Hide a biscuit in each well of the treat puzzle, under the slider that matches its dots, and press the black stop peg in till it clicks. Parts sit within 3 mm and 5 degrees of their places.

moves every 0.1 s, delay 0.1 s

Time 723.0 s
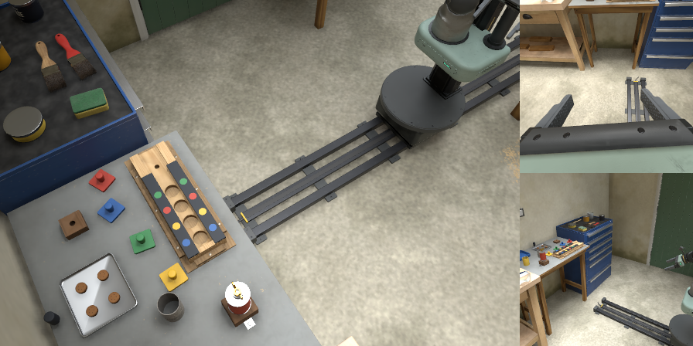C560 R678740520439558446433498574110e701696641

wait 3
R500501500e500495499
Re501491499
Re501489499
Re501488498
Re501486498
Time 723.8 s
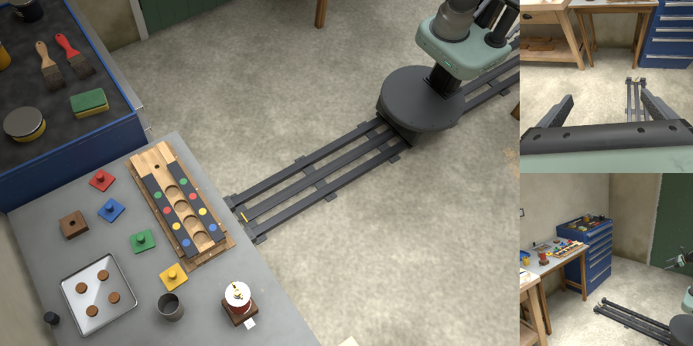C560 R678740520439558446433499574110e701691640

Re501484497
Re501482496
Re501481495
Re501480495
Re501479494
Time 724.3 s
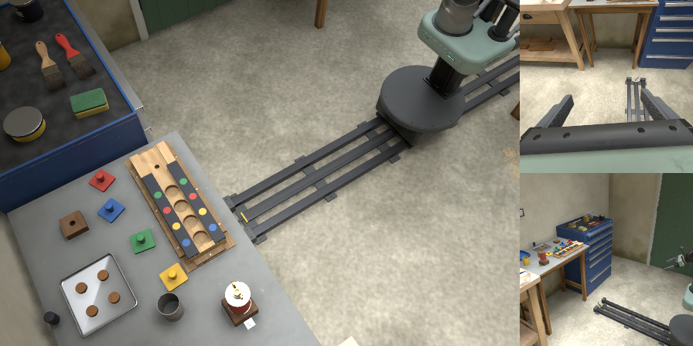C560 R677740520439558446433499574110e702681638

Re500478493
Re500478492
Re501478491
Re501478491
Re500478490
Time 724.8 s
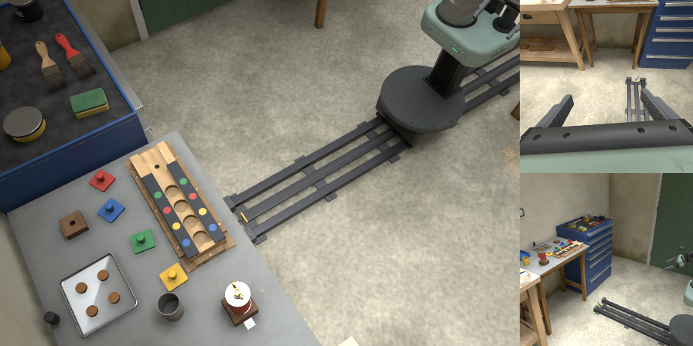C560 R678740520439558446433498574110e702669634

Re500478489
Re500478488
Re499478487
Re499478486
Re499478486
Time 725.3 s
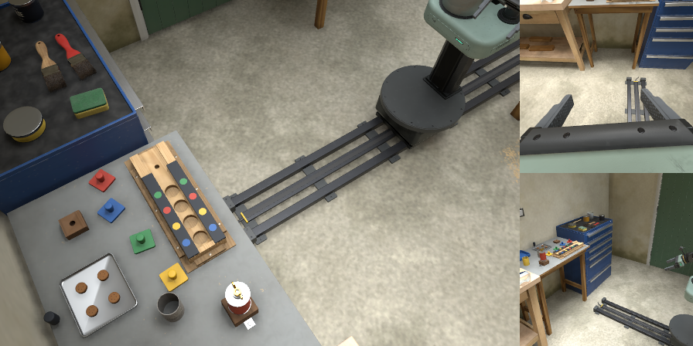C560 R678740520439558446433499574110e702657627

Re498478485
R500499500e498481486
Re498485489
Re498489491
hold
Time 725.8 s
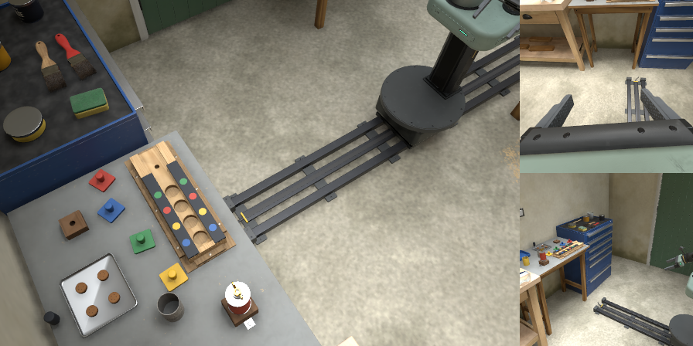C560 R677740520439558446433499574110e701647620

Re500495496
hold
hold
hold
hold
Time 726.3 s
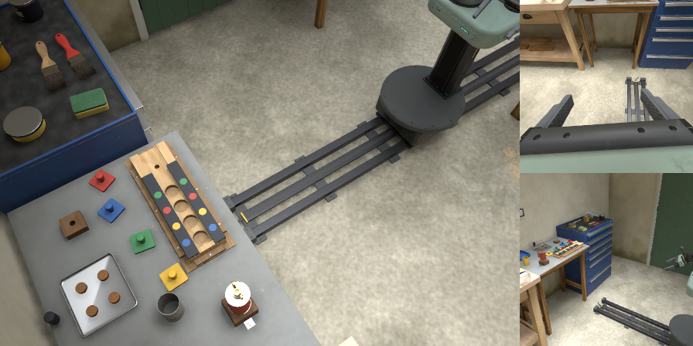C560 R677740520439558446433499574110e701646619

hold
B503500500
B509500500
B515500500
B519500500
B524500500
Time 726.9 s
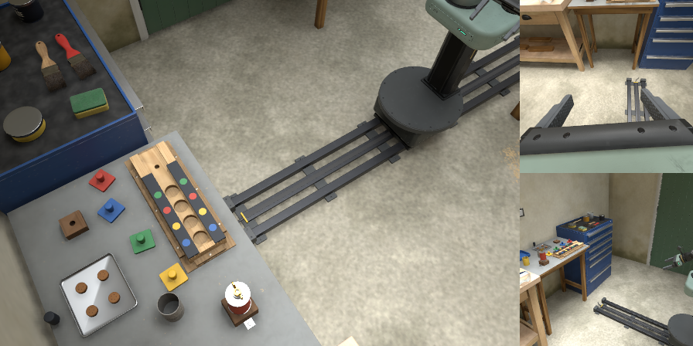C560 R672740516439558446433499574110e696646616

B529500500
B535500500
B539500500
B543500499
B547500499
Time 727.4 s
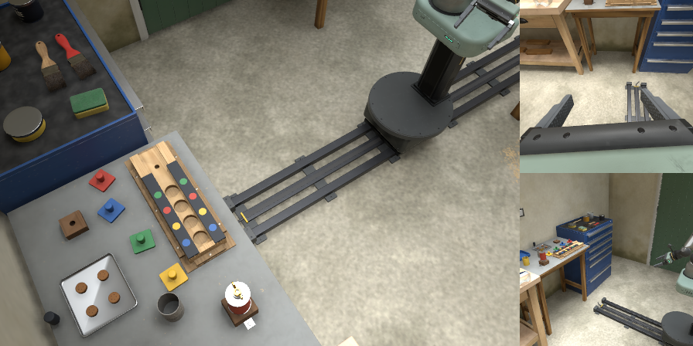C560 R656740506439558446433499574110e680646605

B551500500
B555500500
B559500500
B562500500
B564500500
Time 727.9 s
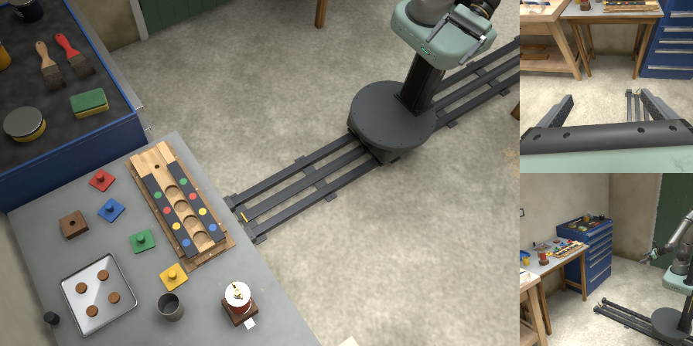C560 R630740489439558446433499574110e654646588

B566500499
B568499499
B571500500
B572501500
B573500500
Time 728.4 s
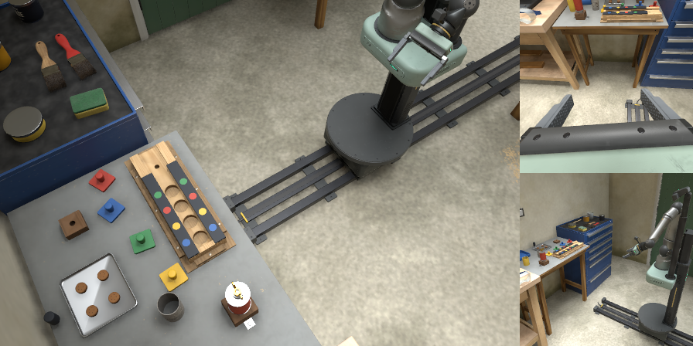C560 R595740466438558446433498575110e622646567

B573499499
B574500499
B573501500
B572500500
B572500500
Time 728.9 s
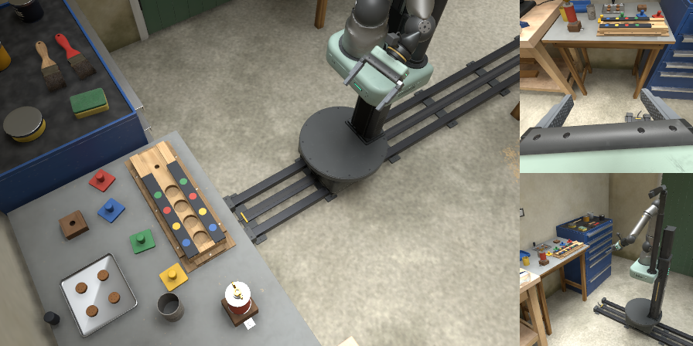C560 R564740447438558446434499575110e588646545

B571500500
B569500500
B566500499
B564500499
B561500500
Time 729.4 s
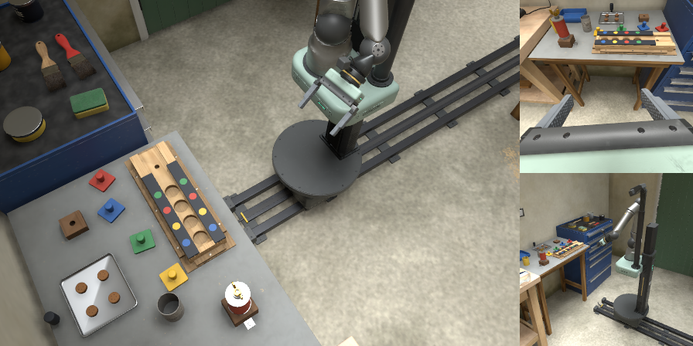C560 R532740426438558446434499575110e556646525

B558500500
B555501500
B551501500
B547500500
B543499499
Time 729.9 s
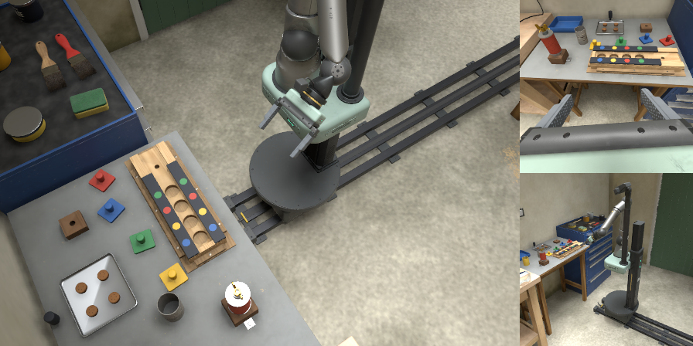C560 R507740410438558446434499575110e532646509

B539500499
B534501500
B529500500
B524500500
B519500500
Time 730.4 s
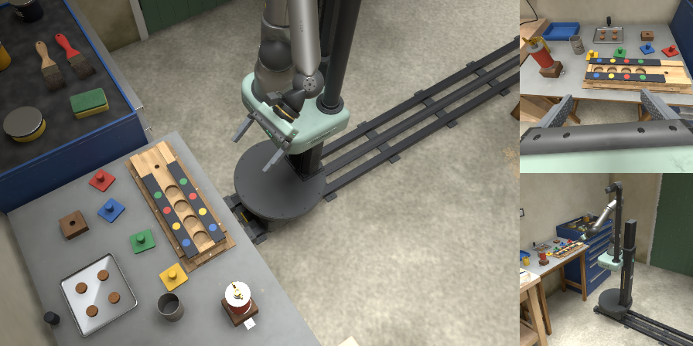C560 R491740400438558447434499575110e517646499

B514500500
B508500500
hold
hold
hold
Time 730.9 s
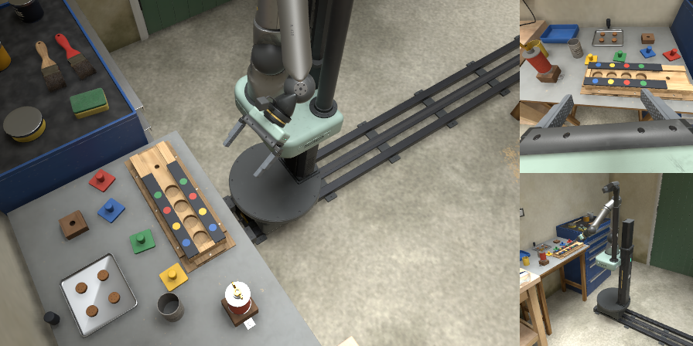C560 R489740399438558447434499575110e513646497

hold
hold
R495502495500500500460
R487505489500500499460
R477509480501499499460
R470512473501499499478
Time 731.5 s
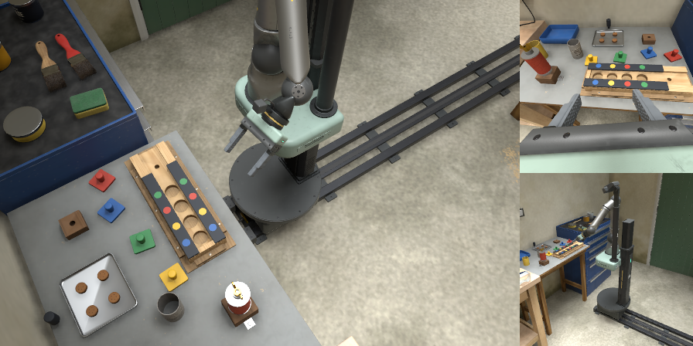C560 R483742394439559447433499575060e512646491

R465514467501499498500
R463514466501499498500
R462514466501499499500
R462514465501498499500
R461515465501498498500
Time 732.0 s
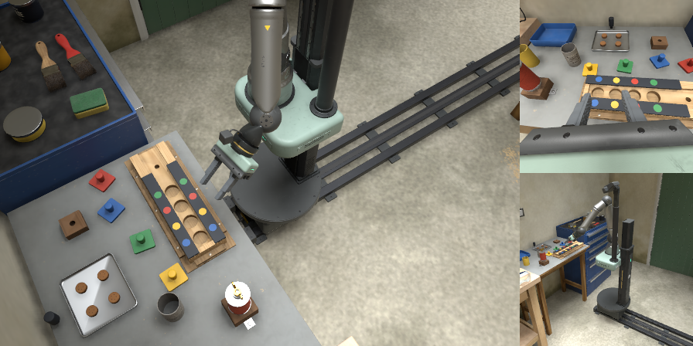C560 R465749377441561447432498574048e502649469

R461515465
R462514465500499499500
R462514465501498498500
R462514465
R462514464501499499500
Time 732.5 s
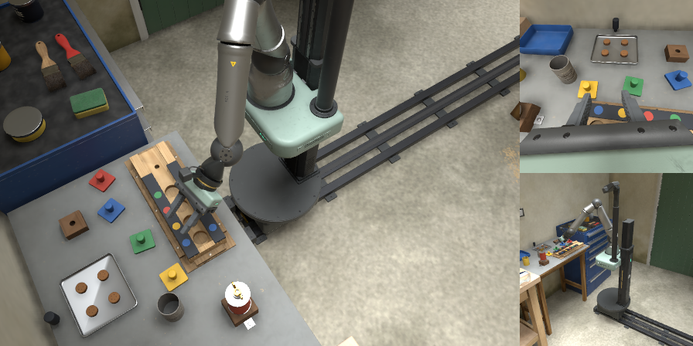C560 R444757357445565447430499572048e489658451

R462514464501499499500
R462514465500499498500
R462514465500498498500
R462513465501498499500
R464513466501499499500
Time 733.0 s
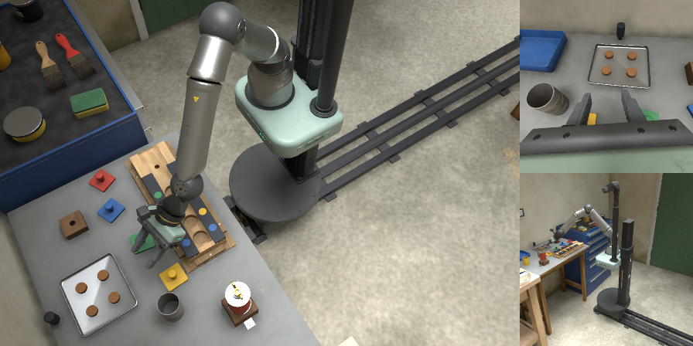C560 R424766338448567448429500570048e476673435

R467512469500499498500
R475508476500499499500
R484505484500499500500
R493502492
R497500498
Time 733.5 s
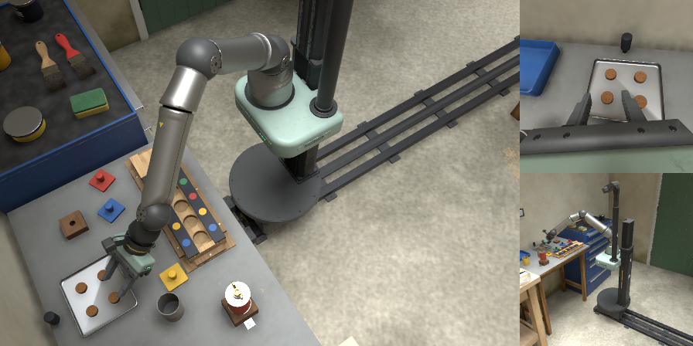C560 R410771325450569448428500569048e465685429

hold
hold
hold
hold
R498506497
R496514495
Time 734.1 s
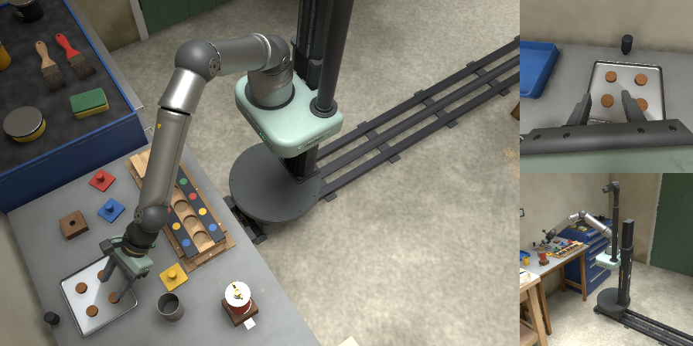C560 R410771325450569448428500569048e465685429

R494522494
R494523494
R496518495
R499511498
hold
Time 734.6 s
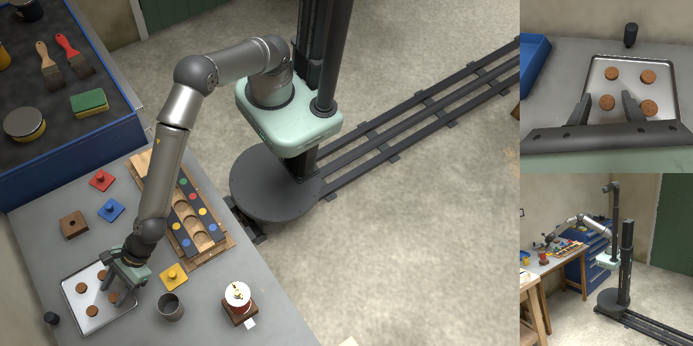C560 R408781322450569448428500569048e464692424

hold
hold
R500500500500500500473
hold
hold
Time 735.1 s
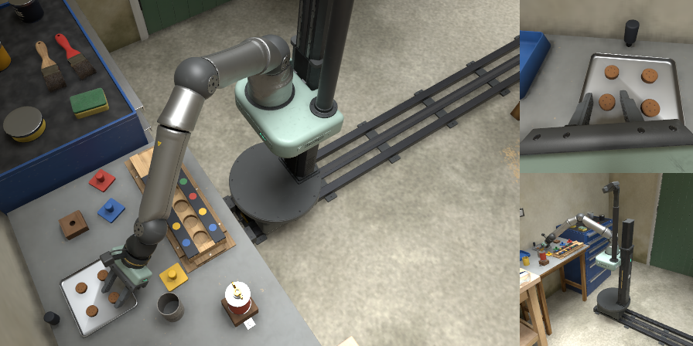C560 R408782322450569448428500569027e465692424

hold
R500499500
R501496500500500500494
R502491501
R505484504
R507479506
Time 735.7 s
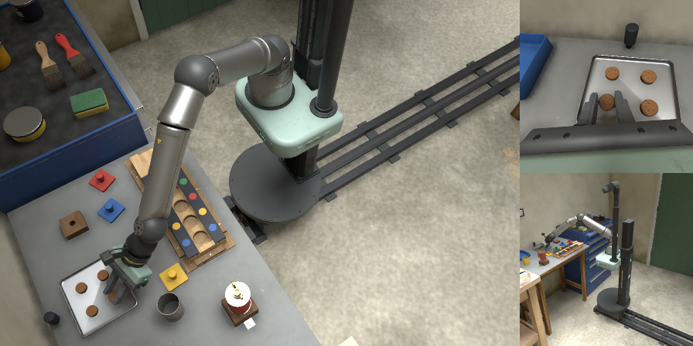C560 R409778323450569448428500569026e465690425

R507480506
R506486504
R503493502
hold
hold
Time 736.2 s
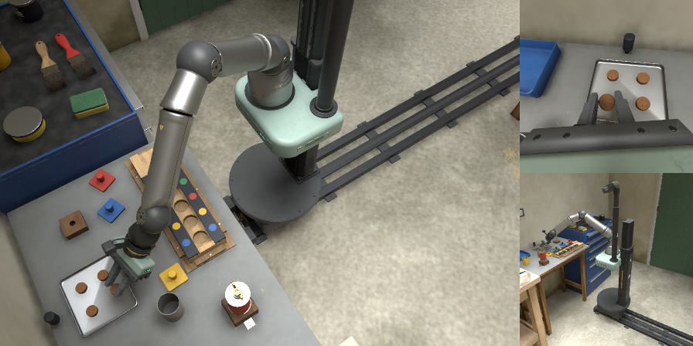C560 R411771325450569448428500569026e466685429

R500500500
R501499501
R506497505500501500500
R513495510500502500500
R526494518500503500500
R535494525500504500500
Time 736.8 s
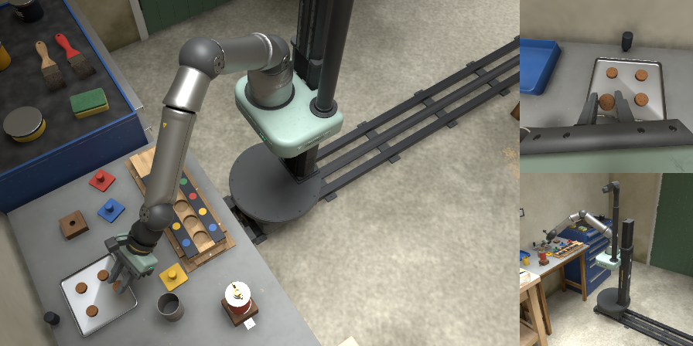C560 R415770328449569449429500571026e472679430

R542494530500505500500
R544496533501506499500e527475516
R544497534501506500500
R544497533501506500500
R545497533501506500500
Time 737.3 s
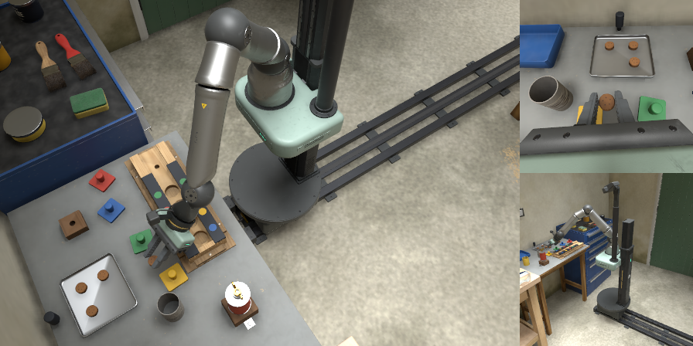C560 R440767347444569454437500578026e488665439

R544498533501506500500
R539504529500505500500
R532512523500504499500
R520520515
R510524507501501500500
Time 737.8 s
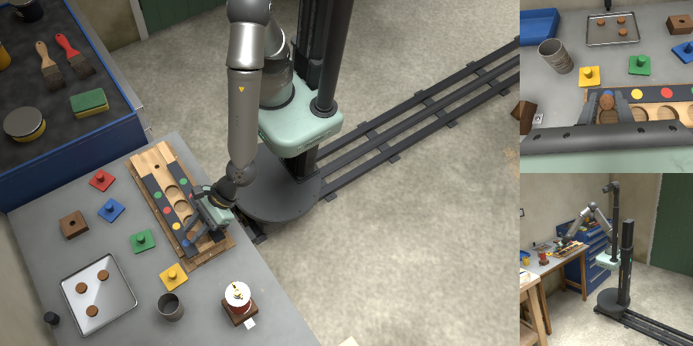C560 R458769360441569458443501582026e496661443

R504520502
R501511500
R500504500
R500502500
hold
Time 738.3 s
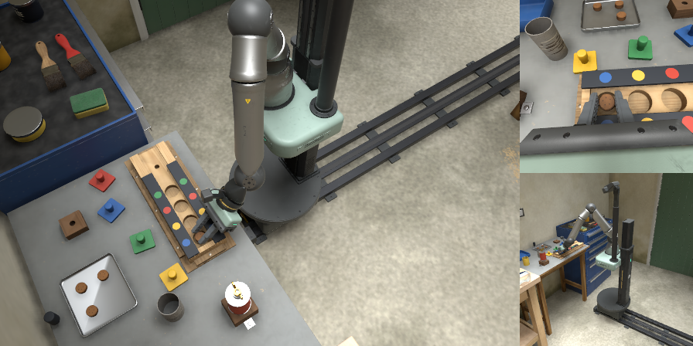C560 R460777362440569459444500583026e496663439

hold
R500500500500500500510
R500500500500500500506
R500499500
R499493499
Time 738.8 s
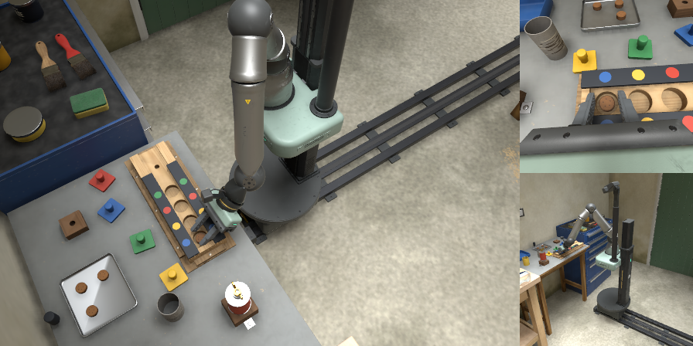C560 R460777362440569459444500583032e496663440

R496486499500499500500
R487481496500496500500
R477479492500494500500
R465484488500491500500
R457491485500489500516
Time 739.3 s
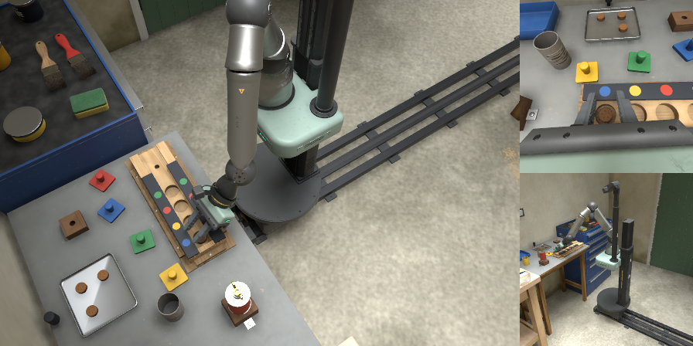C560 R452768359443569455438500579032e493660445

R452497483500488500500
R452499483500488500500
R452500483500488499500
R451500483500488499500
R452500483499487500500
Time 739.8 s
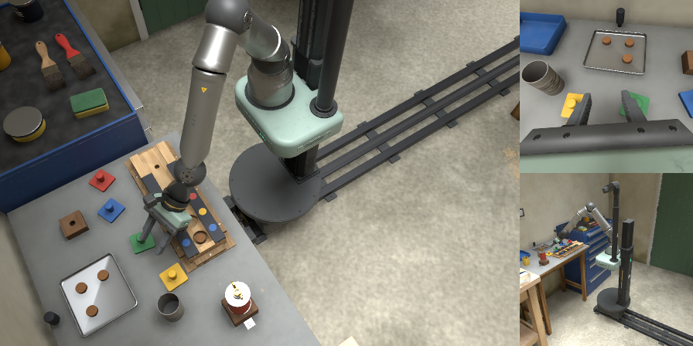C560 R426767349455570444422500563048e480666442

R452500484499488500500
R454504485500489500500
R463507484500489500500
R472509490500492500500
R483507494499495500500
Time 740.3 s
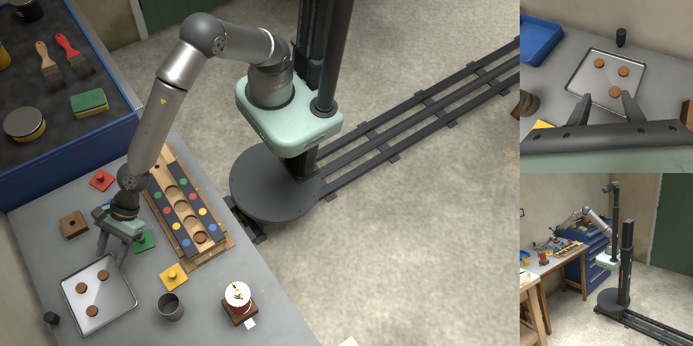C560 R402770341469570436410500544048e465677438

R493504496
hold
R500500499500500500500
R500500500
hold
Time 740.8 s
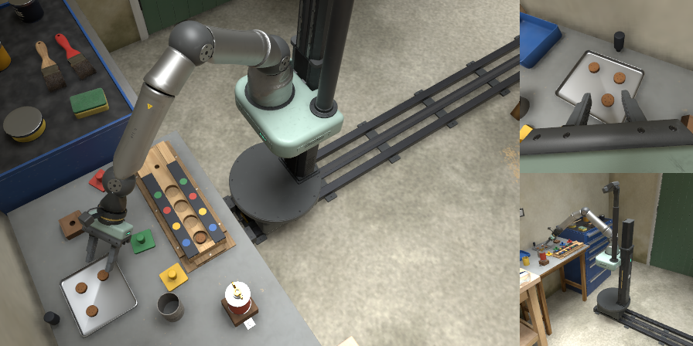C560 R400771340470570435409500542048e462679438

hold
hold
R499506497
R497513494
R496521492
R496524492
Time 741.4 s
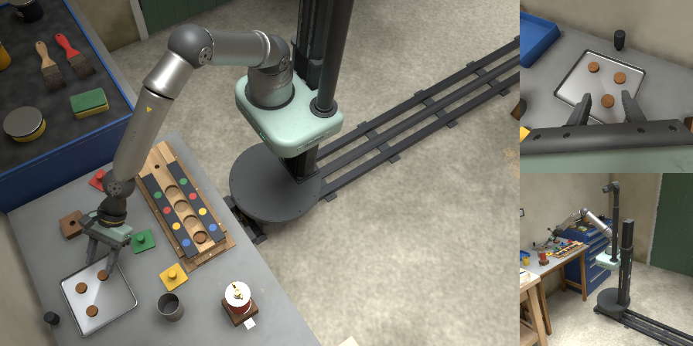C560 R399775338470570435409500542048e460683436

R497519494
R499511498
hold
hold
hold
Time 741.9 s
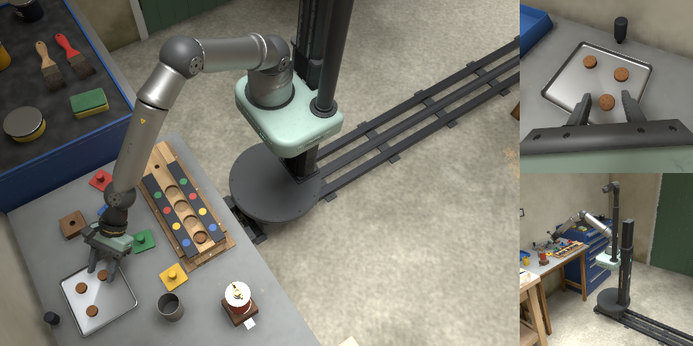C560 R398782336470570435409500542048e456687435

R500500500500500500474
hold
hold
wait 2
R501496500500500500493
R503491501500500500504
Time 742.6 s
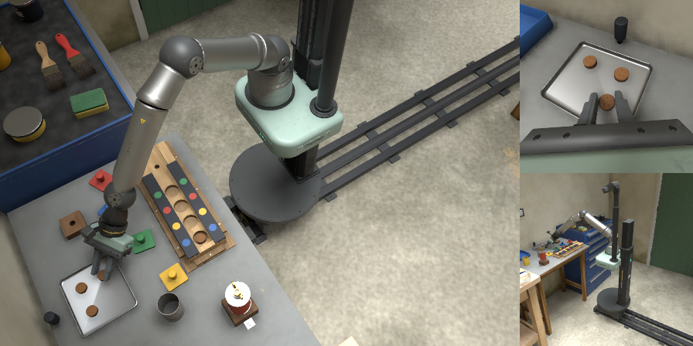C560 R398782336470570435409500542027e456686435

R506484503
R507479505
R507480506
R506485504
R504493502
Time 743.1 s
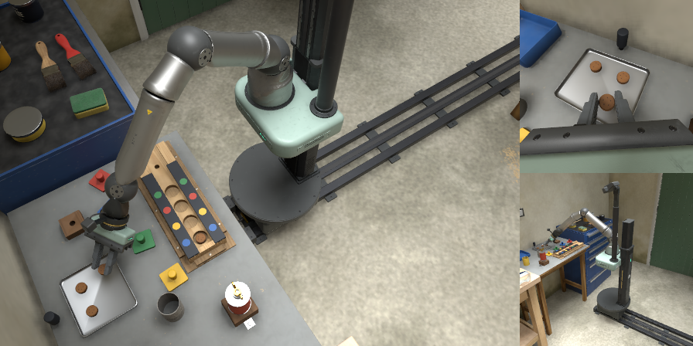C560 R402772338470570435409500542026e463679437

hold
hold
R504497504500501500500
R511495508500503500500
R522493515500505500500
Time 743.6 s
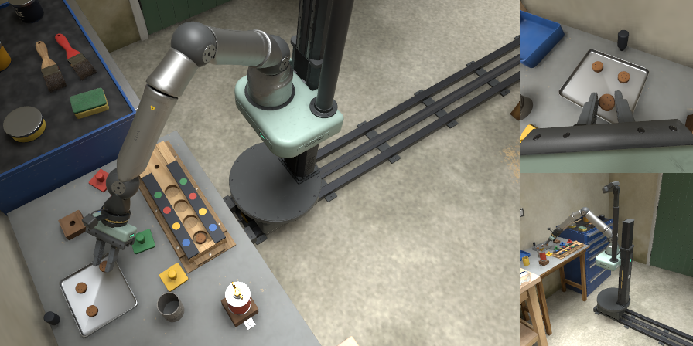C560 R404770340469570435410500544026e465676438

R531493521500507500500
R537494525500509500500e508477525
R540496527501510500500e514479521
R542497527501509500500e519480518
R541497528500509499500e523481514
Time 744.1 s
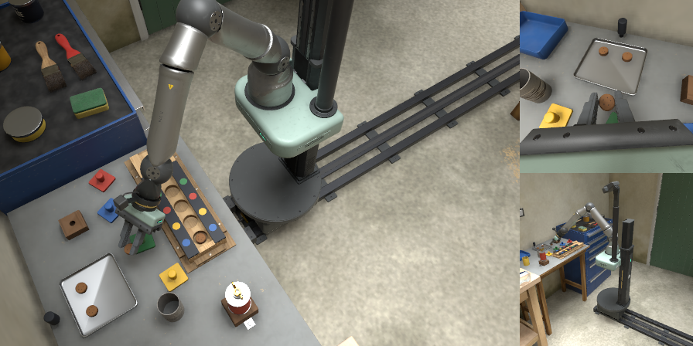C560 R422767352459570441418500557026e470665451

R541496527500510499500e526482512
R541496527501510500500
R540498527501510500500
R539500525500509500500
R531508520500507500500
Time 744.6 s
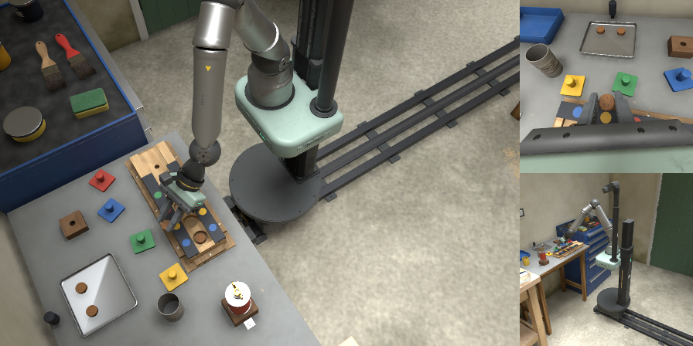C560 R444765367449570449429500570026e484656458

R522518515500506500500
R512525508
R505525502
R502519500
R501510500
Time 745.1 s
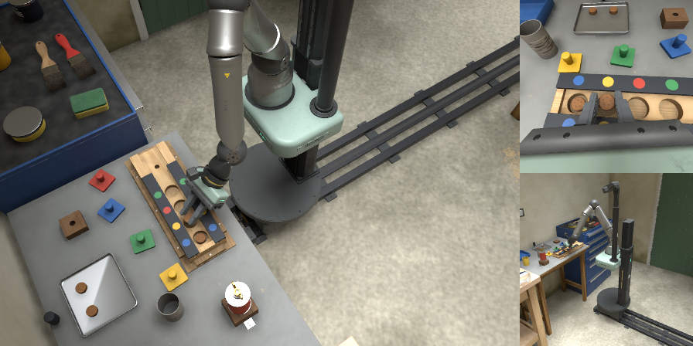C560 R452775373446569452434500575026e482660451

hold
R500501500
hold
hold
R500500500500500500510
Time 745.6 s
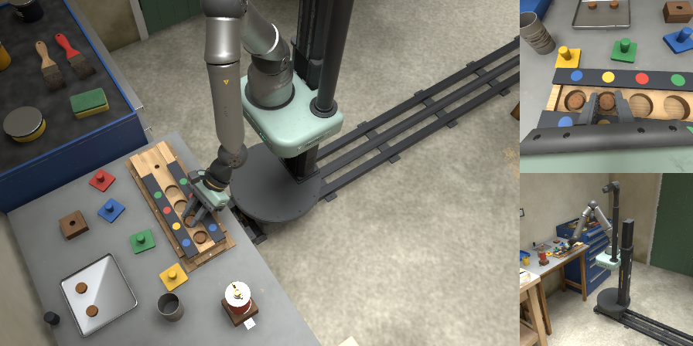C560 R452777373446569452434500575026e481660451

R499500500500500500506
R499499500
R499493499
R496486498500499500500
R488481493500497500500
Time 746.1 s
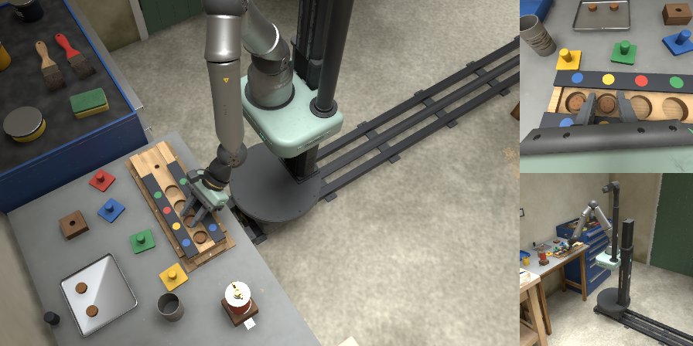C560 R451774373446569452433500575032e483659453

R478479487500495500500
R468484480500494500500
R460491475500492500516
R456497472500491500500
R456499473500491500500
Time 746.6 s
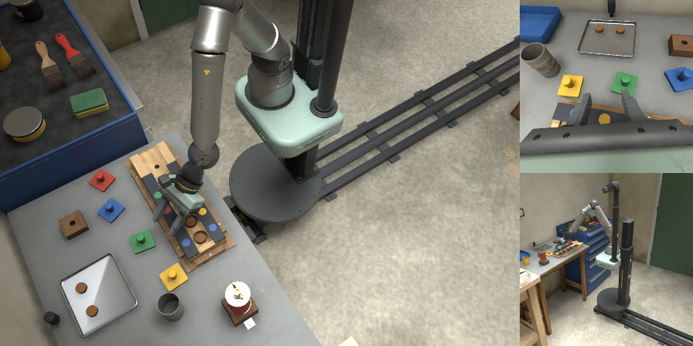C560 R431767360454570445423500564048e477660453

R456500473500491500500
R455500472500491500500
R455501472499491500500
R456500471499491500500
R455500472500491500500
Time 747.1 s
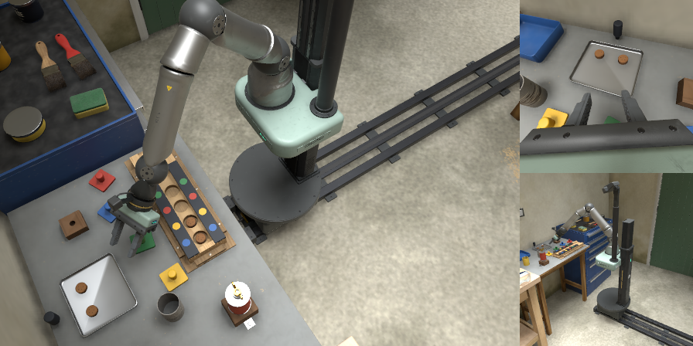C560 R408767346463570439415501552048e470671442

R458499470500490501500
R458504474499492500500
R463508478499493500500
R475509483500494500500
R484508490500496500500
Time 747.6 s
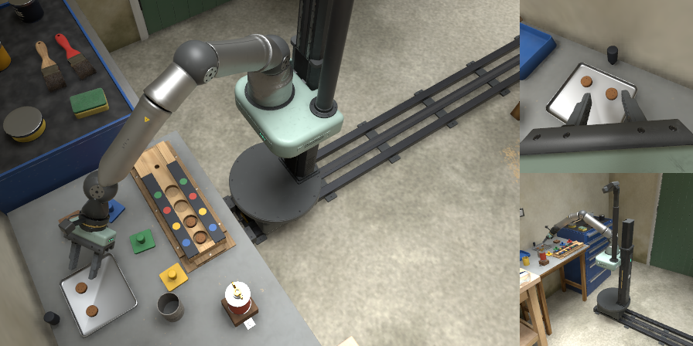C560 R388770332473570434407500538048e463688428

R492505495
hold
hold
hold
R499507497
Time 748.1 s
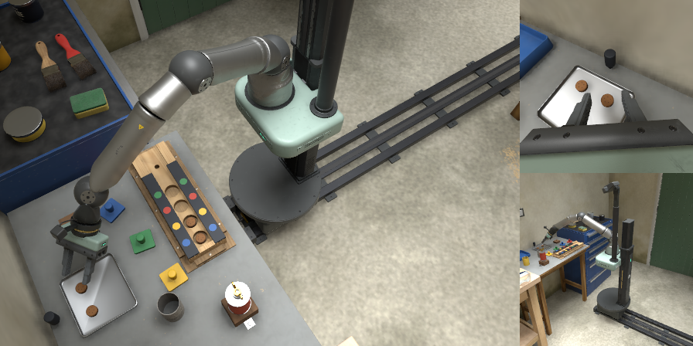C560 R387771331474570433407500537048e461691427

R498514494
R497522492
R497524492
R498519495
R499510498
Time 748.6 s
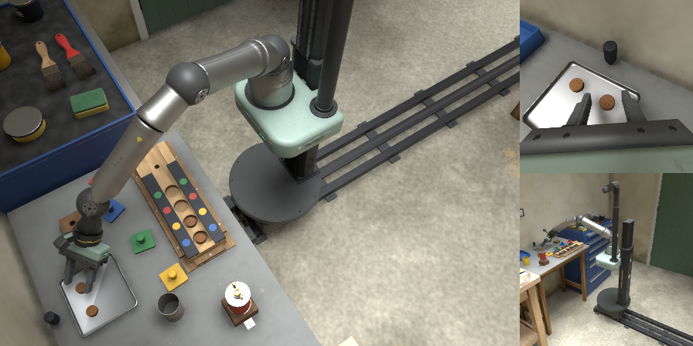C560 R386781328474570433407500537048e458698424

hold
R500501500
hold
R500500500500500500473
hold
hold
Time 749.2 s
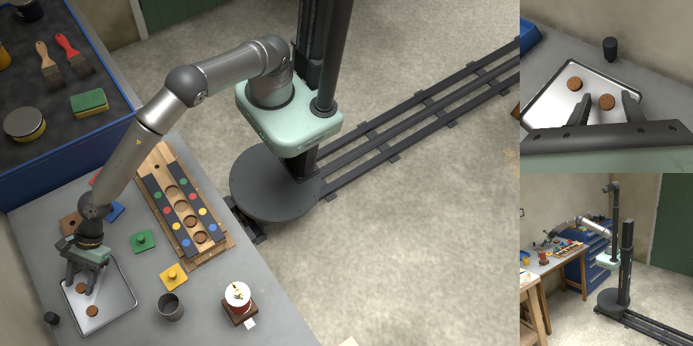C560 R386782328473570433407500537029e458699424

hold
R500498500
R501494501500500500494
R503488503
R506481506
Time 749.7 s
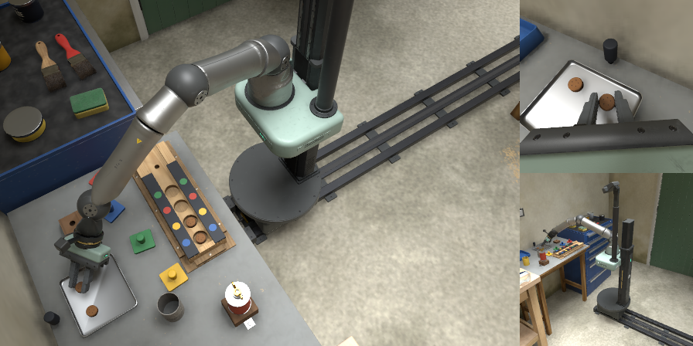C560 R386779328473570433407500537026e459697425

R507479507
R506482506
R504489503500500500500
R502496501
hold
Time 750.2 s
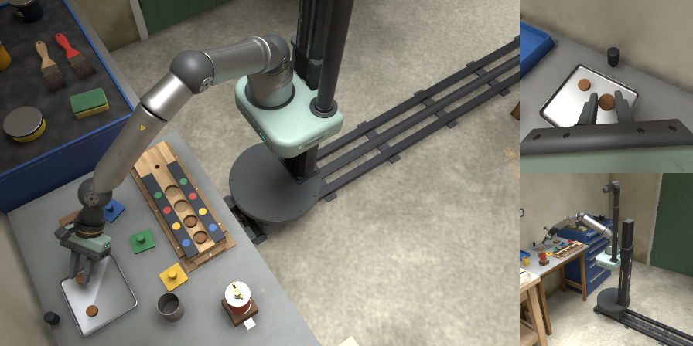C560 R389771331473569433407500537026e462690427

R500500500
hold
R503499503500501500500
R507497507500502500500
R515495514500503500500e505479514
R524494523500505500500e508470522
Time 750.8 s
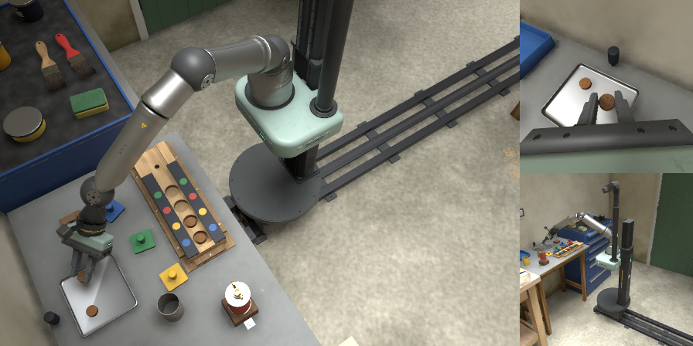C560 R391771333472569434408500539026e463685430

R529494528500506500500
R530497528500506500500
R528500527501506499500
R530500530501507499500e484482542
R535498532500507500500e483484545
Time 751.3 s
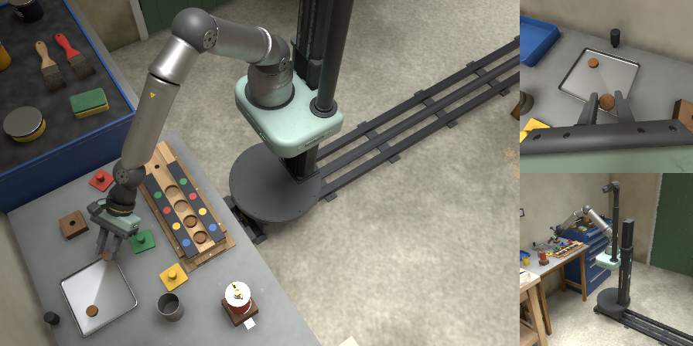C560 R406768348464570438413500550026e461671449

R535495534499507500500e496483537
R539497533500507500500e510482526
R538498535500508500500
R537498536500508499500
R537499535501508499500
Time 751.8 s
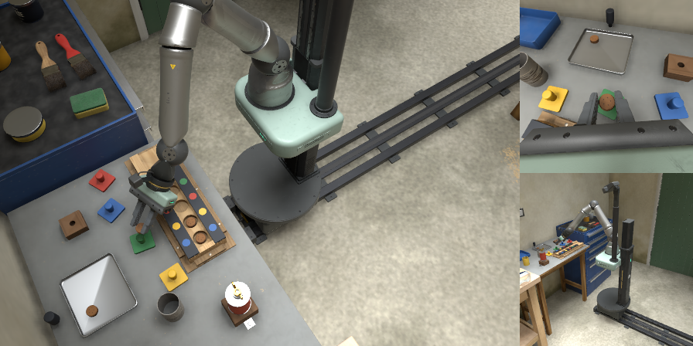C560 R427766367455569443421500561026e466661465

R537500535501509499500
R533505531500508500500
R526513525500506500500
R516520515
R508524507500502499500
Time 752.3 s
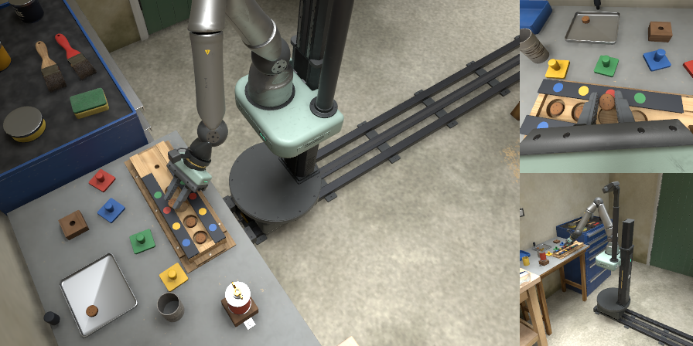C560 R443770384449569449430500571026e473657467

R503520502
R501512500
R500506500
hold
R500500500
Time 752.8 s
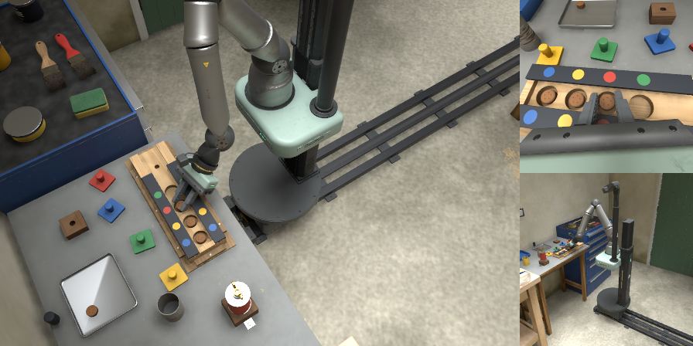C560 R445777385449569450430501572026e468660463

hold
R500500500500500500510
R500500500500500500506
hold
R499495499
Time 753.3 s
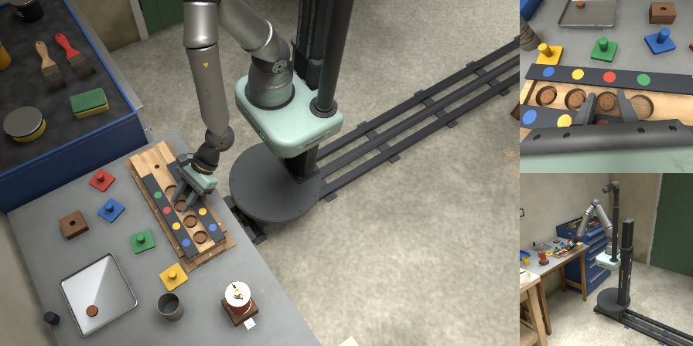C560 R445777385448569450430501572032e468660463

R498487497
R493480490
R486477480
R478482469
R472491461500501500516
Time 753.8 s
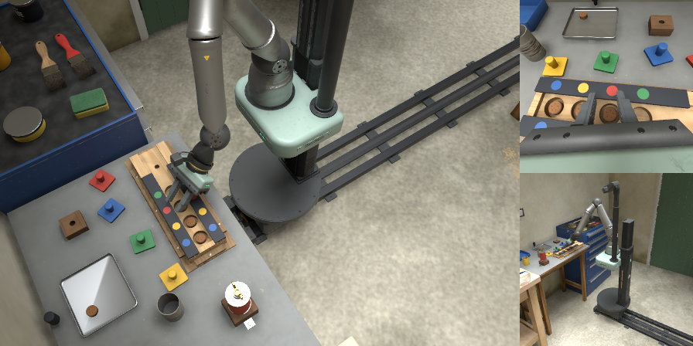C560 R440768378448569450430501572032e472658464

R469497456
R468499454e477522476
R468499455500501501500e477524475
R468500455
R468500455
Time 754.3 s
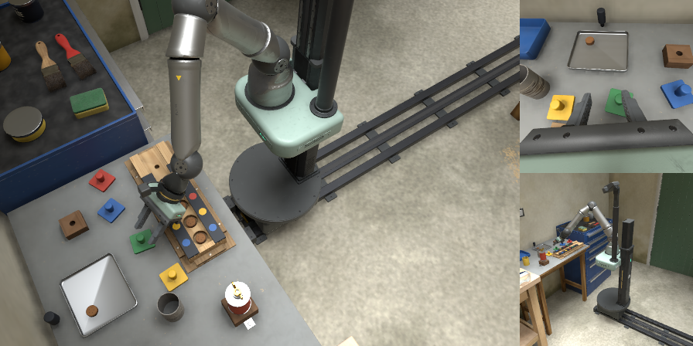C560 R423767354447569451432500573048e461670450

R467500455
R468500454499501500500
R468500454e481539474
R470503457
R471507461
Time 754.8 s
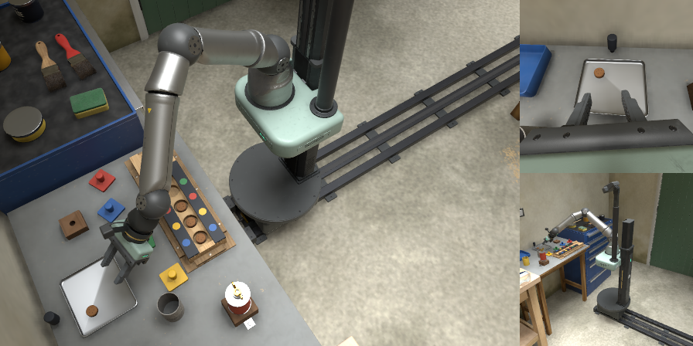C560 R406767328447570451432500574048e452689436

R478509469
R485509480500501501500
R493506490
R498503496
hold
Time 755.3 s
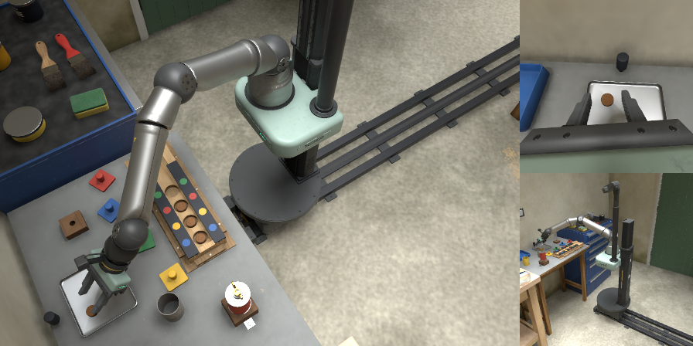C560 R398771316446569452433500574048e450702428

hold
R498506498
R495513496
R494521494
R494524494
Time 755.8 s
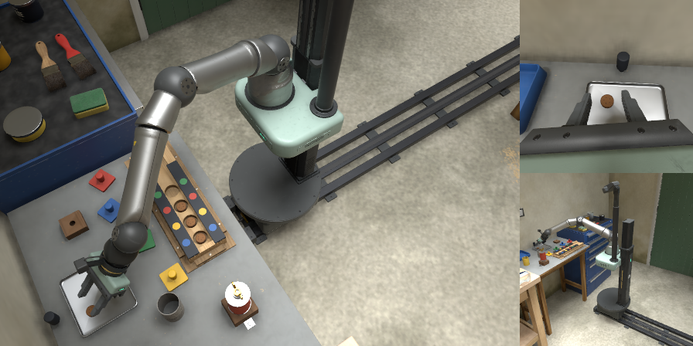C560 R396776315446569452433500574048e450706426

R496519496
R498510498
R499504500
hold
R500500500
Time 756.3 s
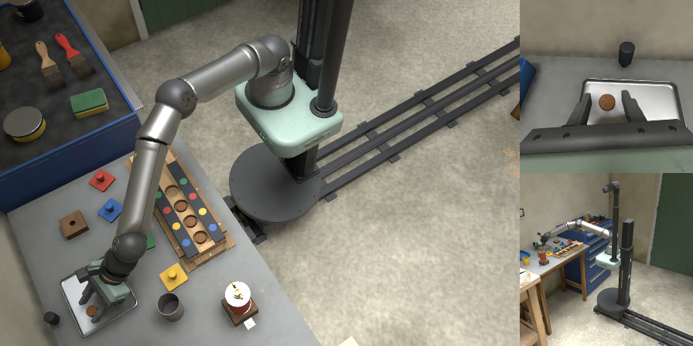C560 R395782314446569452433500574048e450711424

R500499500500500500474
hold
R500500500
hold
R500499500500500500493
R501496501500500500504
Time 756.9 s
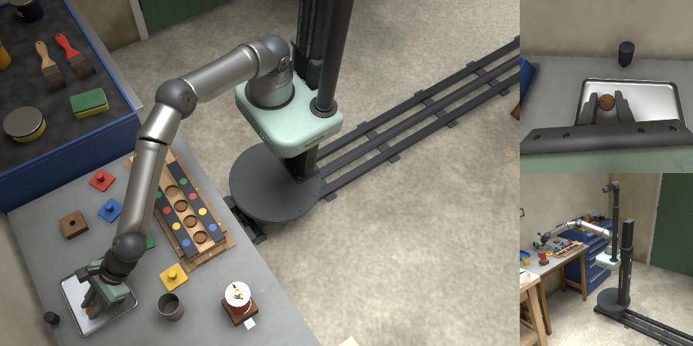C560 R395782314446569452433500574026e450711424

R502491502
R503484506
R504479508
R503480508e497485512
R503486506e497489510
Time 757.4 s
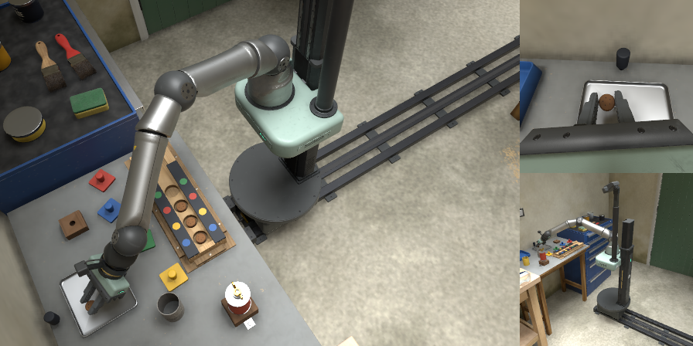C560 R396774316446569452433500574026e450703428

R502493504e500493505
hold
hold
hold
R503498506
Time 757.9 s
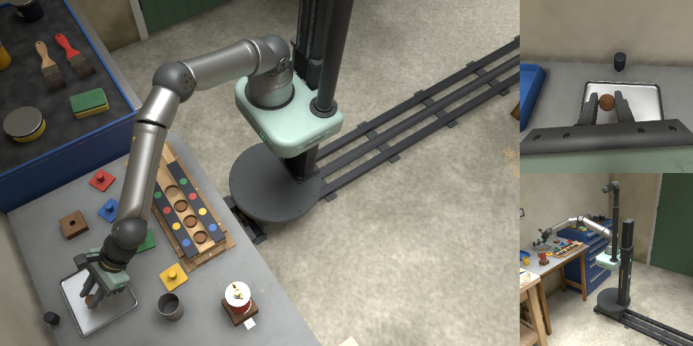C560 R397771318446569452433500574026e450702429

R507496513
R513494525
R518494535
R521495542500500499500
R523498544
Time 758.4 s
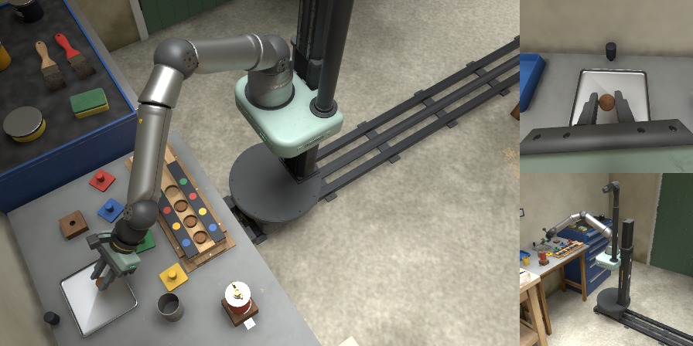C560 R405768333446569451433500574026e453685439

R523499546e513466528
R523498546e513469528
R523498546e515471527
R525498545e516473527
R524498546
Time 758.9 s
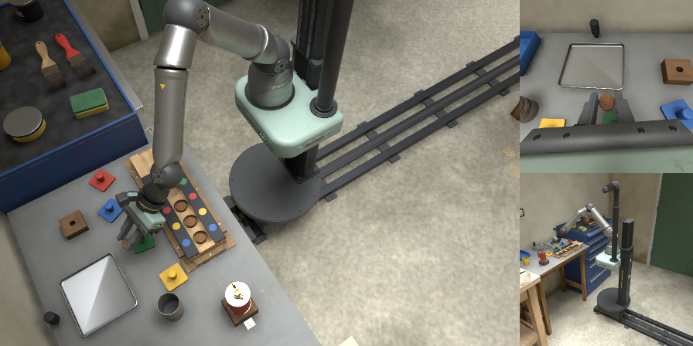C560 R417767358447569451433501574026e461668454

R523498546
R524498545
R524498545
R523498545
R522500544
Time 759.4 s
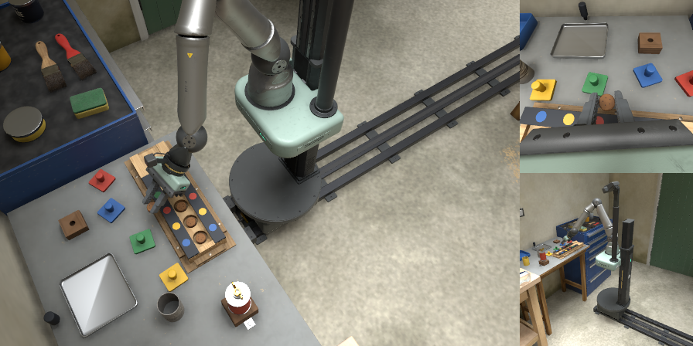C560 R430766383447569451433501574026e473656469

R520507537
R515515528
R508521516
R504523507
R501518502
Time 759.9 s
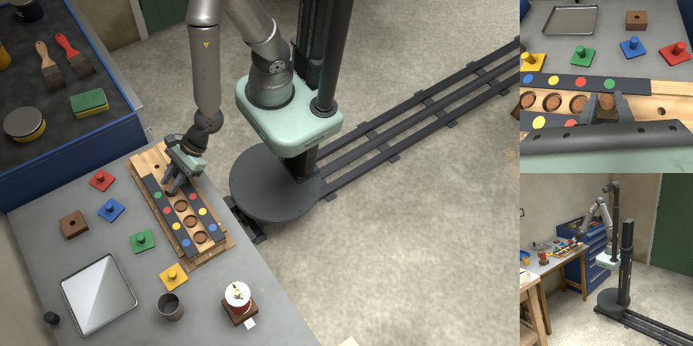C560 R437774397447569452433500574026e471656472

R500510501
hold
R500501500
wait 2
R500500499
R500500499500500500510
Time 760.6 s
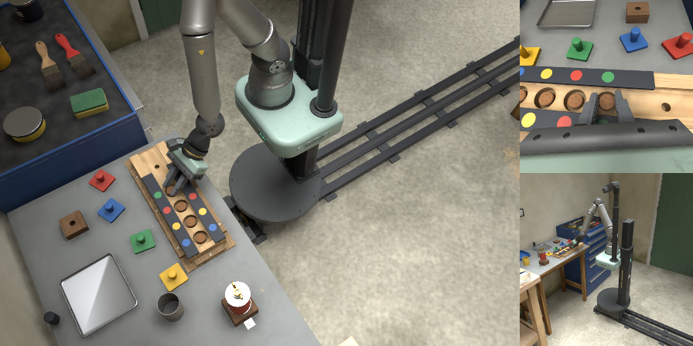C560 R437777397447569452433500574026e468658471

R500500499500500500506
hold
hold
R500499500
R499493500
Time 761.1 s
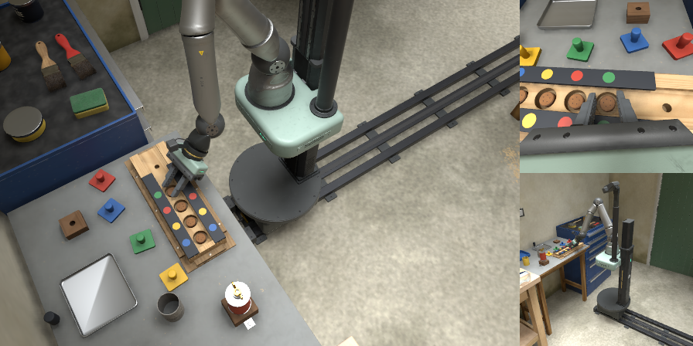C560 R437777396447569452433500574032e468658470

R496487499
R487482497500499500500
R477481495
R466485493501499499500
R457492490501498499516
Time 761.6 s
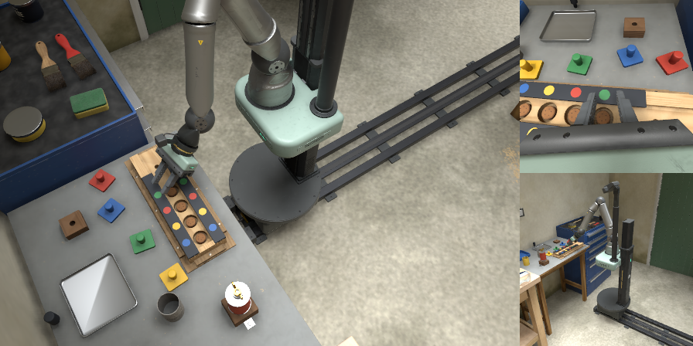C560 R427768394448570451432500573032e473655475

R451497489501498499500
R451500489501498499500
R455502489
R459504491500498500500
R470504494
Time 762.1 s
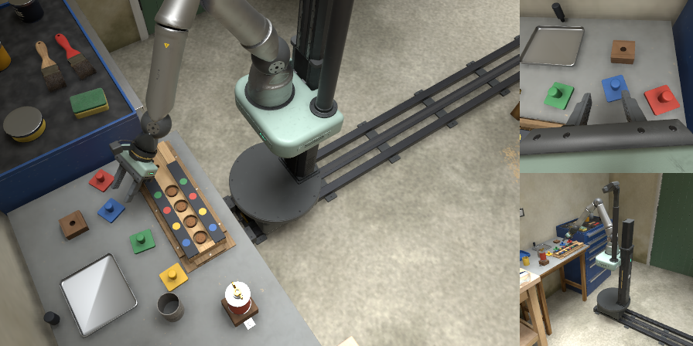C560 R402769388451572450429500571048e461661471

R482504496
R492502497500500500500
hold
hold
hold
R498506498
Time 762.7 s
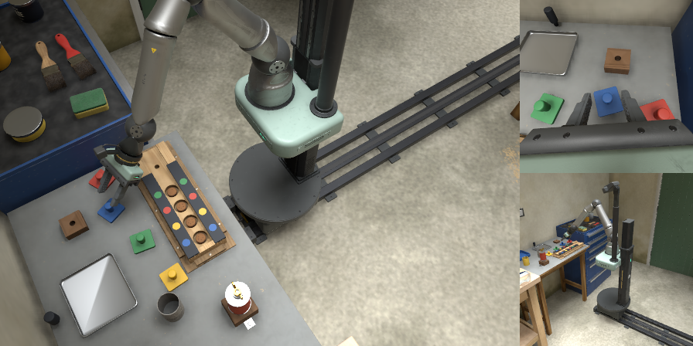C560 R397770387451572450429500570048e459663470

R496513495
R494520494
R494524494
R495519496
R498510498
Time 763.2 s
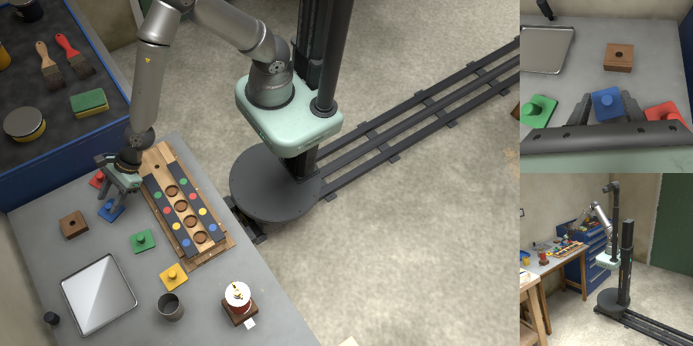C560 R394779384451572450429500570048e449671468

R500504500
hold
hold
R501499500500500500465
hold
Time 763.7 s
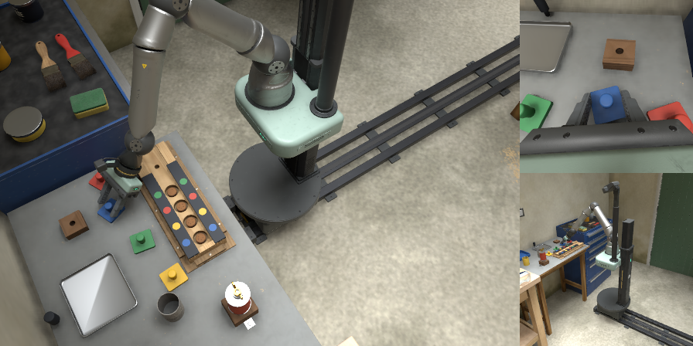C560 R394781384451572450429500570048e449671468

R500500500
hold
hold
hold
R502495503500501500490
R505488507500502500500
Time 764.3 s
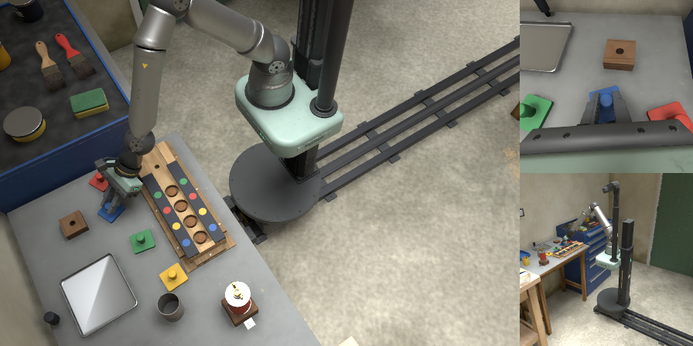C560 R395780384451572451429500571021e449670468

R509478514500505500500
R514472522500508500500
R519469528500509500500
R521472532501510500500
R523481536501511500500
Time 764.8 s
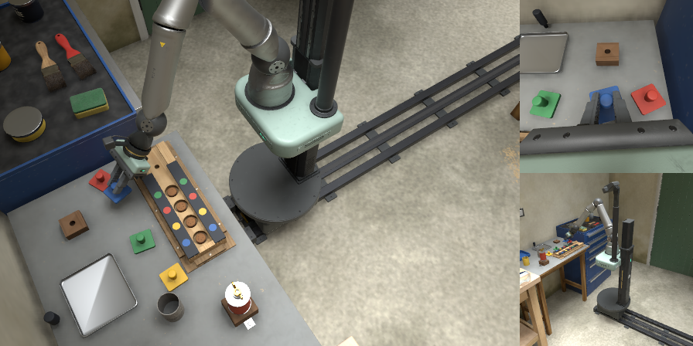C560 R403765397444572458440500580020e469657473

R526489539500511500500
R527497541500512500500
R527503540501511500500
R523510535501510500500
R518514529500508500500
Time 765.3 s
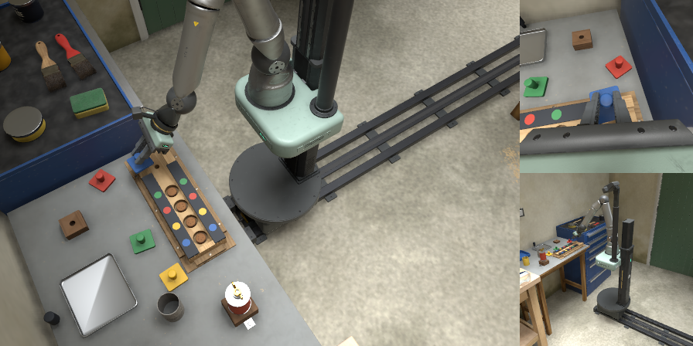C560 R417765420436571471459500591020e485650480

R511514518500505499500
R506510508
R502506502500501500500
hold
R500501500
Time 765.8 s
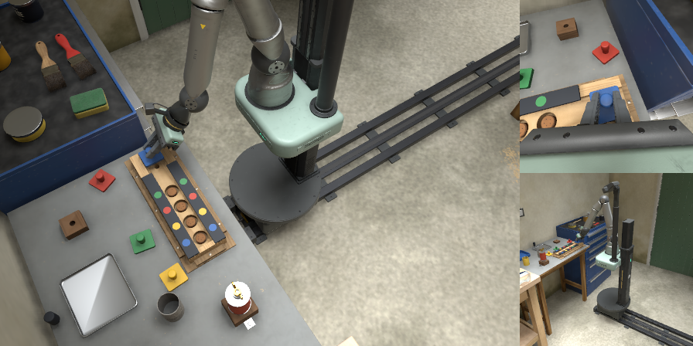C560 R420769423435571473462500593020e483650480

hold
hold
R500502500
R500505500
R500508500
R501509498
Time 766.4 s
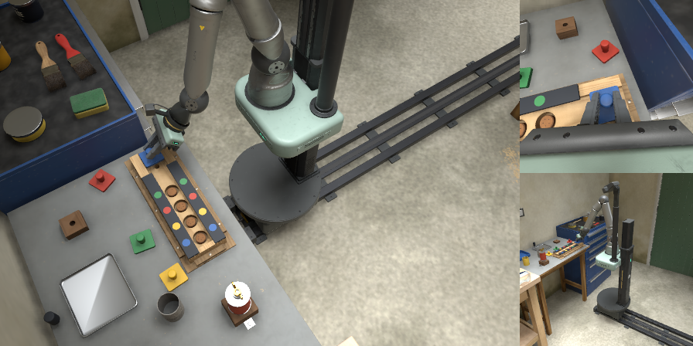C560 R420771423435571473462500593020e481651479

R504508493
R508505487
R516502476
R522502465
R527502457
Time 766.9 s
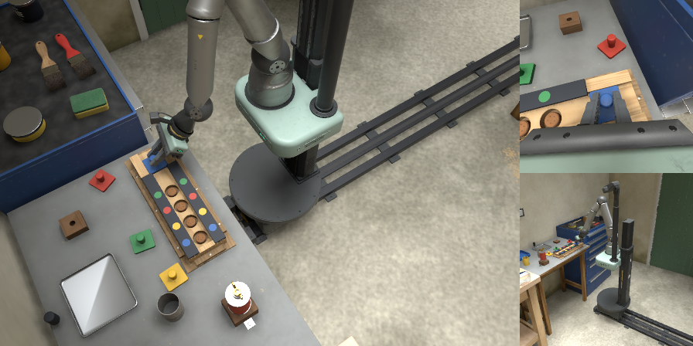C560 R426773413435571474462500593020e478653473

R530502453
R531502451e492511473
R531502451e491513472
R531502451
R532502450
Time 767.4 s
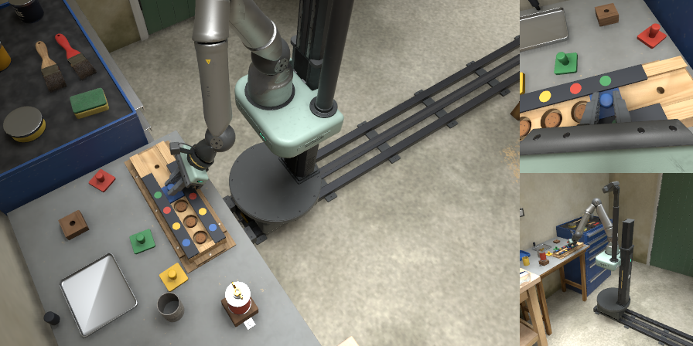C560 R441773390435571474462500593020e475659458

R531501451
R530502453
R526502459
R521502467
R514502478
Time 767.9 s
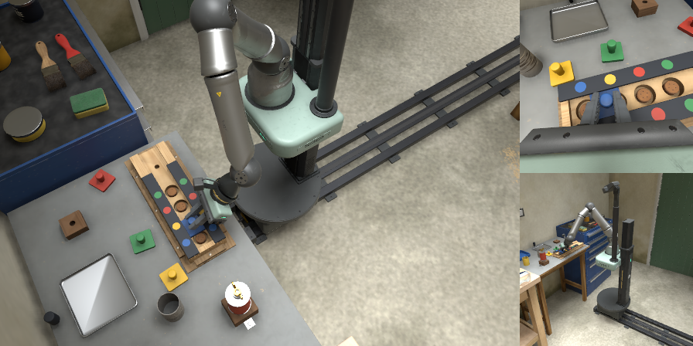C560 R456773367435571474462500593021e476668442

R508502488
R503501495
R501501498500500499500
hold
hold
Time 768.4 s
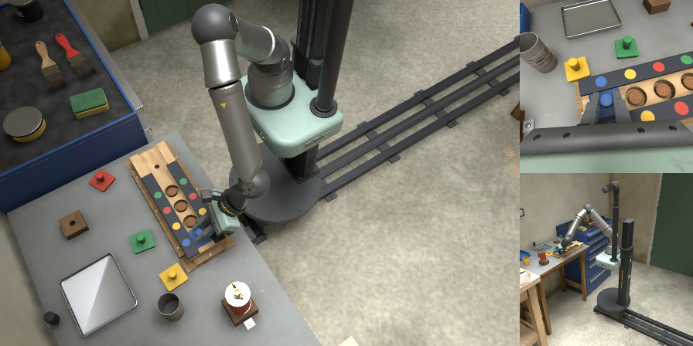C560 R459773362435571474462500593020e476669440

R500501500500500499514
hold
hold
hold
R500496500
R500489500e499496506
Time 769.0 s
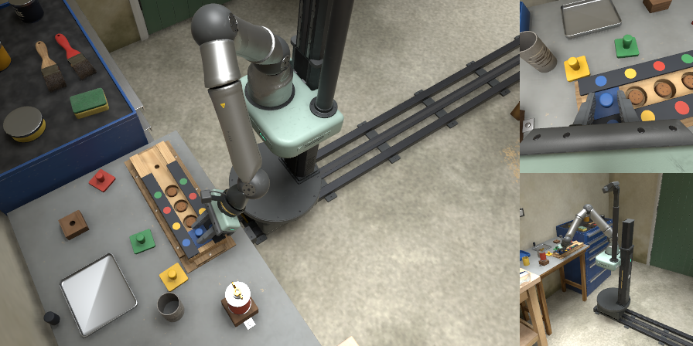C560 R459773362436572474462500593034e476669440

R498482496500499500500
R495479490500498500500
R490485481500496500500
R483496471501494499500
R479506464501493499500
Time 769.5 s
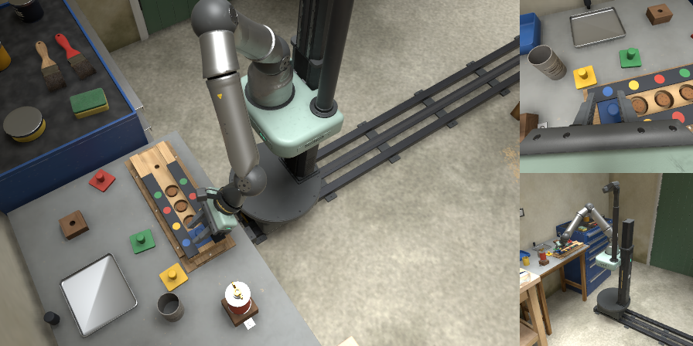C560 R455765354438572470457500590034e474669442

R479511461500492499500
R482511467500493499514
R487508477500495499500
R493504487500496500500
R498502495
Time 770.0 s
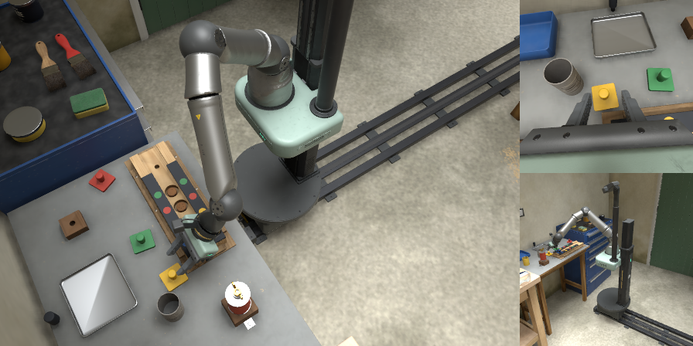C560 R447770339442574465448500585048e468677435

hold
hold
hold
hold
hold
R497506498
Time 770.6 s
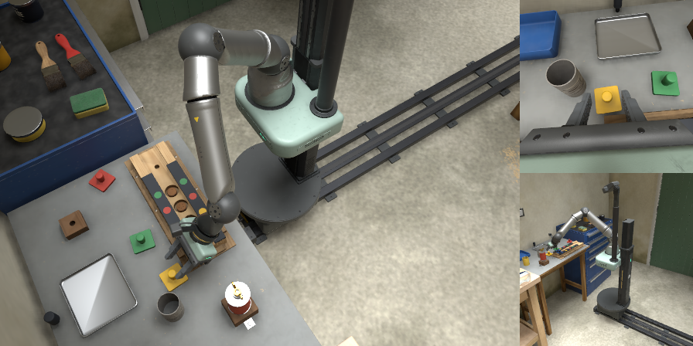C560 R447770339442574464447500585048e468677434

R494514496e492511494
R492521494
R491523495
R495518497
R498511499
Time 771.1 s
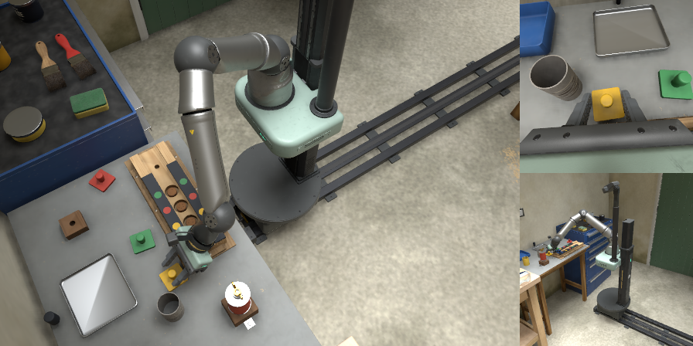C560 R443780336442574464447499585048e465684430

hold
R500501500
hold
R500500500500500500465
hold
hold
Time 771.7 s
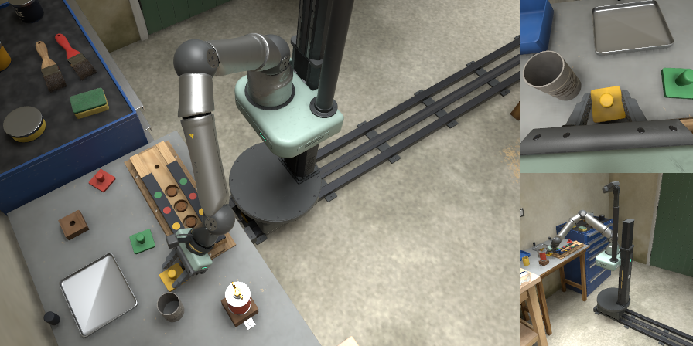C560 R443781336442574464447500585023e465685430

hold
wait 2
R499493504500501500490
R498485509
R495473519
R493466528500500499500
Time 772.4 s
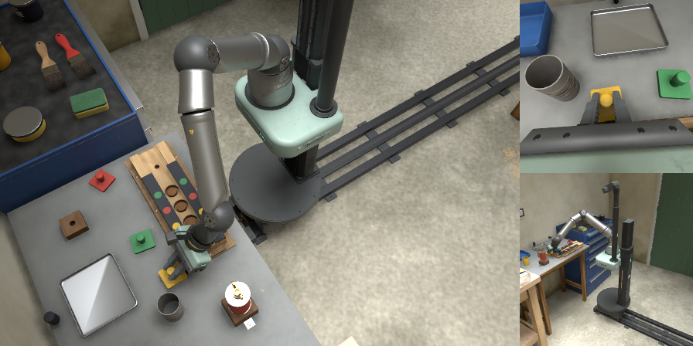C560 R443776339442574465447500585020e465679435

R491460534500501499500
R491459536e508467541
R491459537500501500500e512469543
R490460539
R490466541501501500500
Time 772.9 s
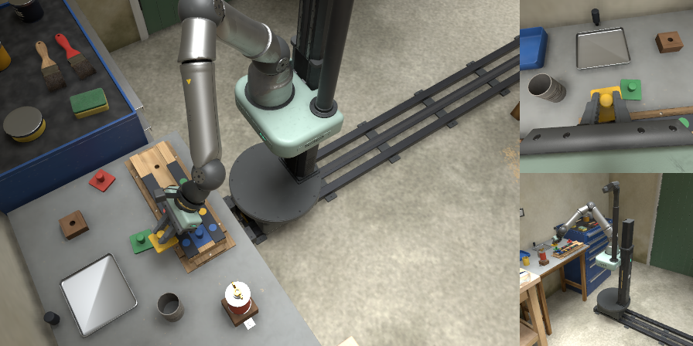C560 R437752360442573465448501586020e472661458

R489474544501502500500
R487486548
R486495552500501500500
R486500553
R487504553500501500500
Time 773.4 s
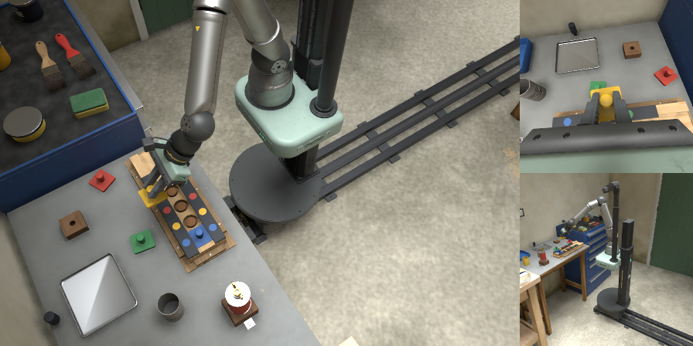C560 R430745384441573466450500587020e487650477

R487514550
R488523547501501500500
R488530544501502500500
R489534542
R490535538500501499500
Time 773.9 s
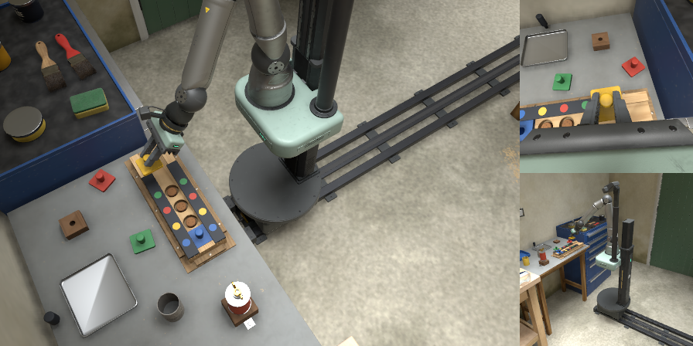C560 R423756410440573468452500588020e492648483

R492532533e473505505
R495524521e474505505
R497515510
R500507503
R500502501
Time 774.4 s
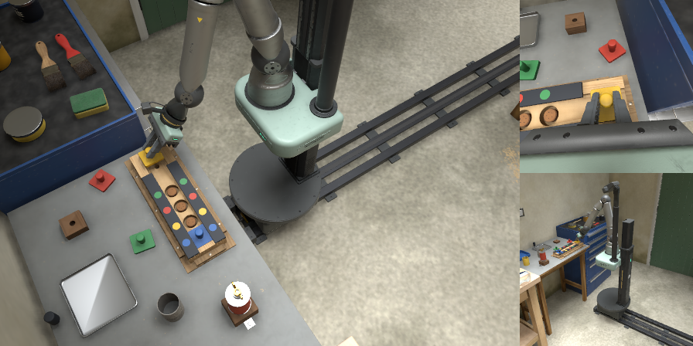C560 R420769423441574468453500588020e481650484

hold
hold
R500502500500500501500
R500504500499500502500
R500507499
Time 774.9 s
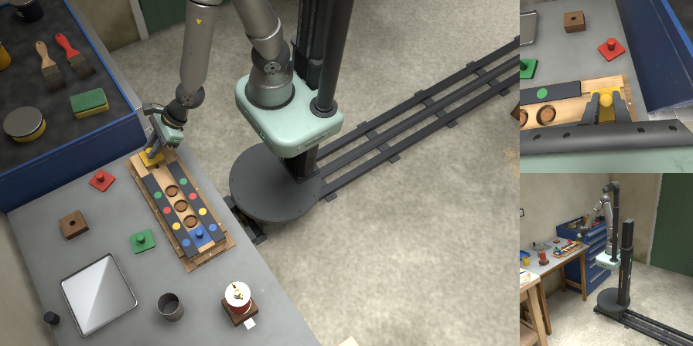C560 R420770423440573467453500588020e479651484

R501509498500500501500
R504507493
R508505487
R515502476
R521501466
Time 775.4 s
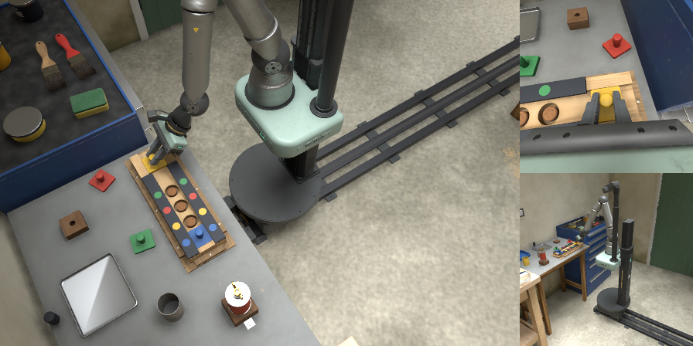C560 R424773417439572467453500588020e474653480

R526500459
R528500455
R529500453
R529500453
R529500453500499500500
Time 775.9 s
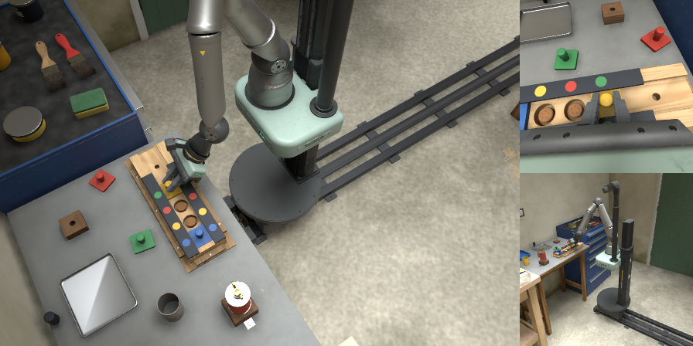C560 R439773393439572468453499588020e472658465

R528500455e492515471
R524500461
R519500470
R513500480
R506500490
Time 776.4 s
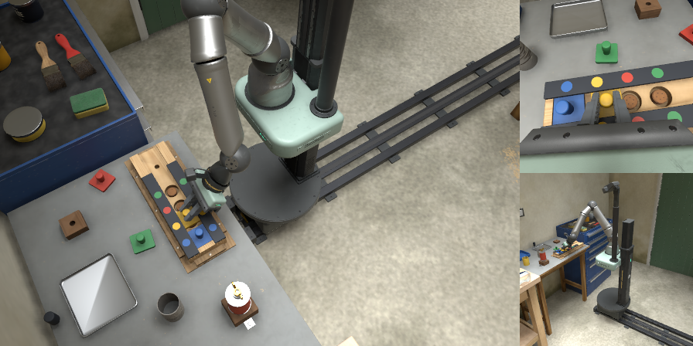C560 R451773374439572467452499588020e470664452

R502500496
hold
hold
R500500500500500500514
hold
hold
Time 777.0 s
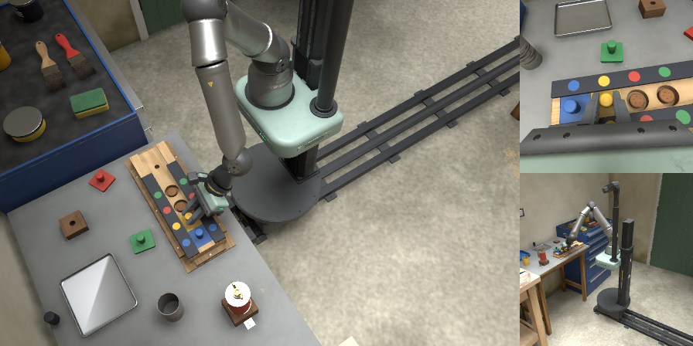C560 R452773373439572467452499588035e470664452

hold
R499498500
R500492500
R499485501
R495477503500502500500
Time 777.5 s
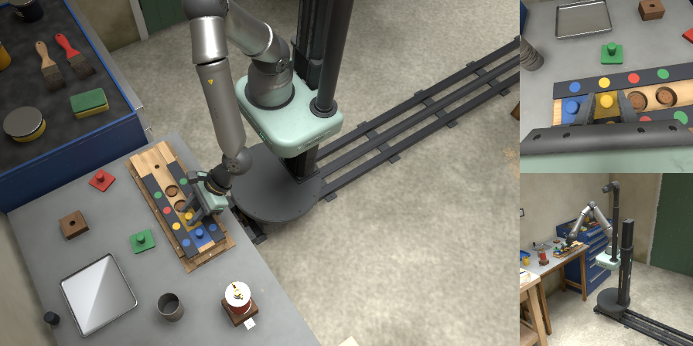C560 R451768374439572468452499588034e471663454

R488473507500505500500
R475481514500510499500
R464492519500514499500
R457501523500516500500e488503506
R455504525500518500514e484506504
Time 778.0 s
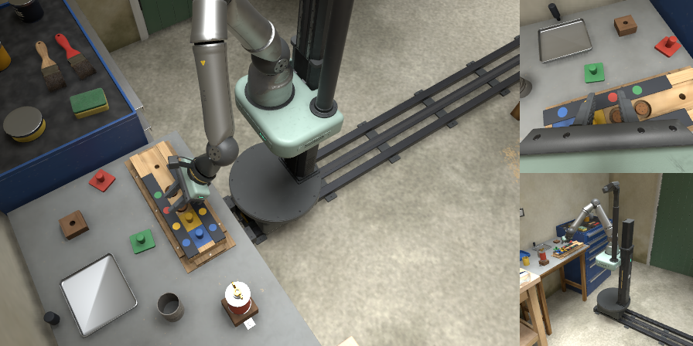C560 R437762381434573480471500596034e472659461

R453506527500519499500e484507503
R453506526500518499500e484507502
R453506527500518499500e482508501
R453506526500518500500e481510501
R454506526500518500500e480512501
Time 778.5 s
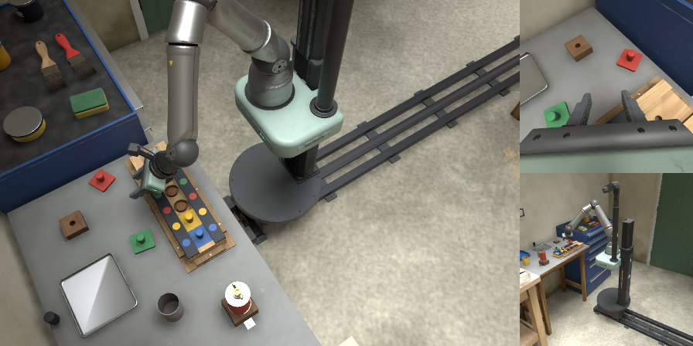C560 R410765396433574503505500600048e462664462

R455505526500518500500
R457506525500518499500
R461508522500516499500
R471508516500512500500
R482506510500507500500
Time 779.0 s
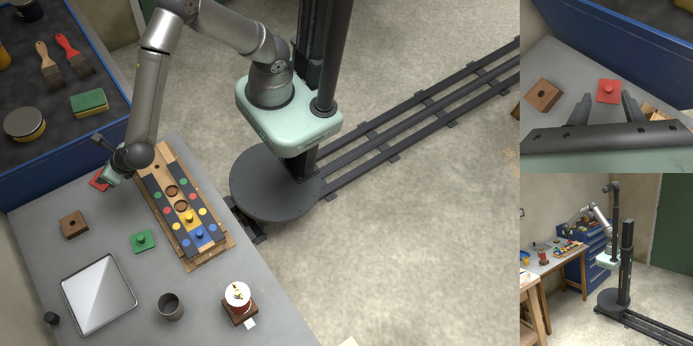C560 R389769407438575523535500594048e452671461

R492503505500504500500
hold
hold
hold
hold
R497507501
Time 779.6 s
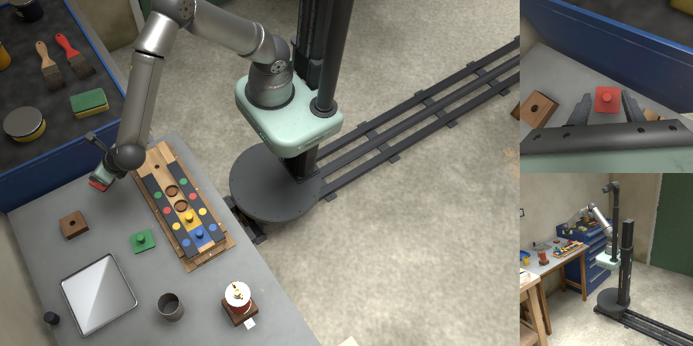C560 R387770409439575526539500592048e451672461

R494514503
R492520504
R492522503
R494519502
R498511501e494506500
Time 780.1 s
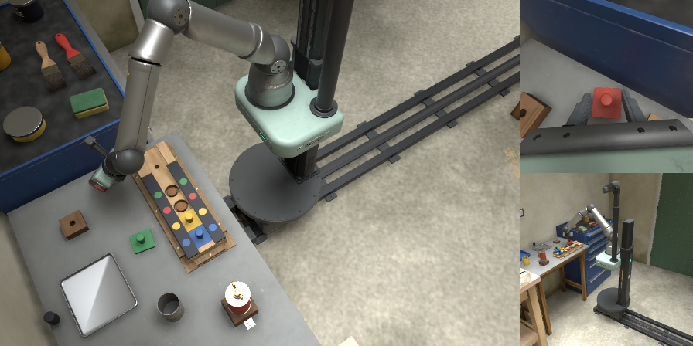C560 R383779410439575526539500592048e447677459

hold
hold
hold
R500500500500500501465
hold
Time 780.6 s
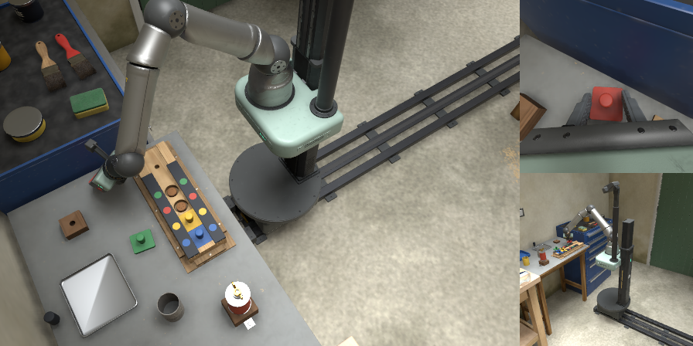C560 R383781410439575525539500592044e446678459

hold
hold
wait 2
R501496500500498499490
R504491501500495500500
R508486503500491500500
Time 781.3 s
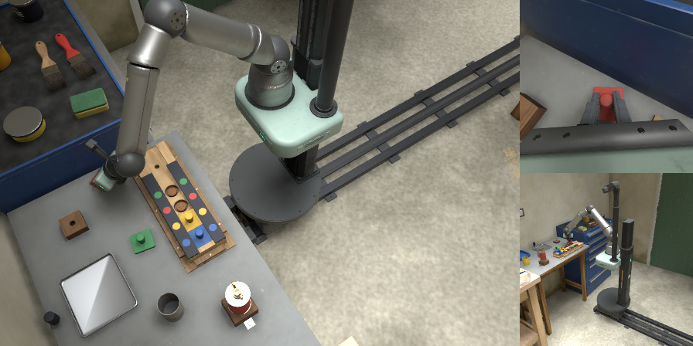C560 R383780410438575524536500593021e447676460

R512483503500487500500
R515481505500484500500
R517481506500483500500
R517481505500482499500
R517483505500482499500
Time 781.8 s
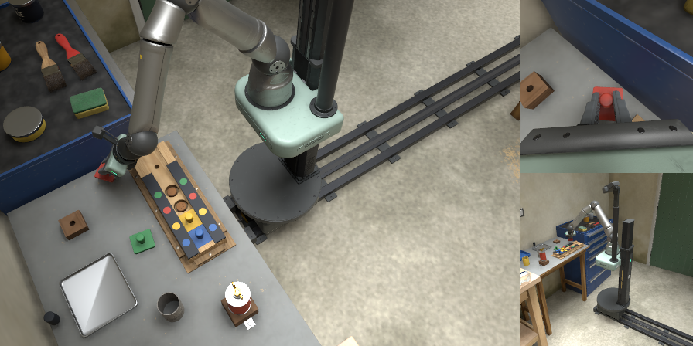C560 R391770413434575506509500600020e459663471

R519487507500482500500
R521491507500482500500
R523495507500482500500
R524498507500482500500
R525500508500482500500
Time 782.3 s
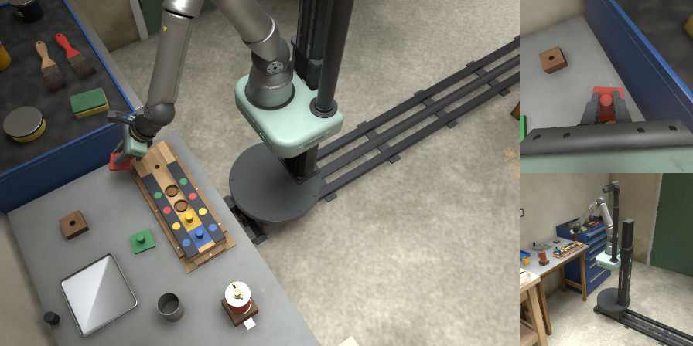C560 R402765417435575483475500597020e473654480

R525500508500481500500
R525501508500481499500
R524502508500482499500
R521506507500484500500e501498519
R517510506500487500500e489502521
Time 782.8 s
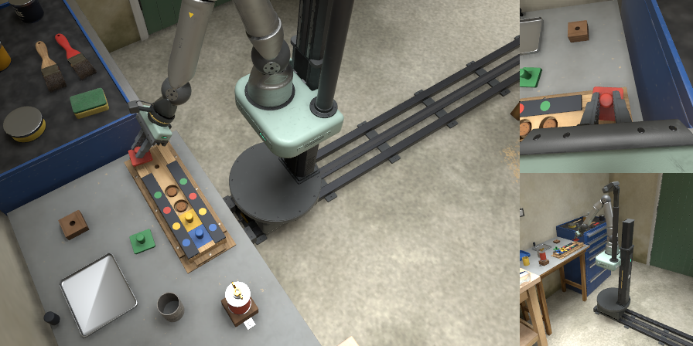C560 R416765421445575462443500582020e482650488

R511510503500491500500e485505518
R505507501500495500500
R502504500
hold
hold
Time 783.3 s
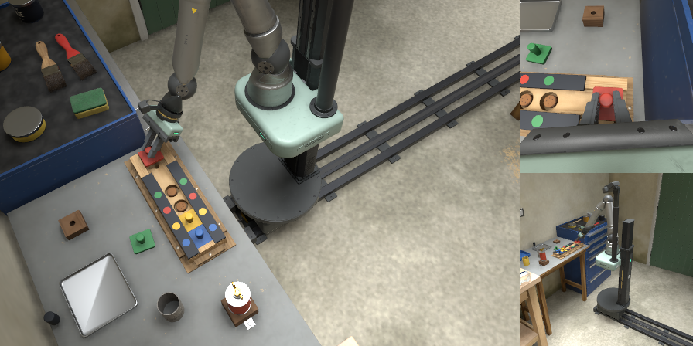C560 R420769423450575456434500575020e477652493

R499500500
hold
R500502500
R500505500
R500508499
R501509498
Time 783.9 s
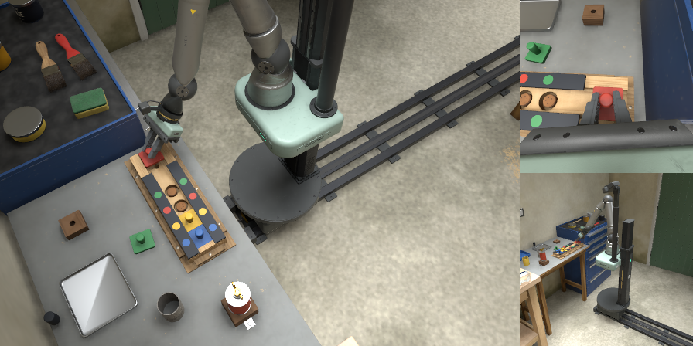C560 R420771423450575456434500575020e473653494

R503508494
R506505489
R513502479
R519501469
R525501460
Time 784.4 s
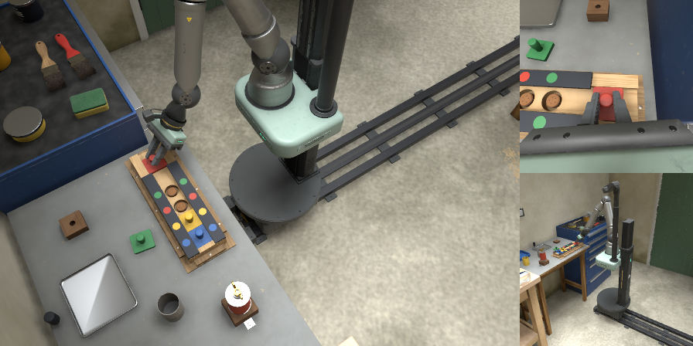C560 R424773416450575456434500576020e470654487

R528500455
R529500454
R528500456
R524500461
R519500469e492509480
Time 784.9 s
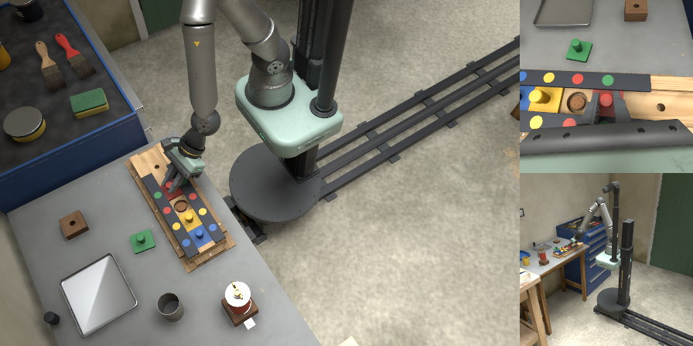C560 R440773392450575457434500576020e469657471

R512500481
R506500490
R503500496
hold
R500500500
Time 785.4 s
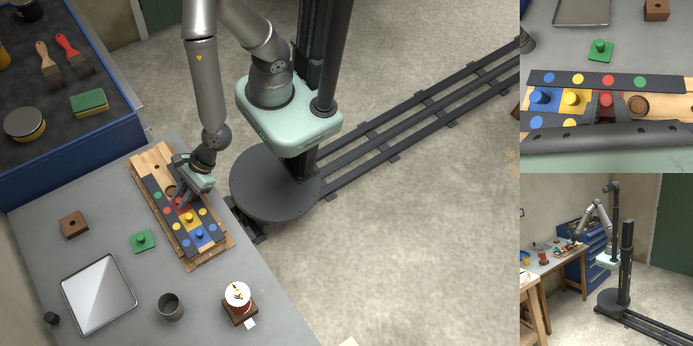C560 R445773385450575456434500575020e467659467

hold
R499500500500500500514
hold
R500500500
hold
R500499500
R499494499
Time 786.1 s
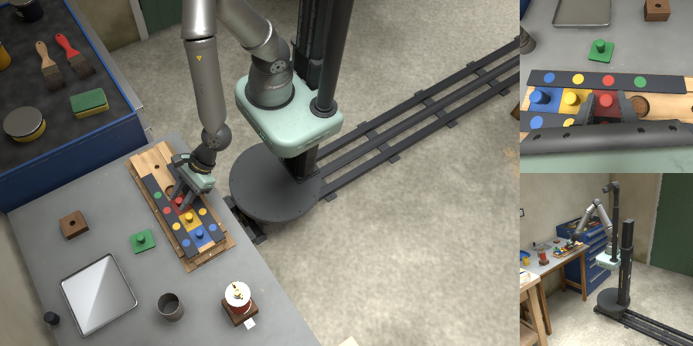C560 R444773385450575456434500575034e467659467

R497489497500501500500
R491486491500503500500
R482486483500505500500
R474492474500507500500
R467498469499509500514
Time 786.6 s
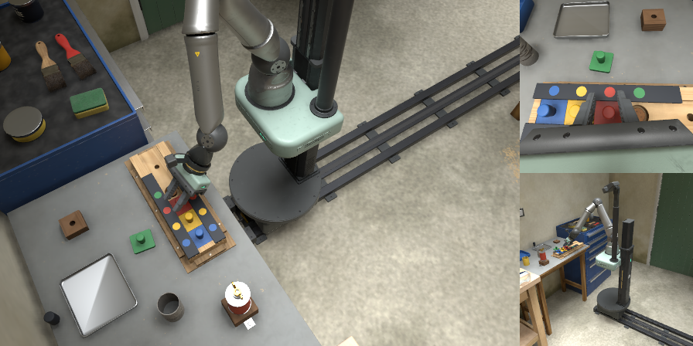C560 R439767379448575459439500579034e467660465

R467503468499509500500
R470505471500508500500e477524477
R478506478500506501500e482520482
R485505487500505501500
R494502494
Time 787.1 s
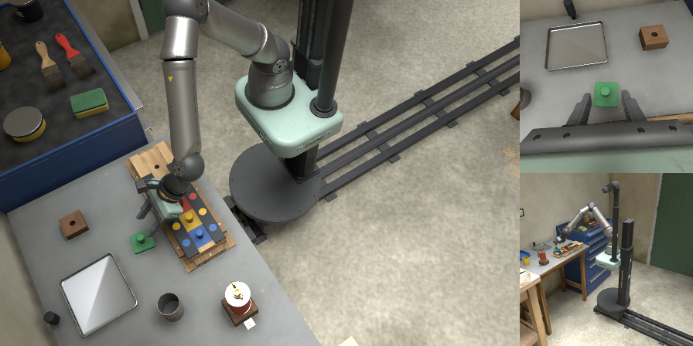C560 R424769364442575467451500587048e457671454

hold
R500499500
hold
R499501499
R497507498
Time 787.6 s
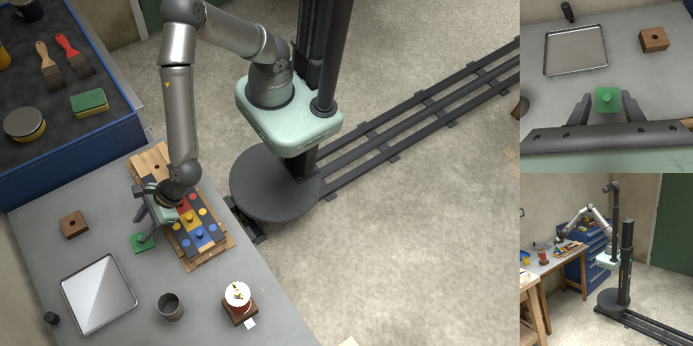C560 R423770363441574468452500588048e457671454

R494513496
R493520495
R492523496
R495519497
R498511499499500500500
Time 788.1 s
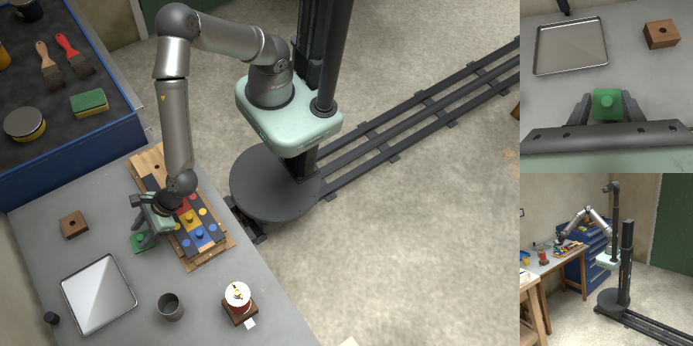C560 R419780361441574468452500588048e453677449

R500504500
hold
hold
R500500500500500500465
hold
hold
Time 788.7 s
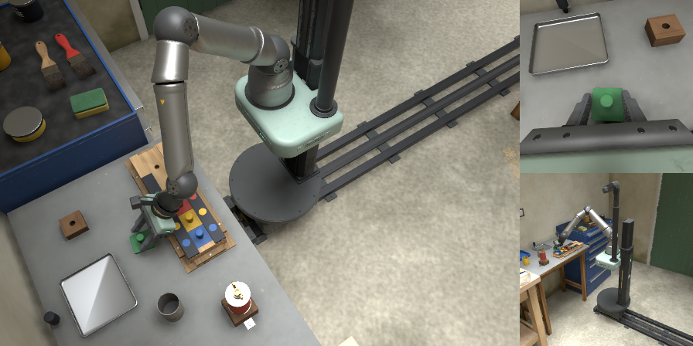C560 R419781361441574468452500588021e453678448

hold
hold
hold
R500494504500499500490
R500487510
R500478520500499500500
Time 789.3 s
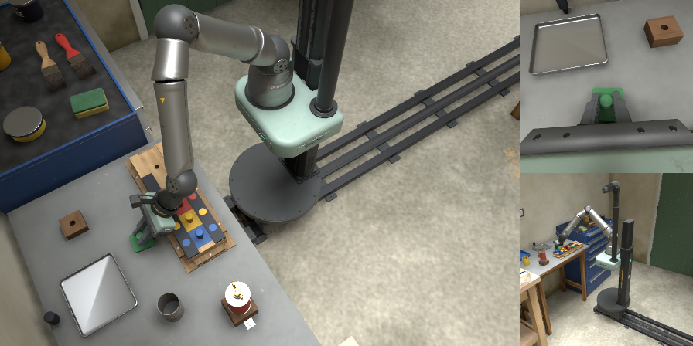C560 R419778363442574467451501587020e454675451

R501473529500498500500e513473532
R501470537500497500500
R501473541501496499500
R501480545501496499500
R501488549500496500500
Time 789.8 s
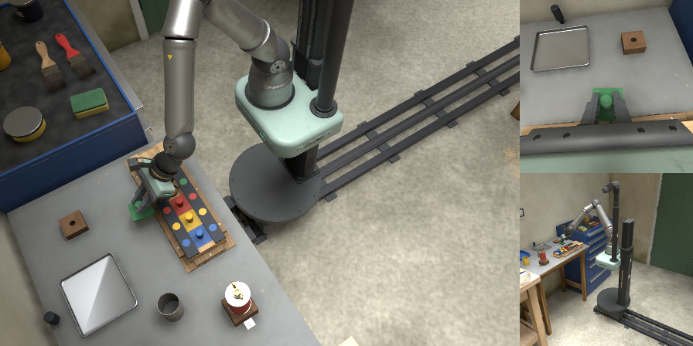C560 R419764383444575464446500584020e465659470

R501495551500497500500
R501499552500497500500
R500501552500496500500
R501503551501496500500
R501510544501497500500
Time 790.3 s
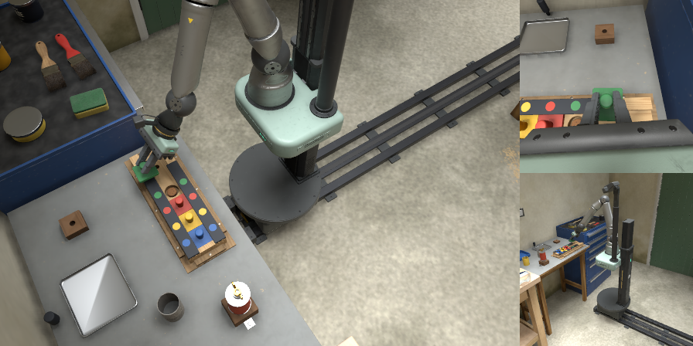C560 R420763412446574460440500580020e481650485

R501515536500498500500e493501522
R500514523e486504518
R500510510500499500500e486504510
R500506502
R500502501
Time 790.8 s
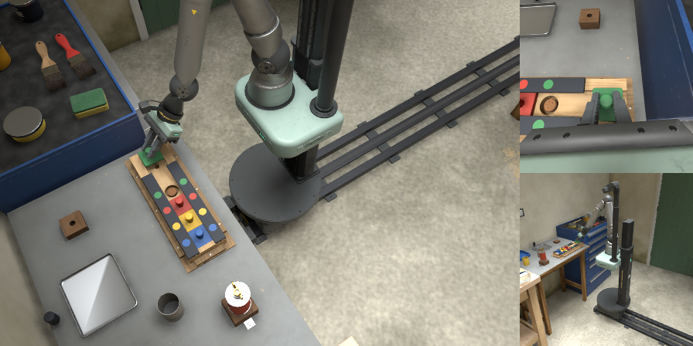C560 R420769422448574458438500578020e476652493

hold
hold
R500502499
R500504499
R500507499
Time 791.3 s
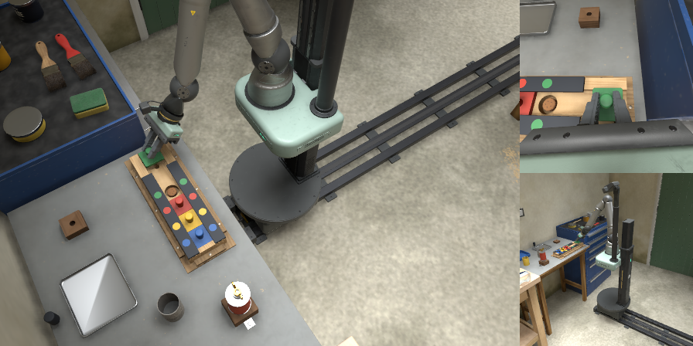C560 R420770422447574458438500578020e475652493

R501509498
R503508495
R507506490
R512503480
R518501471
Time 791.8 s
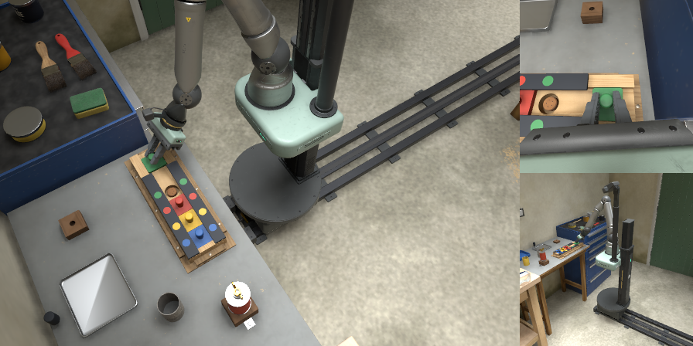C560 R424773416447574458438500579020e469654490

R523501463
R526501459
R523501463
R518501471
R512501481
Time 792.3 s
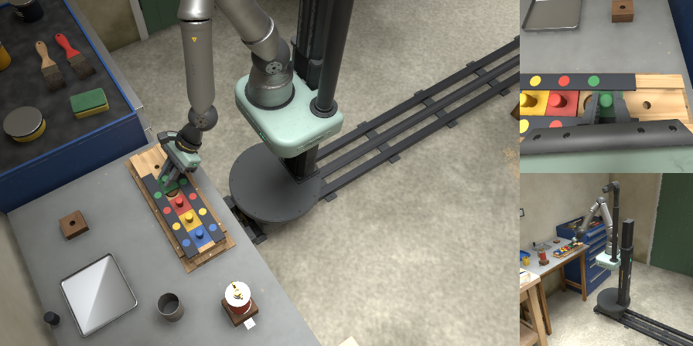C560 R435773399447574459438500579021e468656476

R507501489
R503501496500500499500
hold
hold
R500501499500500500514
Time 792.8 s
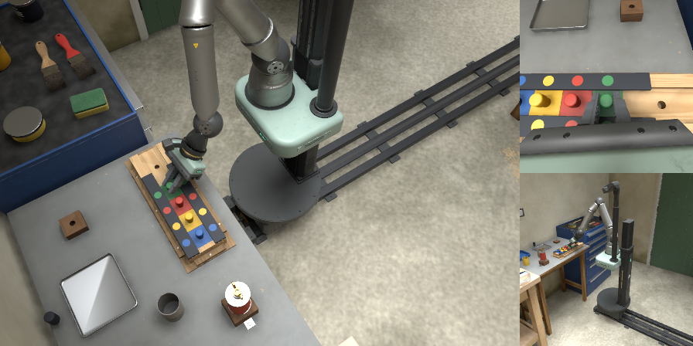C560 R437773396447574459438500579020e468657475

hold
R499500500
hold
R500498500
R500493499
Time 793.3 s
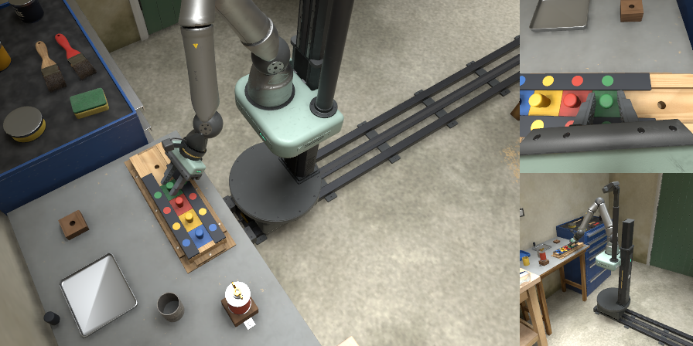C560 R437773396447574459438500579034e468657475

R498486497
R492482490499500500500
R485482480499499501500
R477489469499499502500e484509492
R472496461498499502520e469518485
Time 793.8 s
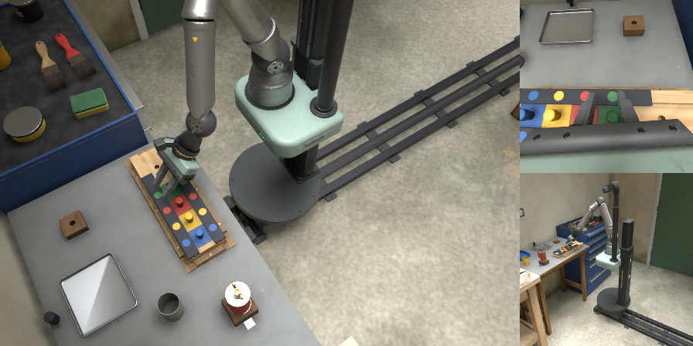C560 R431765387447573457438500578034e470656474

R469500457498499502500
R468500456498499503500
R468501456497499503500
R468501457497499503500
R469500456497499503500e478527477
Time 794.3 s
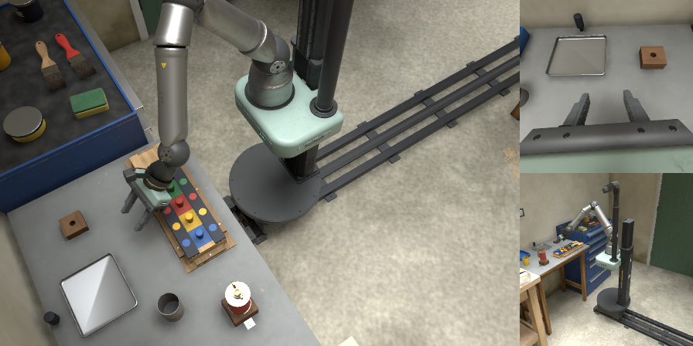C560 R414766363445569454436501577054e454669461

R469500456498499503500e479529476
R468501456498499503500
R468501456497499503500
R468500456497499503500
R468500456497498503500
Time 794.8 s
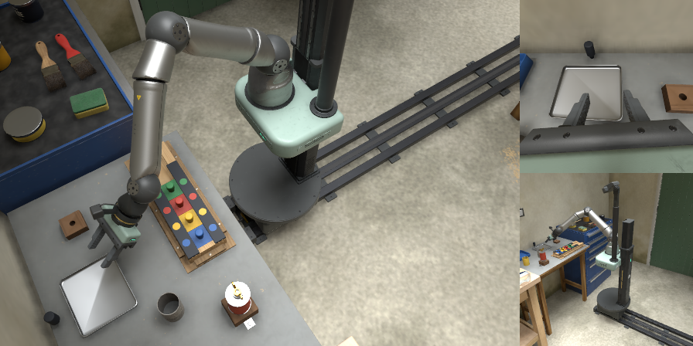C560 R395766336442564450435501576054e446686447

R469500456497498503500e490539473
R469500456497499504500e492544471
R470500457497499503500
R472500461498499503500
R478500471498499503500
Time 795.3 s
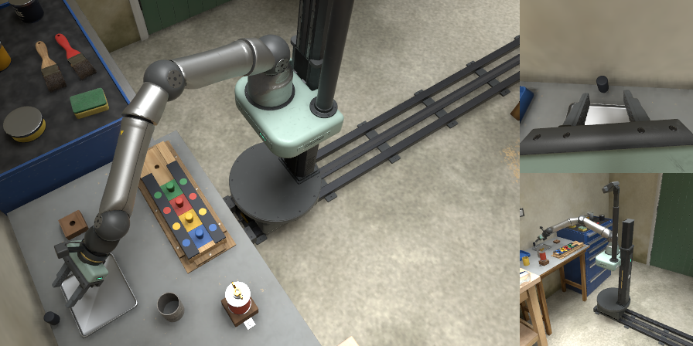C560 R380766316441560446433500574054e443710430

R487500481
R493499491
hold
hold
hold
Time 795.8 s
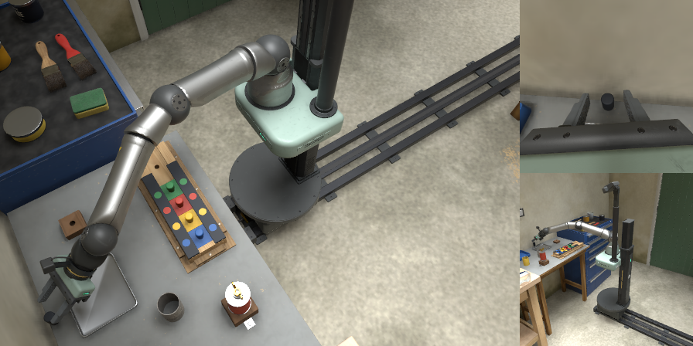C560 R377767311440558445433500574054e445717426

R497506498
R495514496
R494521494
R494523494
R495519496
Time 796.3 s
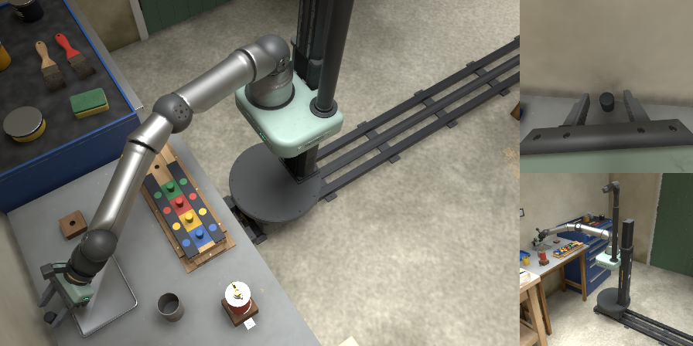C560 R374775308440558445433500574054e446726422

R498511498
hold
hold
hold
R500500500500500500463
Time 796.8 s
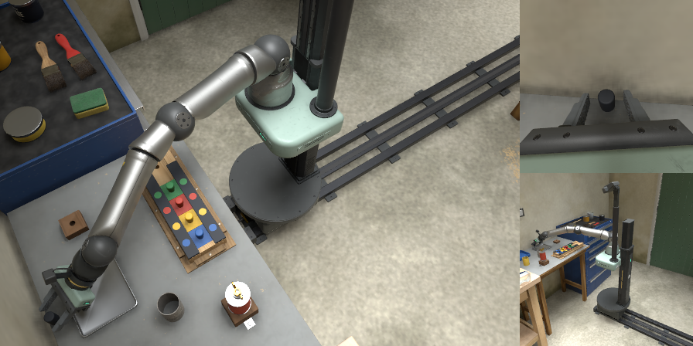C560 R374777308440558445433500574054e447729421

hold
hold
hold
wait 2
R501495504500501500490
R504487508
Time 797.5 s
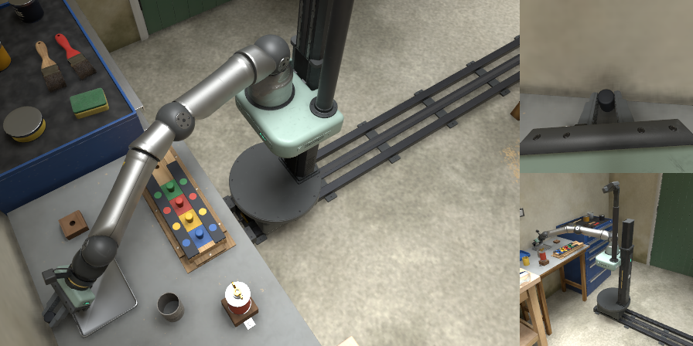C560 R374777308440558446433500574025e446727422

R508477517500502500500e491462520
R512472526500504500500
R516471534500504500500
R519475540500505499500
R520483544500506499500e505450531
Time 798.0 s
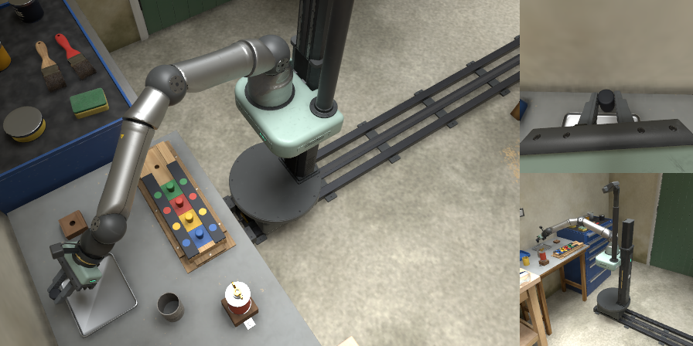C560 R381763323436557449438501578025e444700435

R521492546501505500500e506457530
R522498547501505500500e509462528
R522499548501506499500e511465527
R523500548500506499500e512468526
R523500549500505500500e513470525
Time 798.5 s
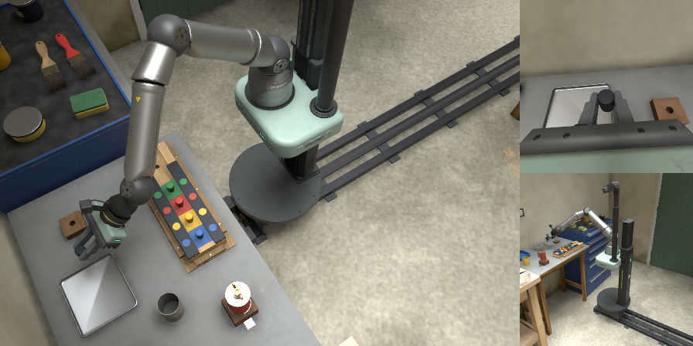C560 R393761350431558456446501584025e449679451

R523501549501505500500e515473524
R523501548501506499500e516475523
R523501548500506499500
R523500548500505500500
R523500548501505500500
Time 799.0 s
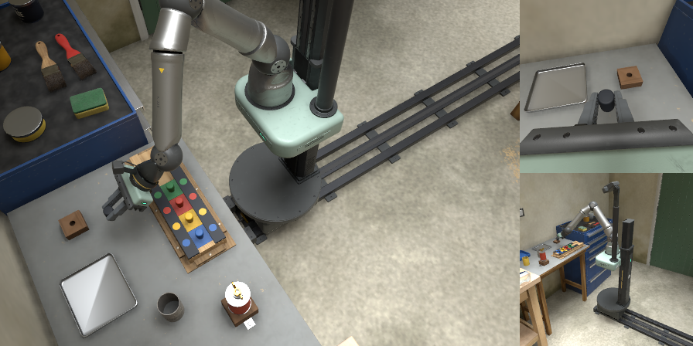C560 R405761376428558462454501589025e458665464

R522501548501506500500
R522501548500506500500
R523500548500505500500
R523501548501505499500
R522504546501506499500
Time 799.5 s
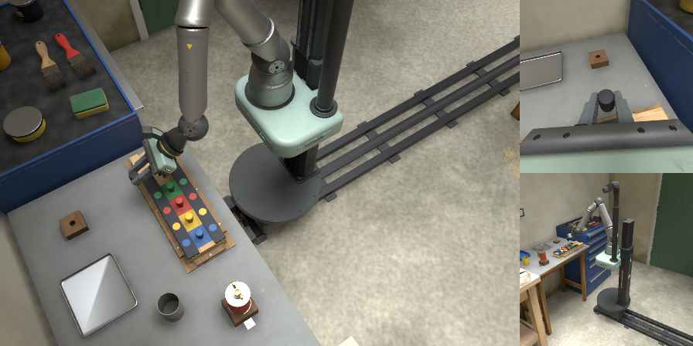C560 R417761403424558469463500593025e473655474

R518510539500505500500
R515515530500504500500
R508514518e491504500
R504511508e487506499
R501507503
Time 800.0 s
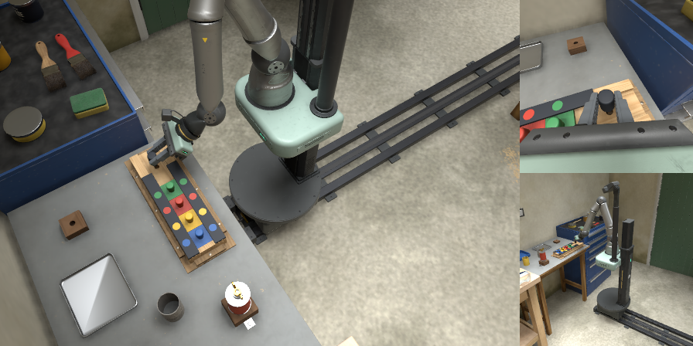C560 R423767417423558474468500595025e473654476

hold
hold
hold
R500501500
R500504500
R500507499
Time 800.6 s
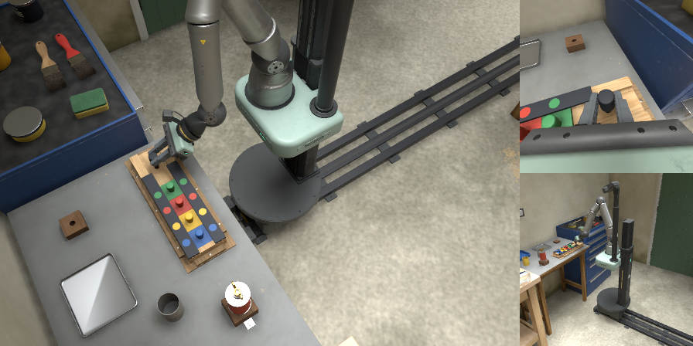C560 R424769417423558474468500595025e472655476

R500509499
R500509500
R500510500
R500512500
R500511500
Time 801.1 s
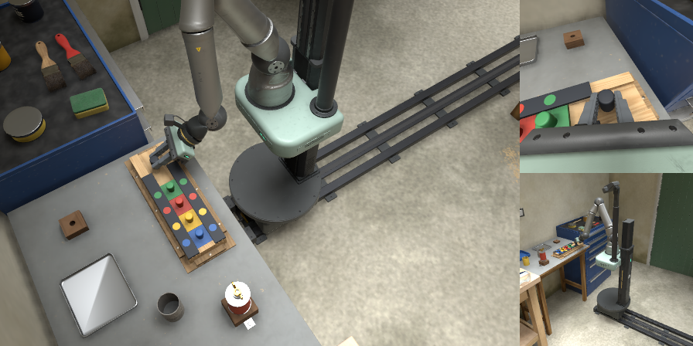C560 R424773417422557474468500595025e466658473

R500511500
R500509500
hold
R500508500
hold
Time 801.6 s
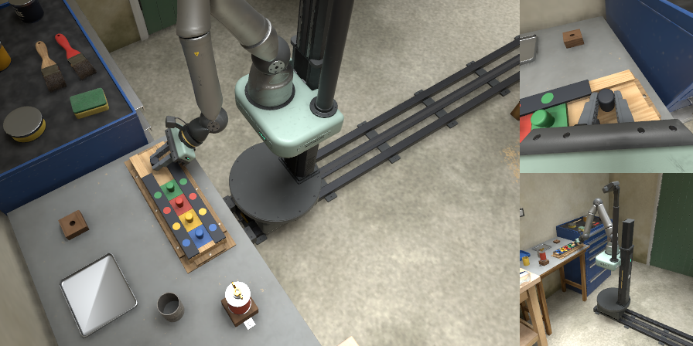C560 R424774417422556474468500595025e463660471

hold
R500503500
R500499500
hold
hold
R500499500500501500517
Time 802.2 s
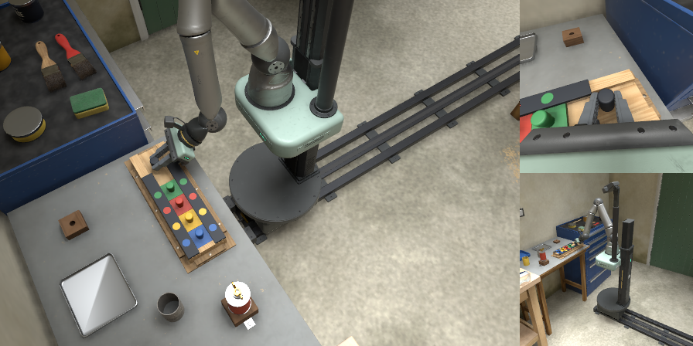C560 R424774417423558474468500595025e465659472

hold
hold
hold
R500498500
R501491500
R503482501
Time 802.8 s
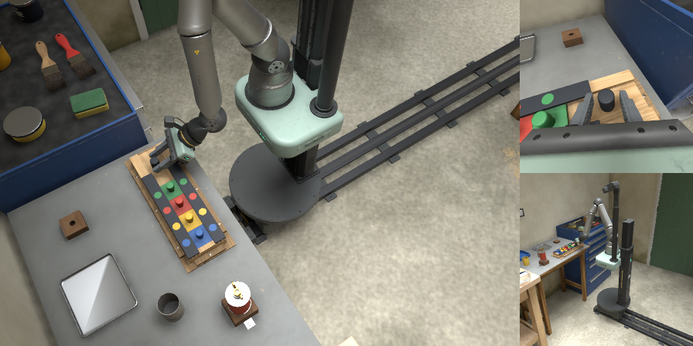C560 R424773417423558475469500595042e467658473

R506467502
R508455503
R510449504
R510451503500500500540
R509463502500500500540
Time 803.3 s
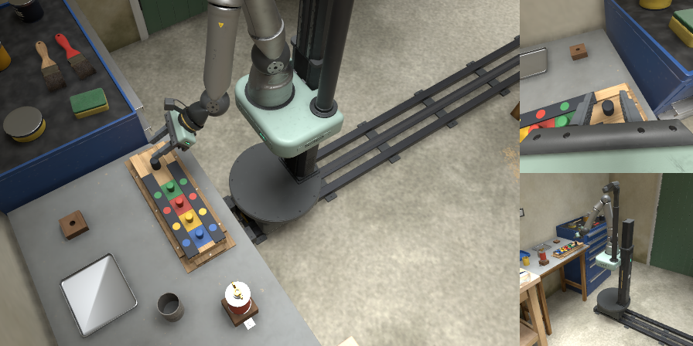C560 R427752419422558475469500595042e503646485

R505476501500500500540
R501488500500500500536
hold
hold
hold
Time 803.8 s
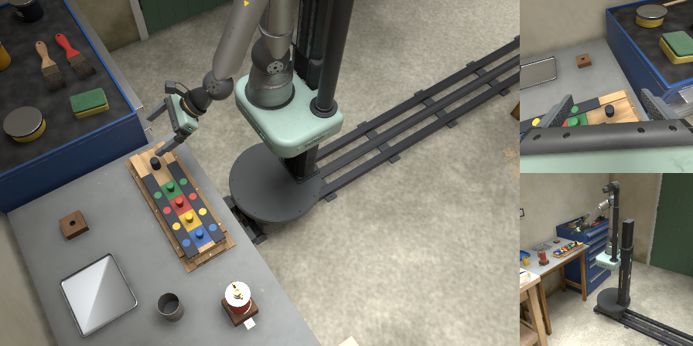C560 R430743419422558474469501595110e513646487

hold
hold
hold
hold
hold
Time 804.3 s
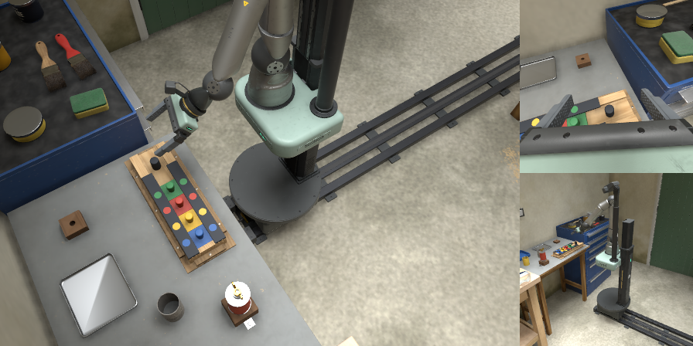C560 R429743419422558474469500595110e513646487

hold
hold
hold
hold
hold
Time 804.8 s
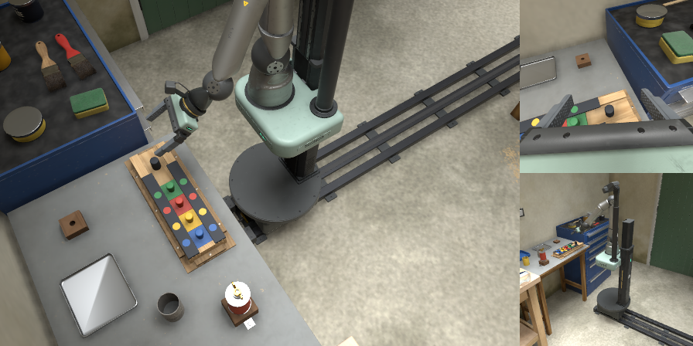C560 R429743419422558474469500595110e513646487

done
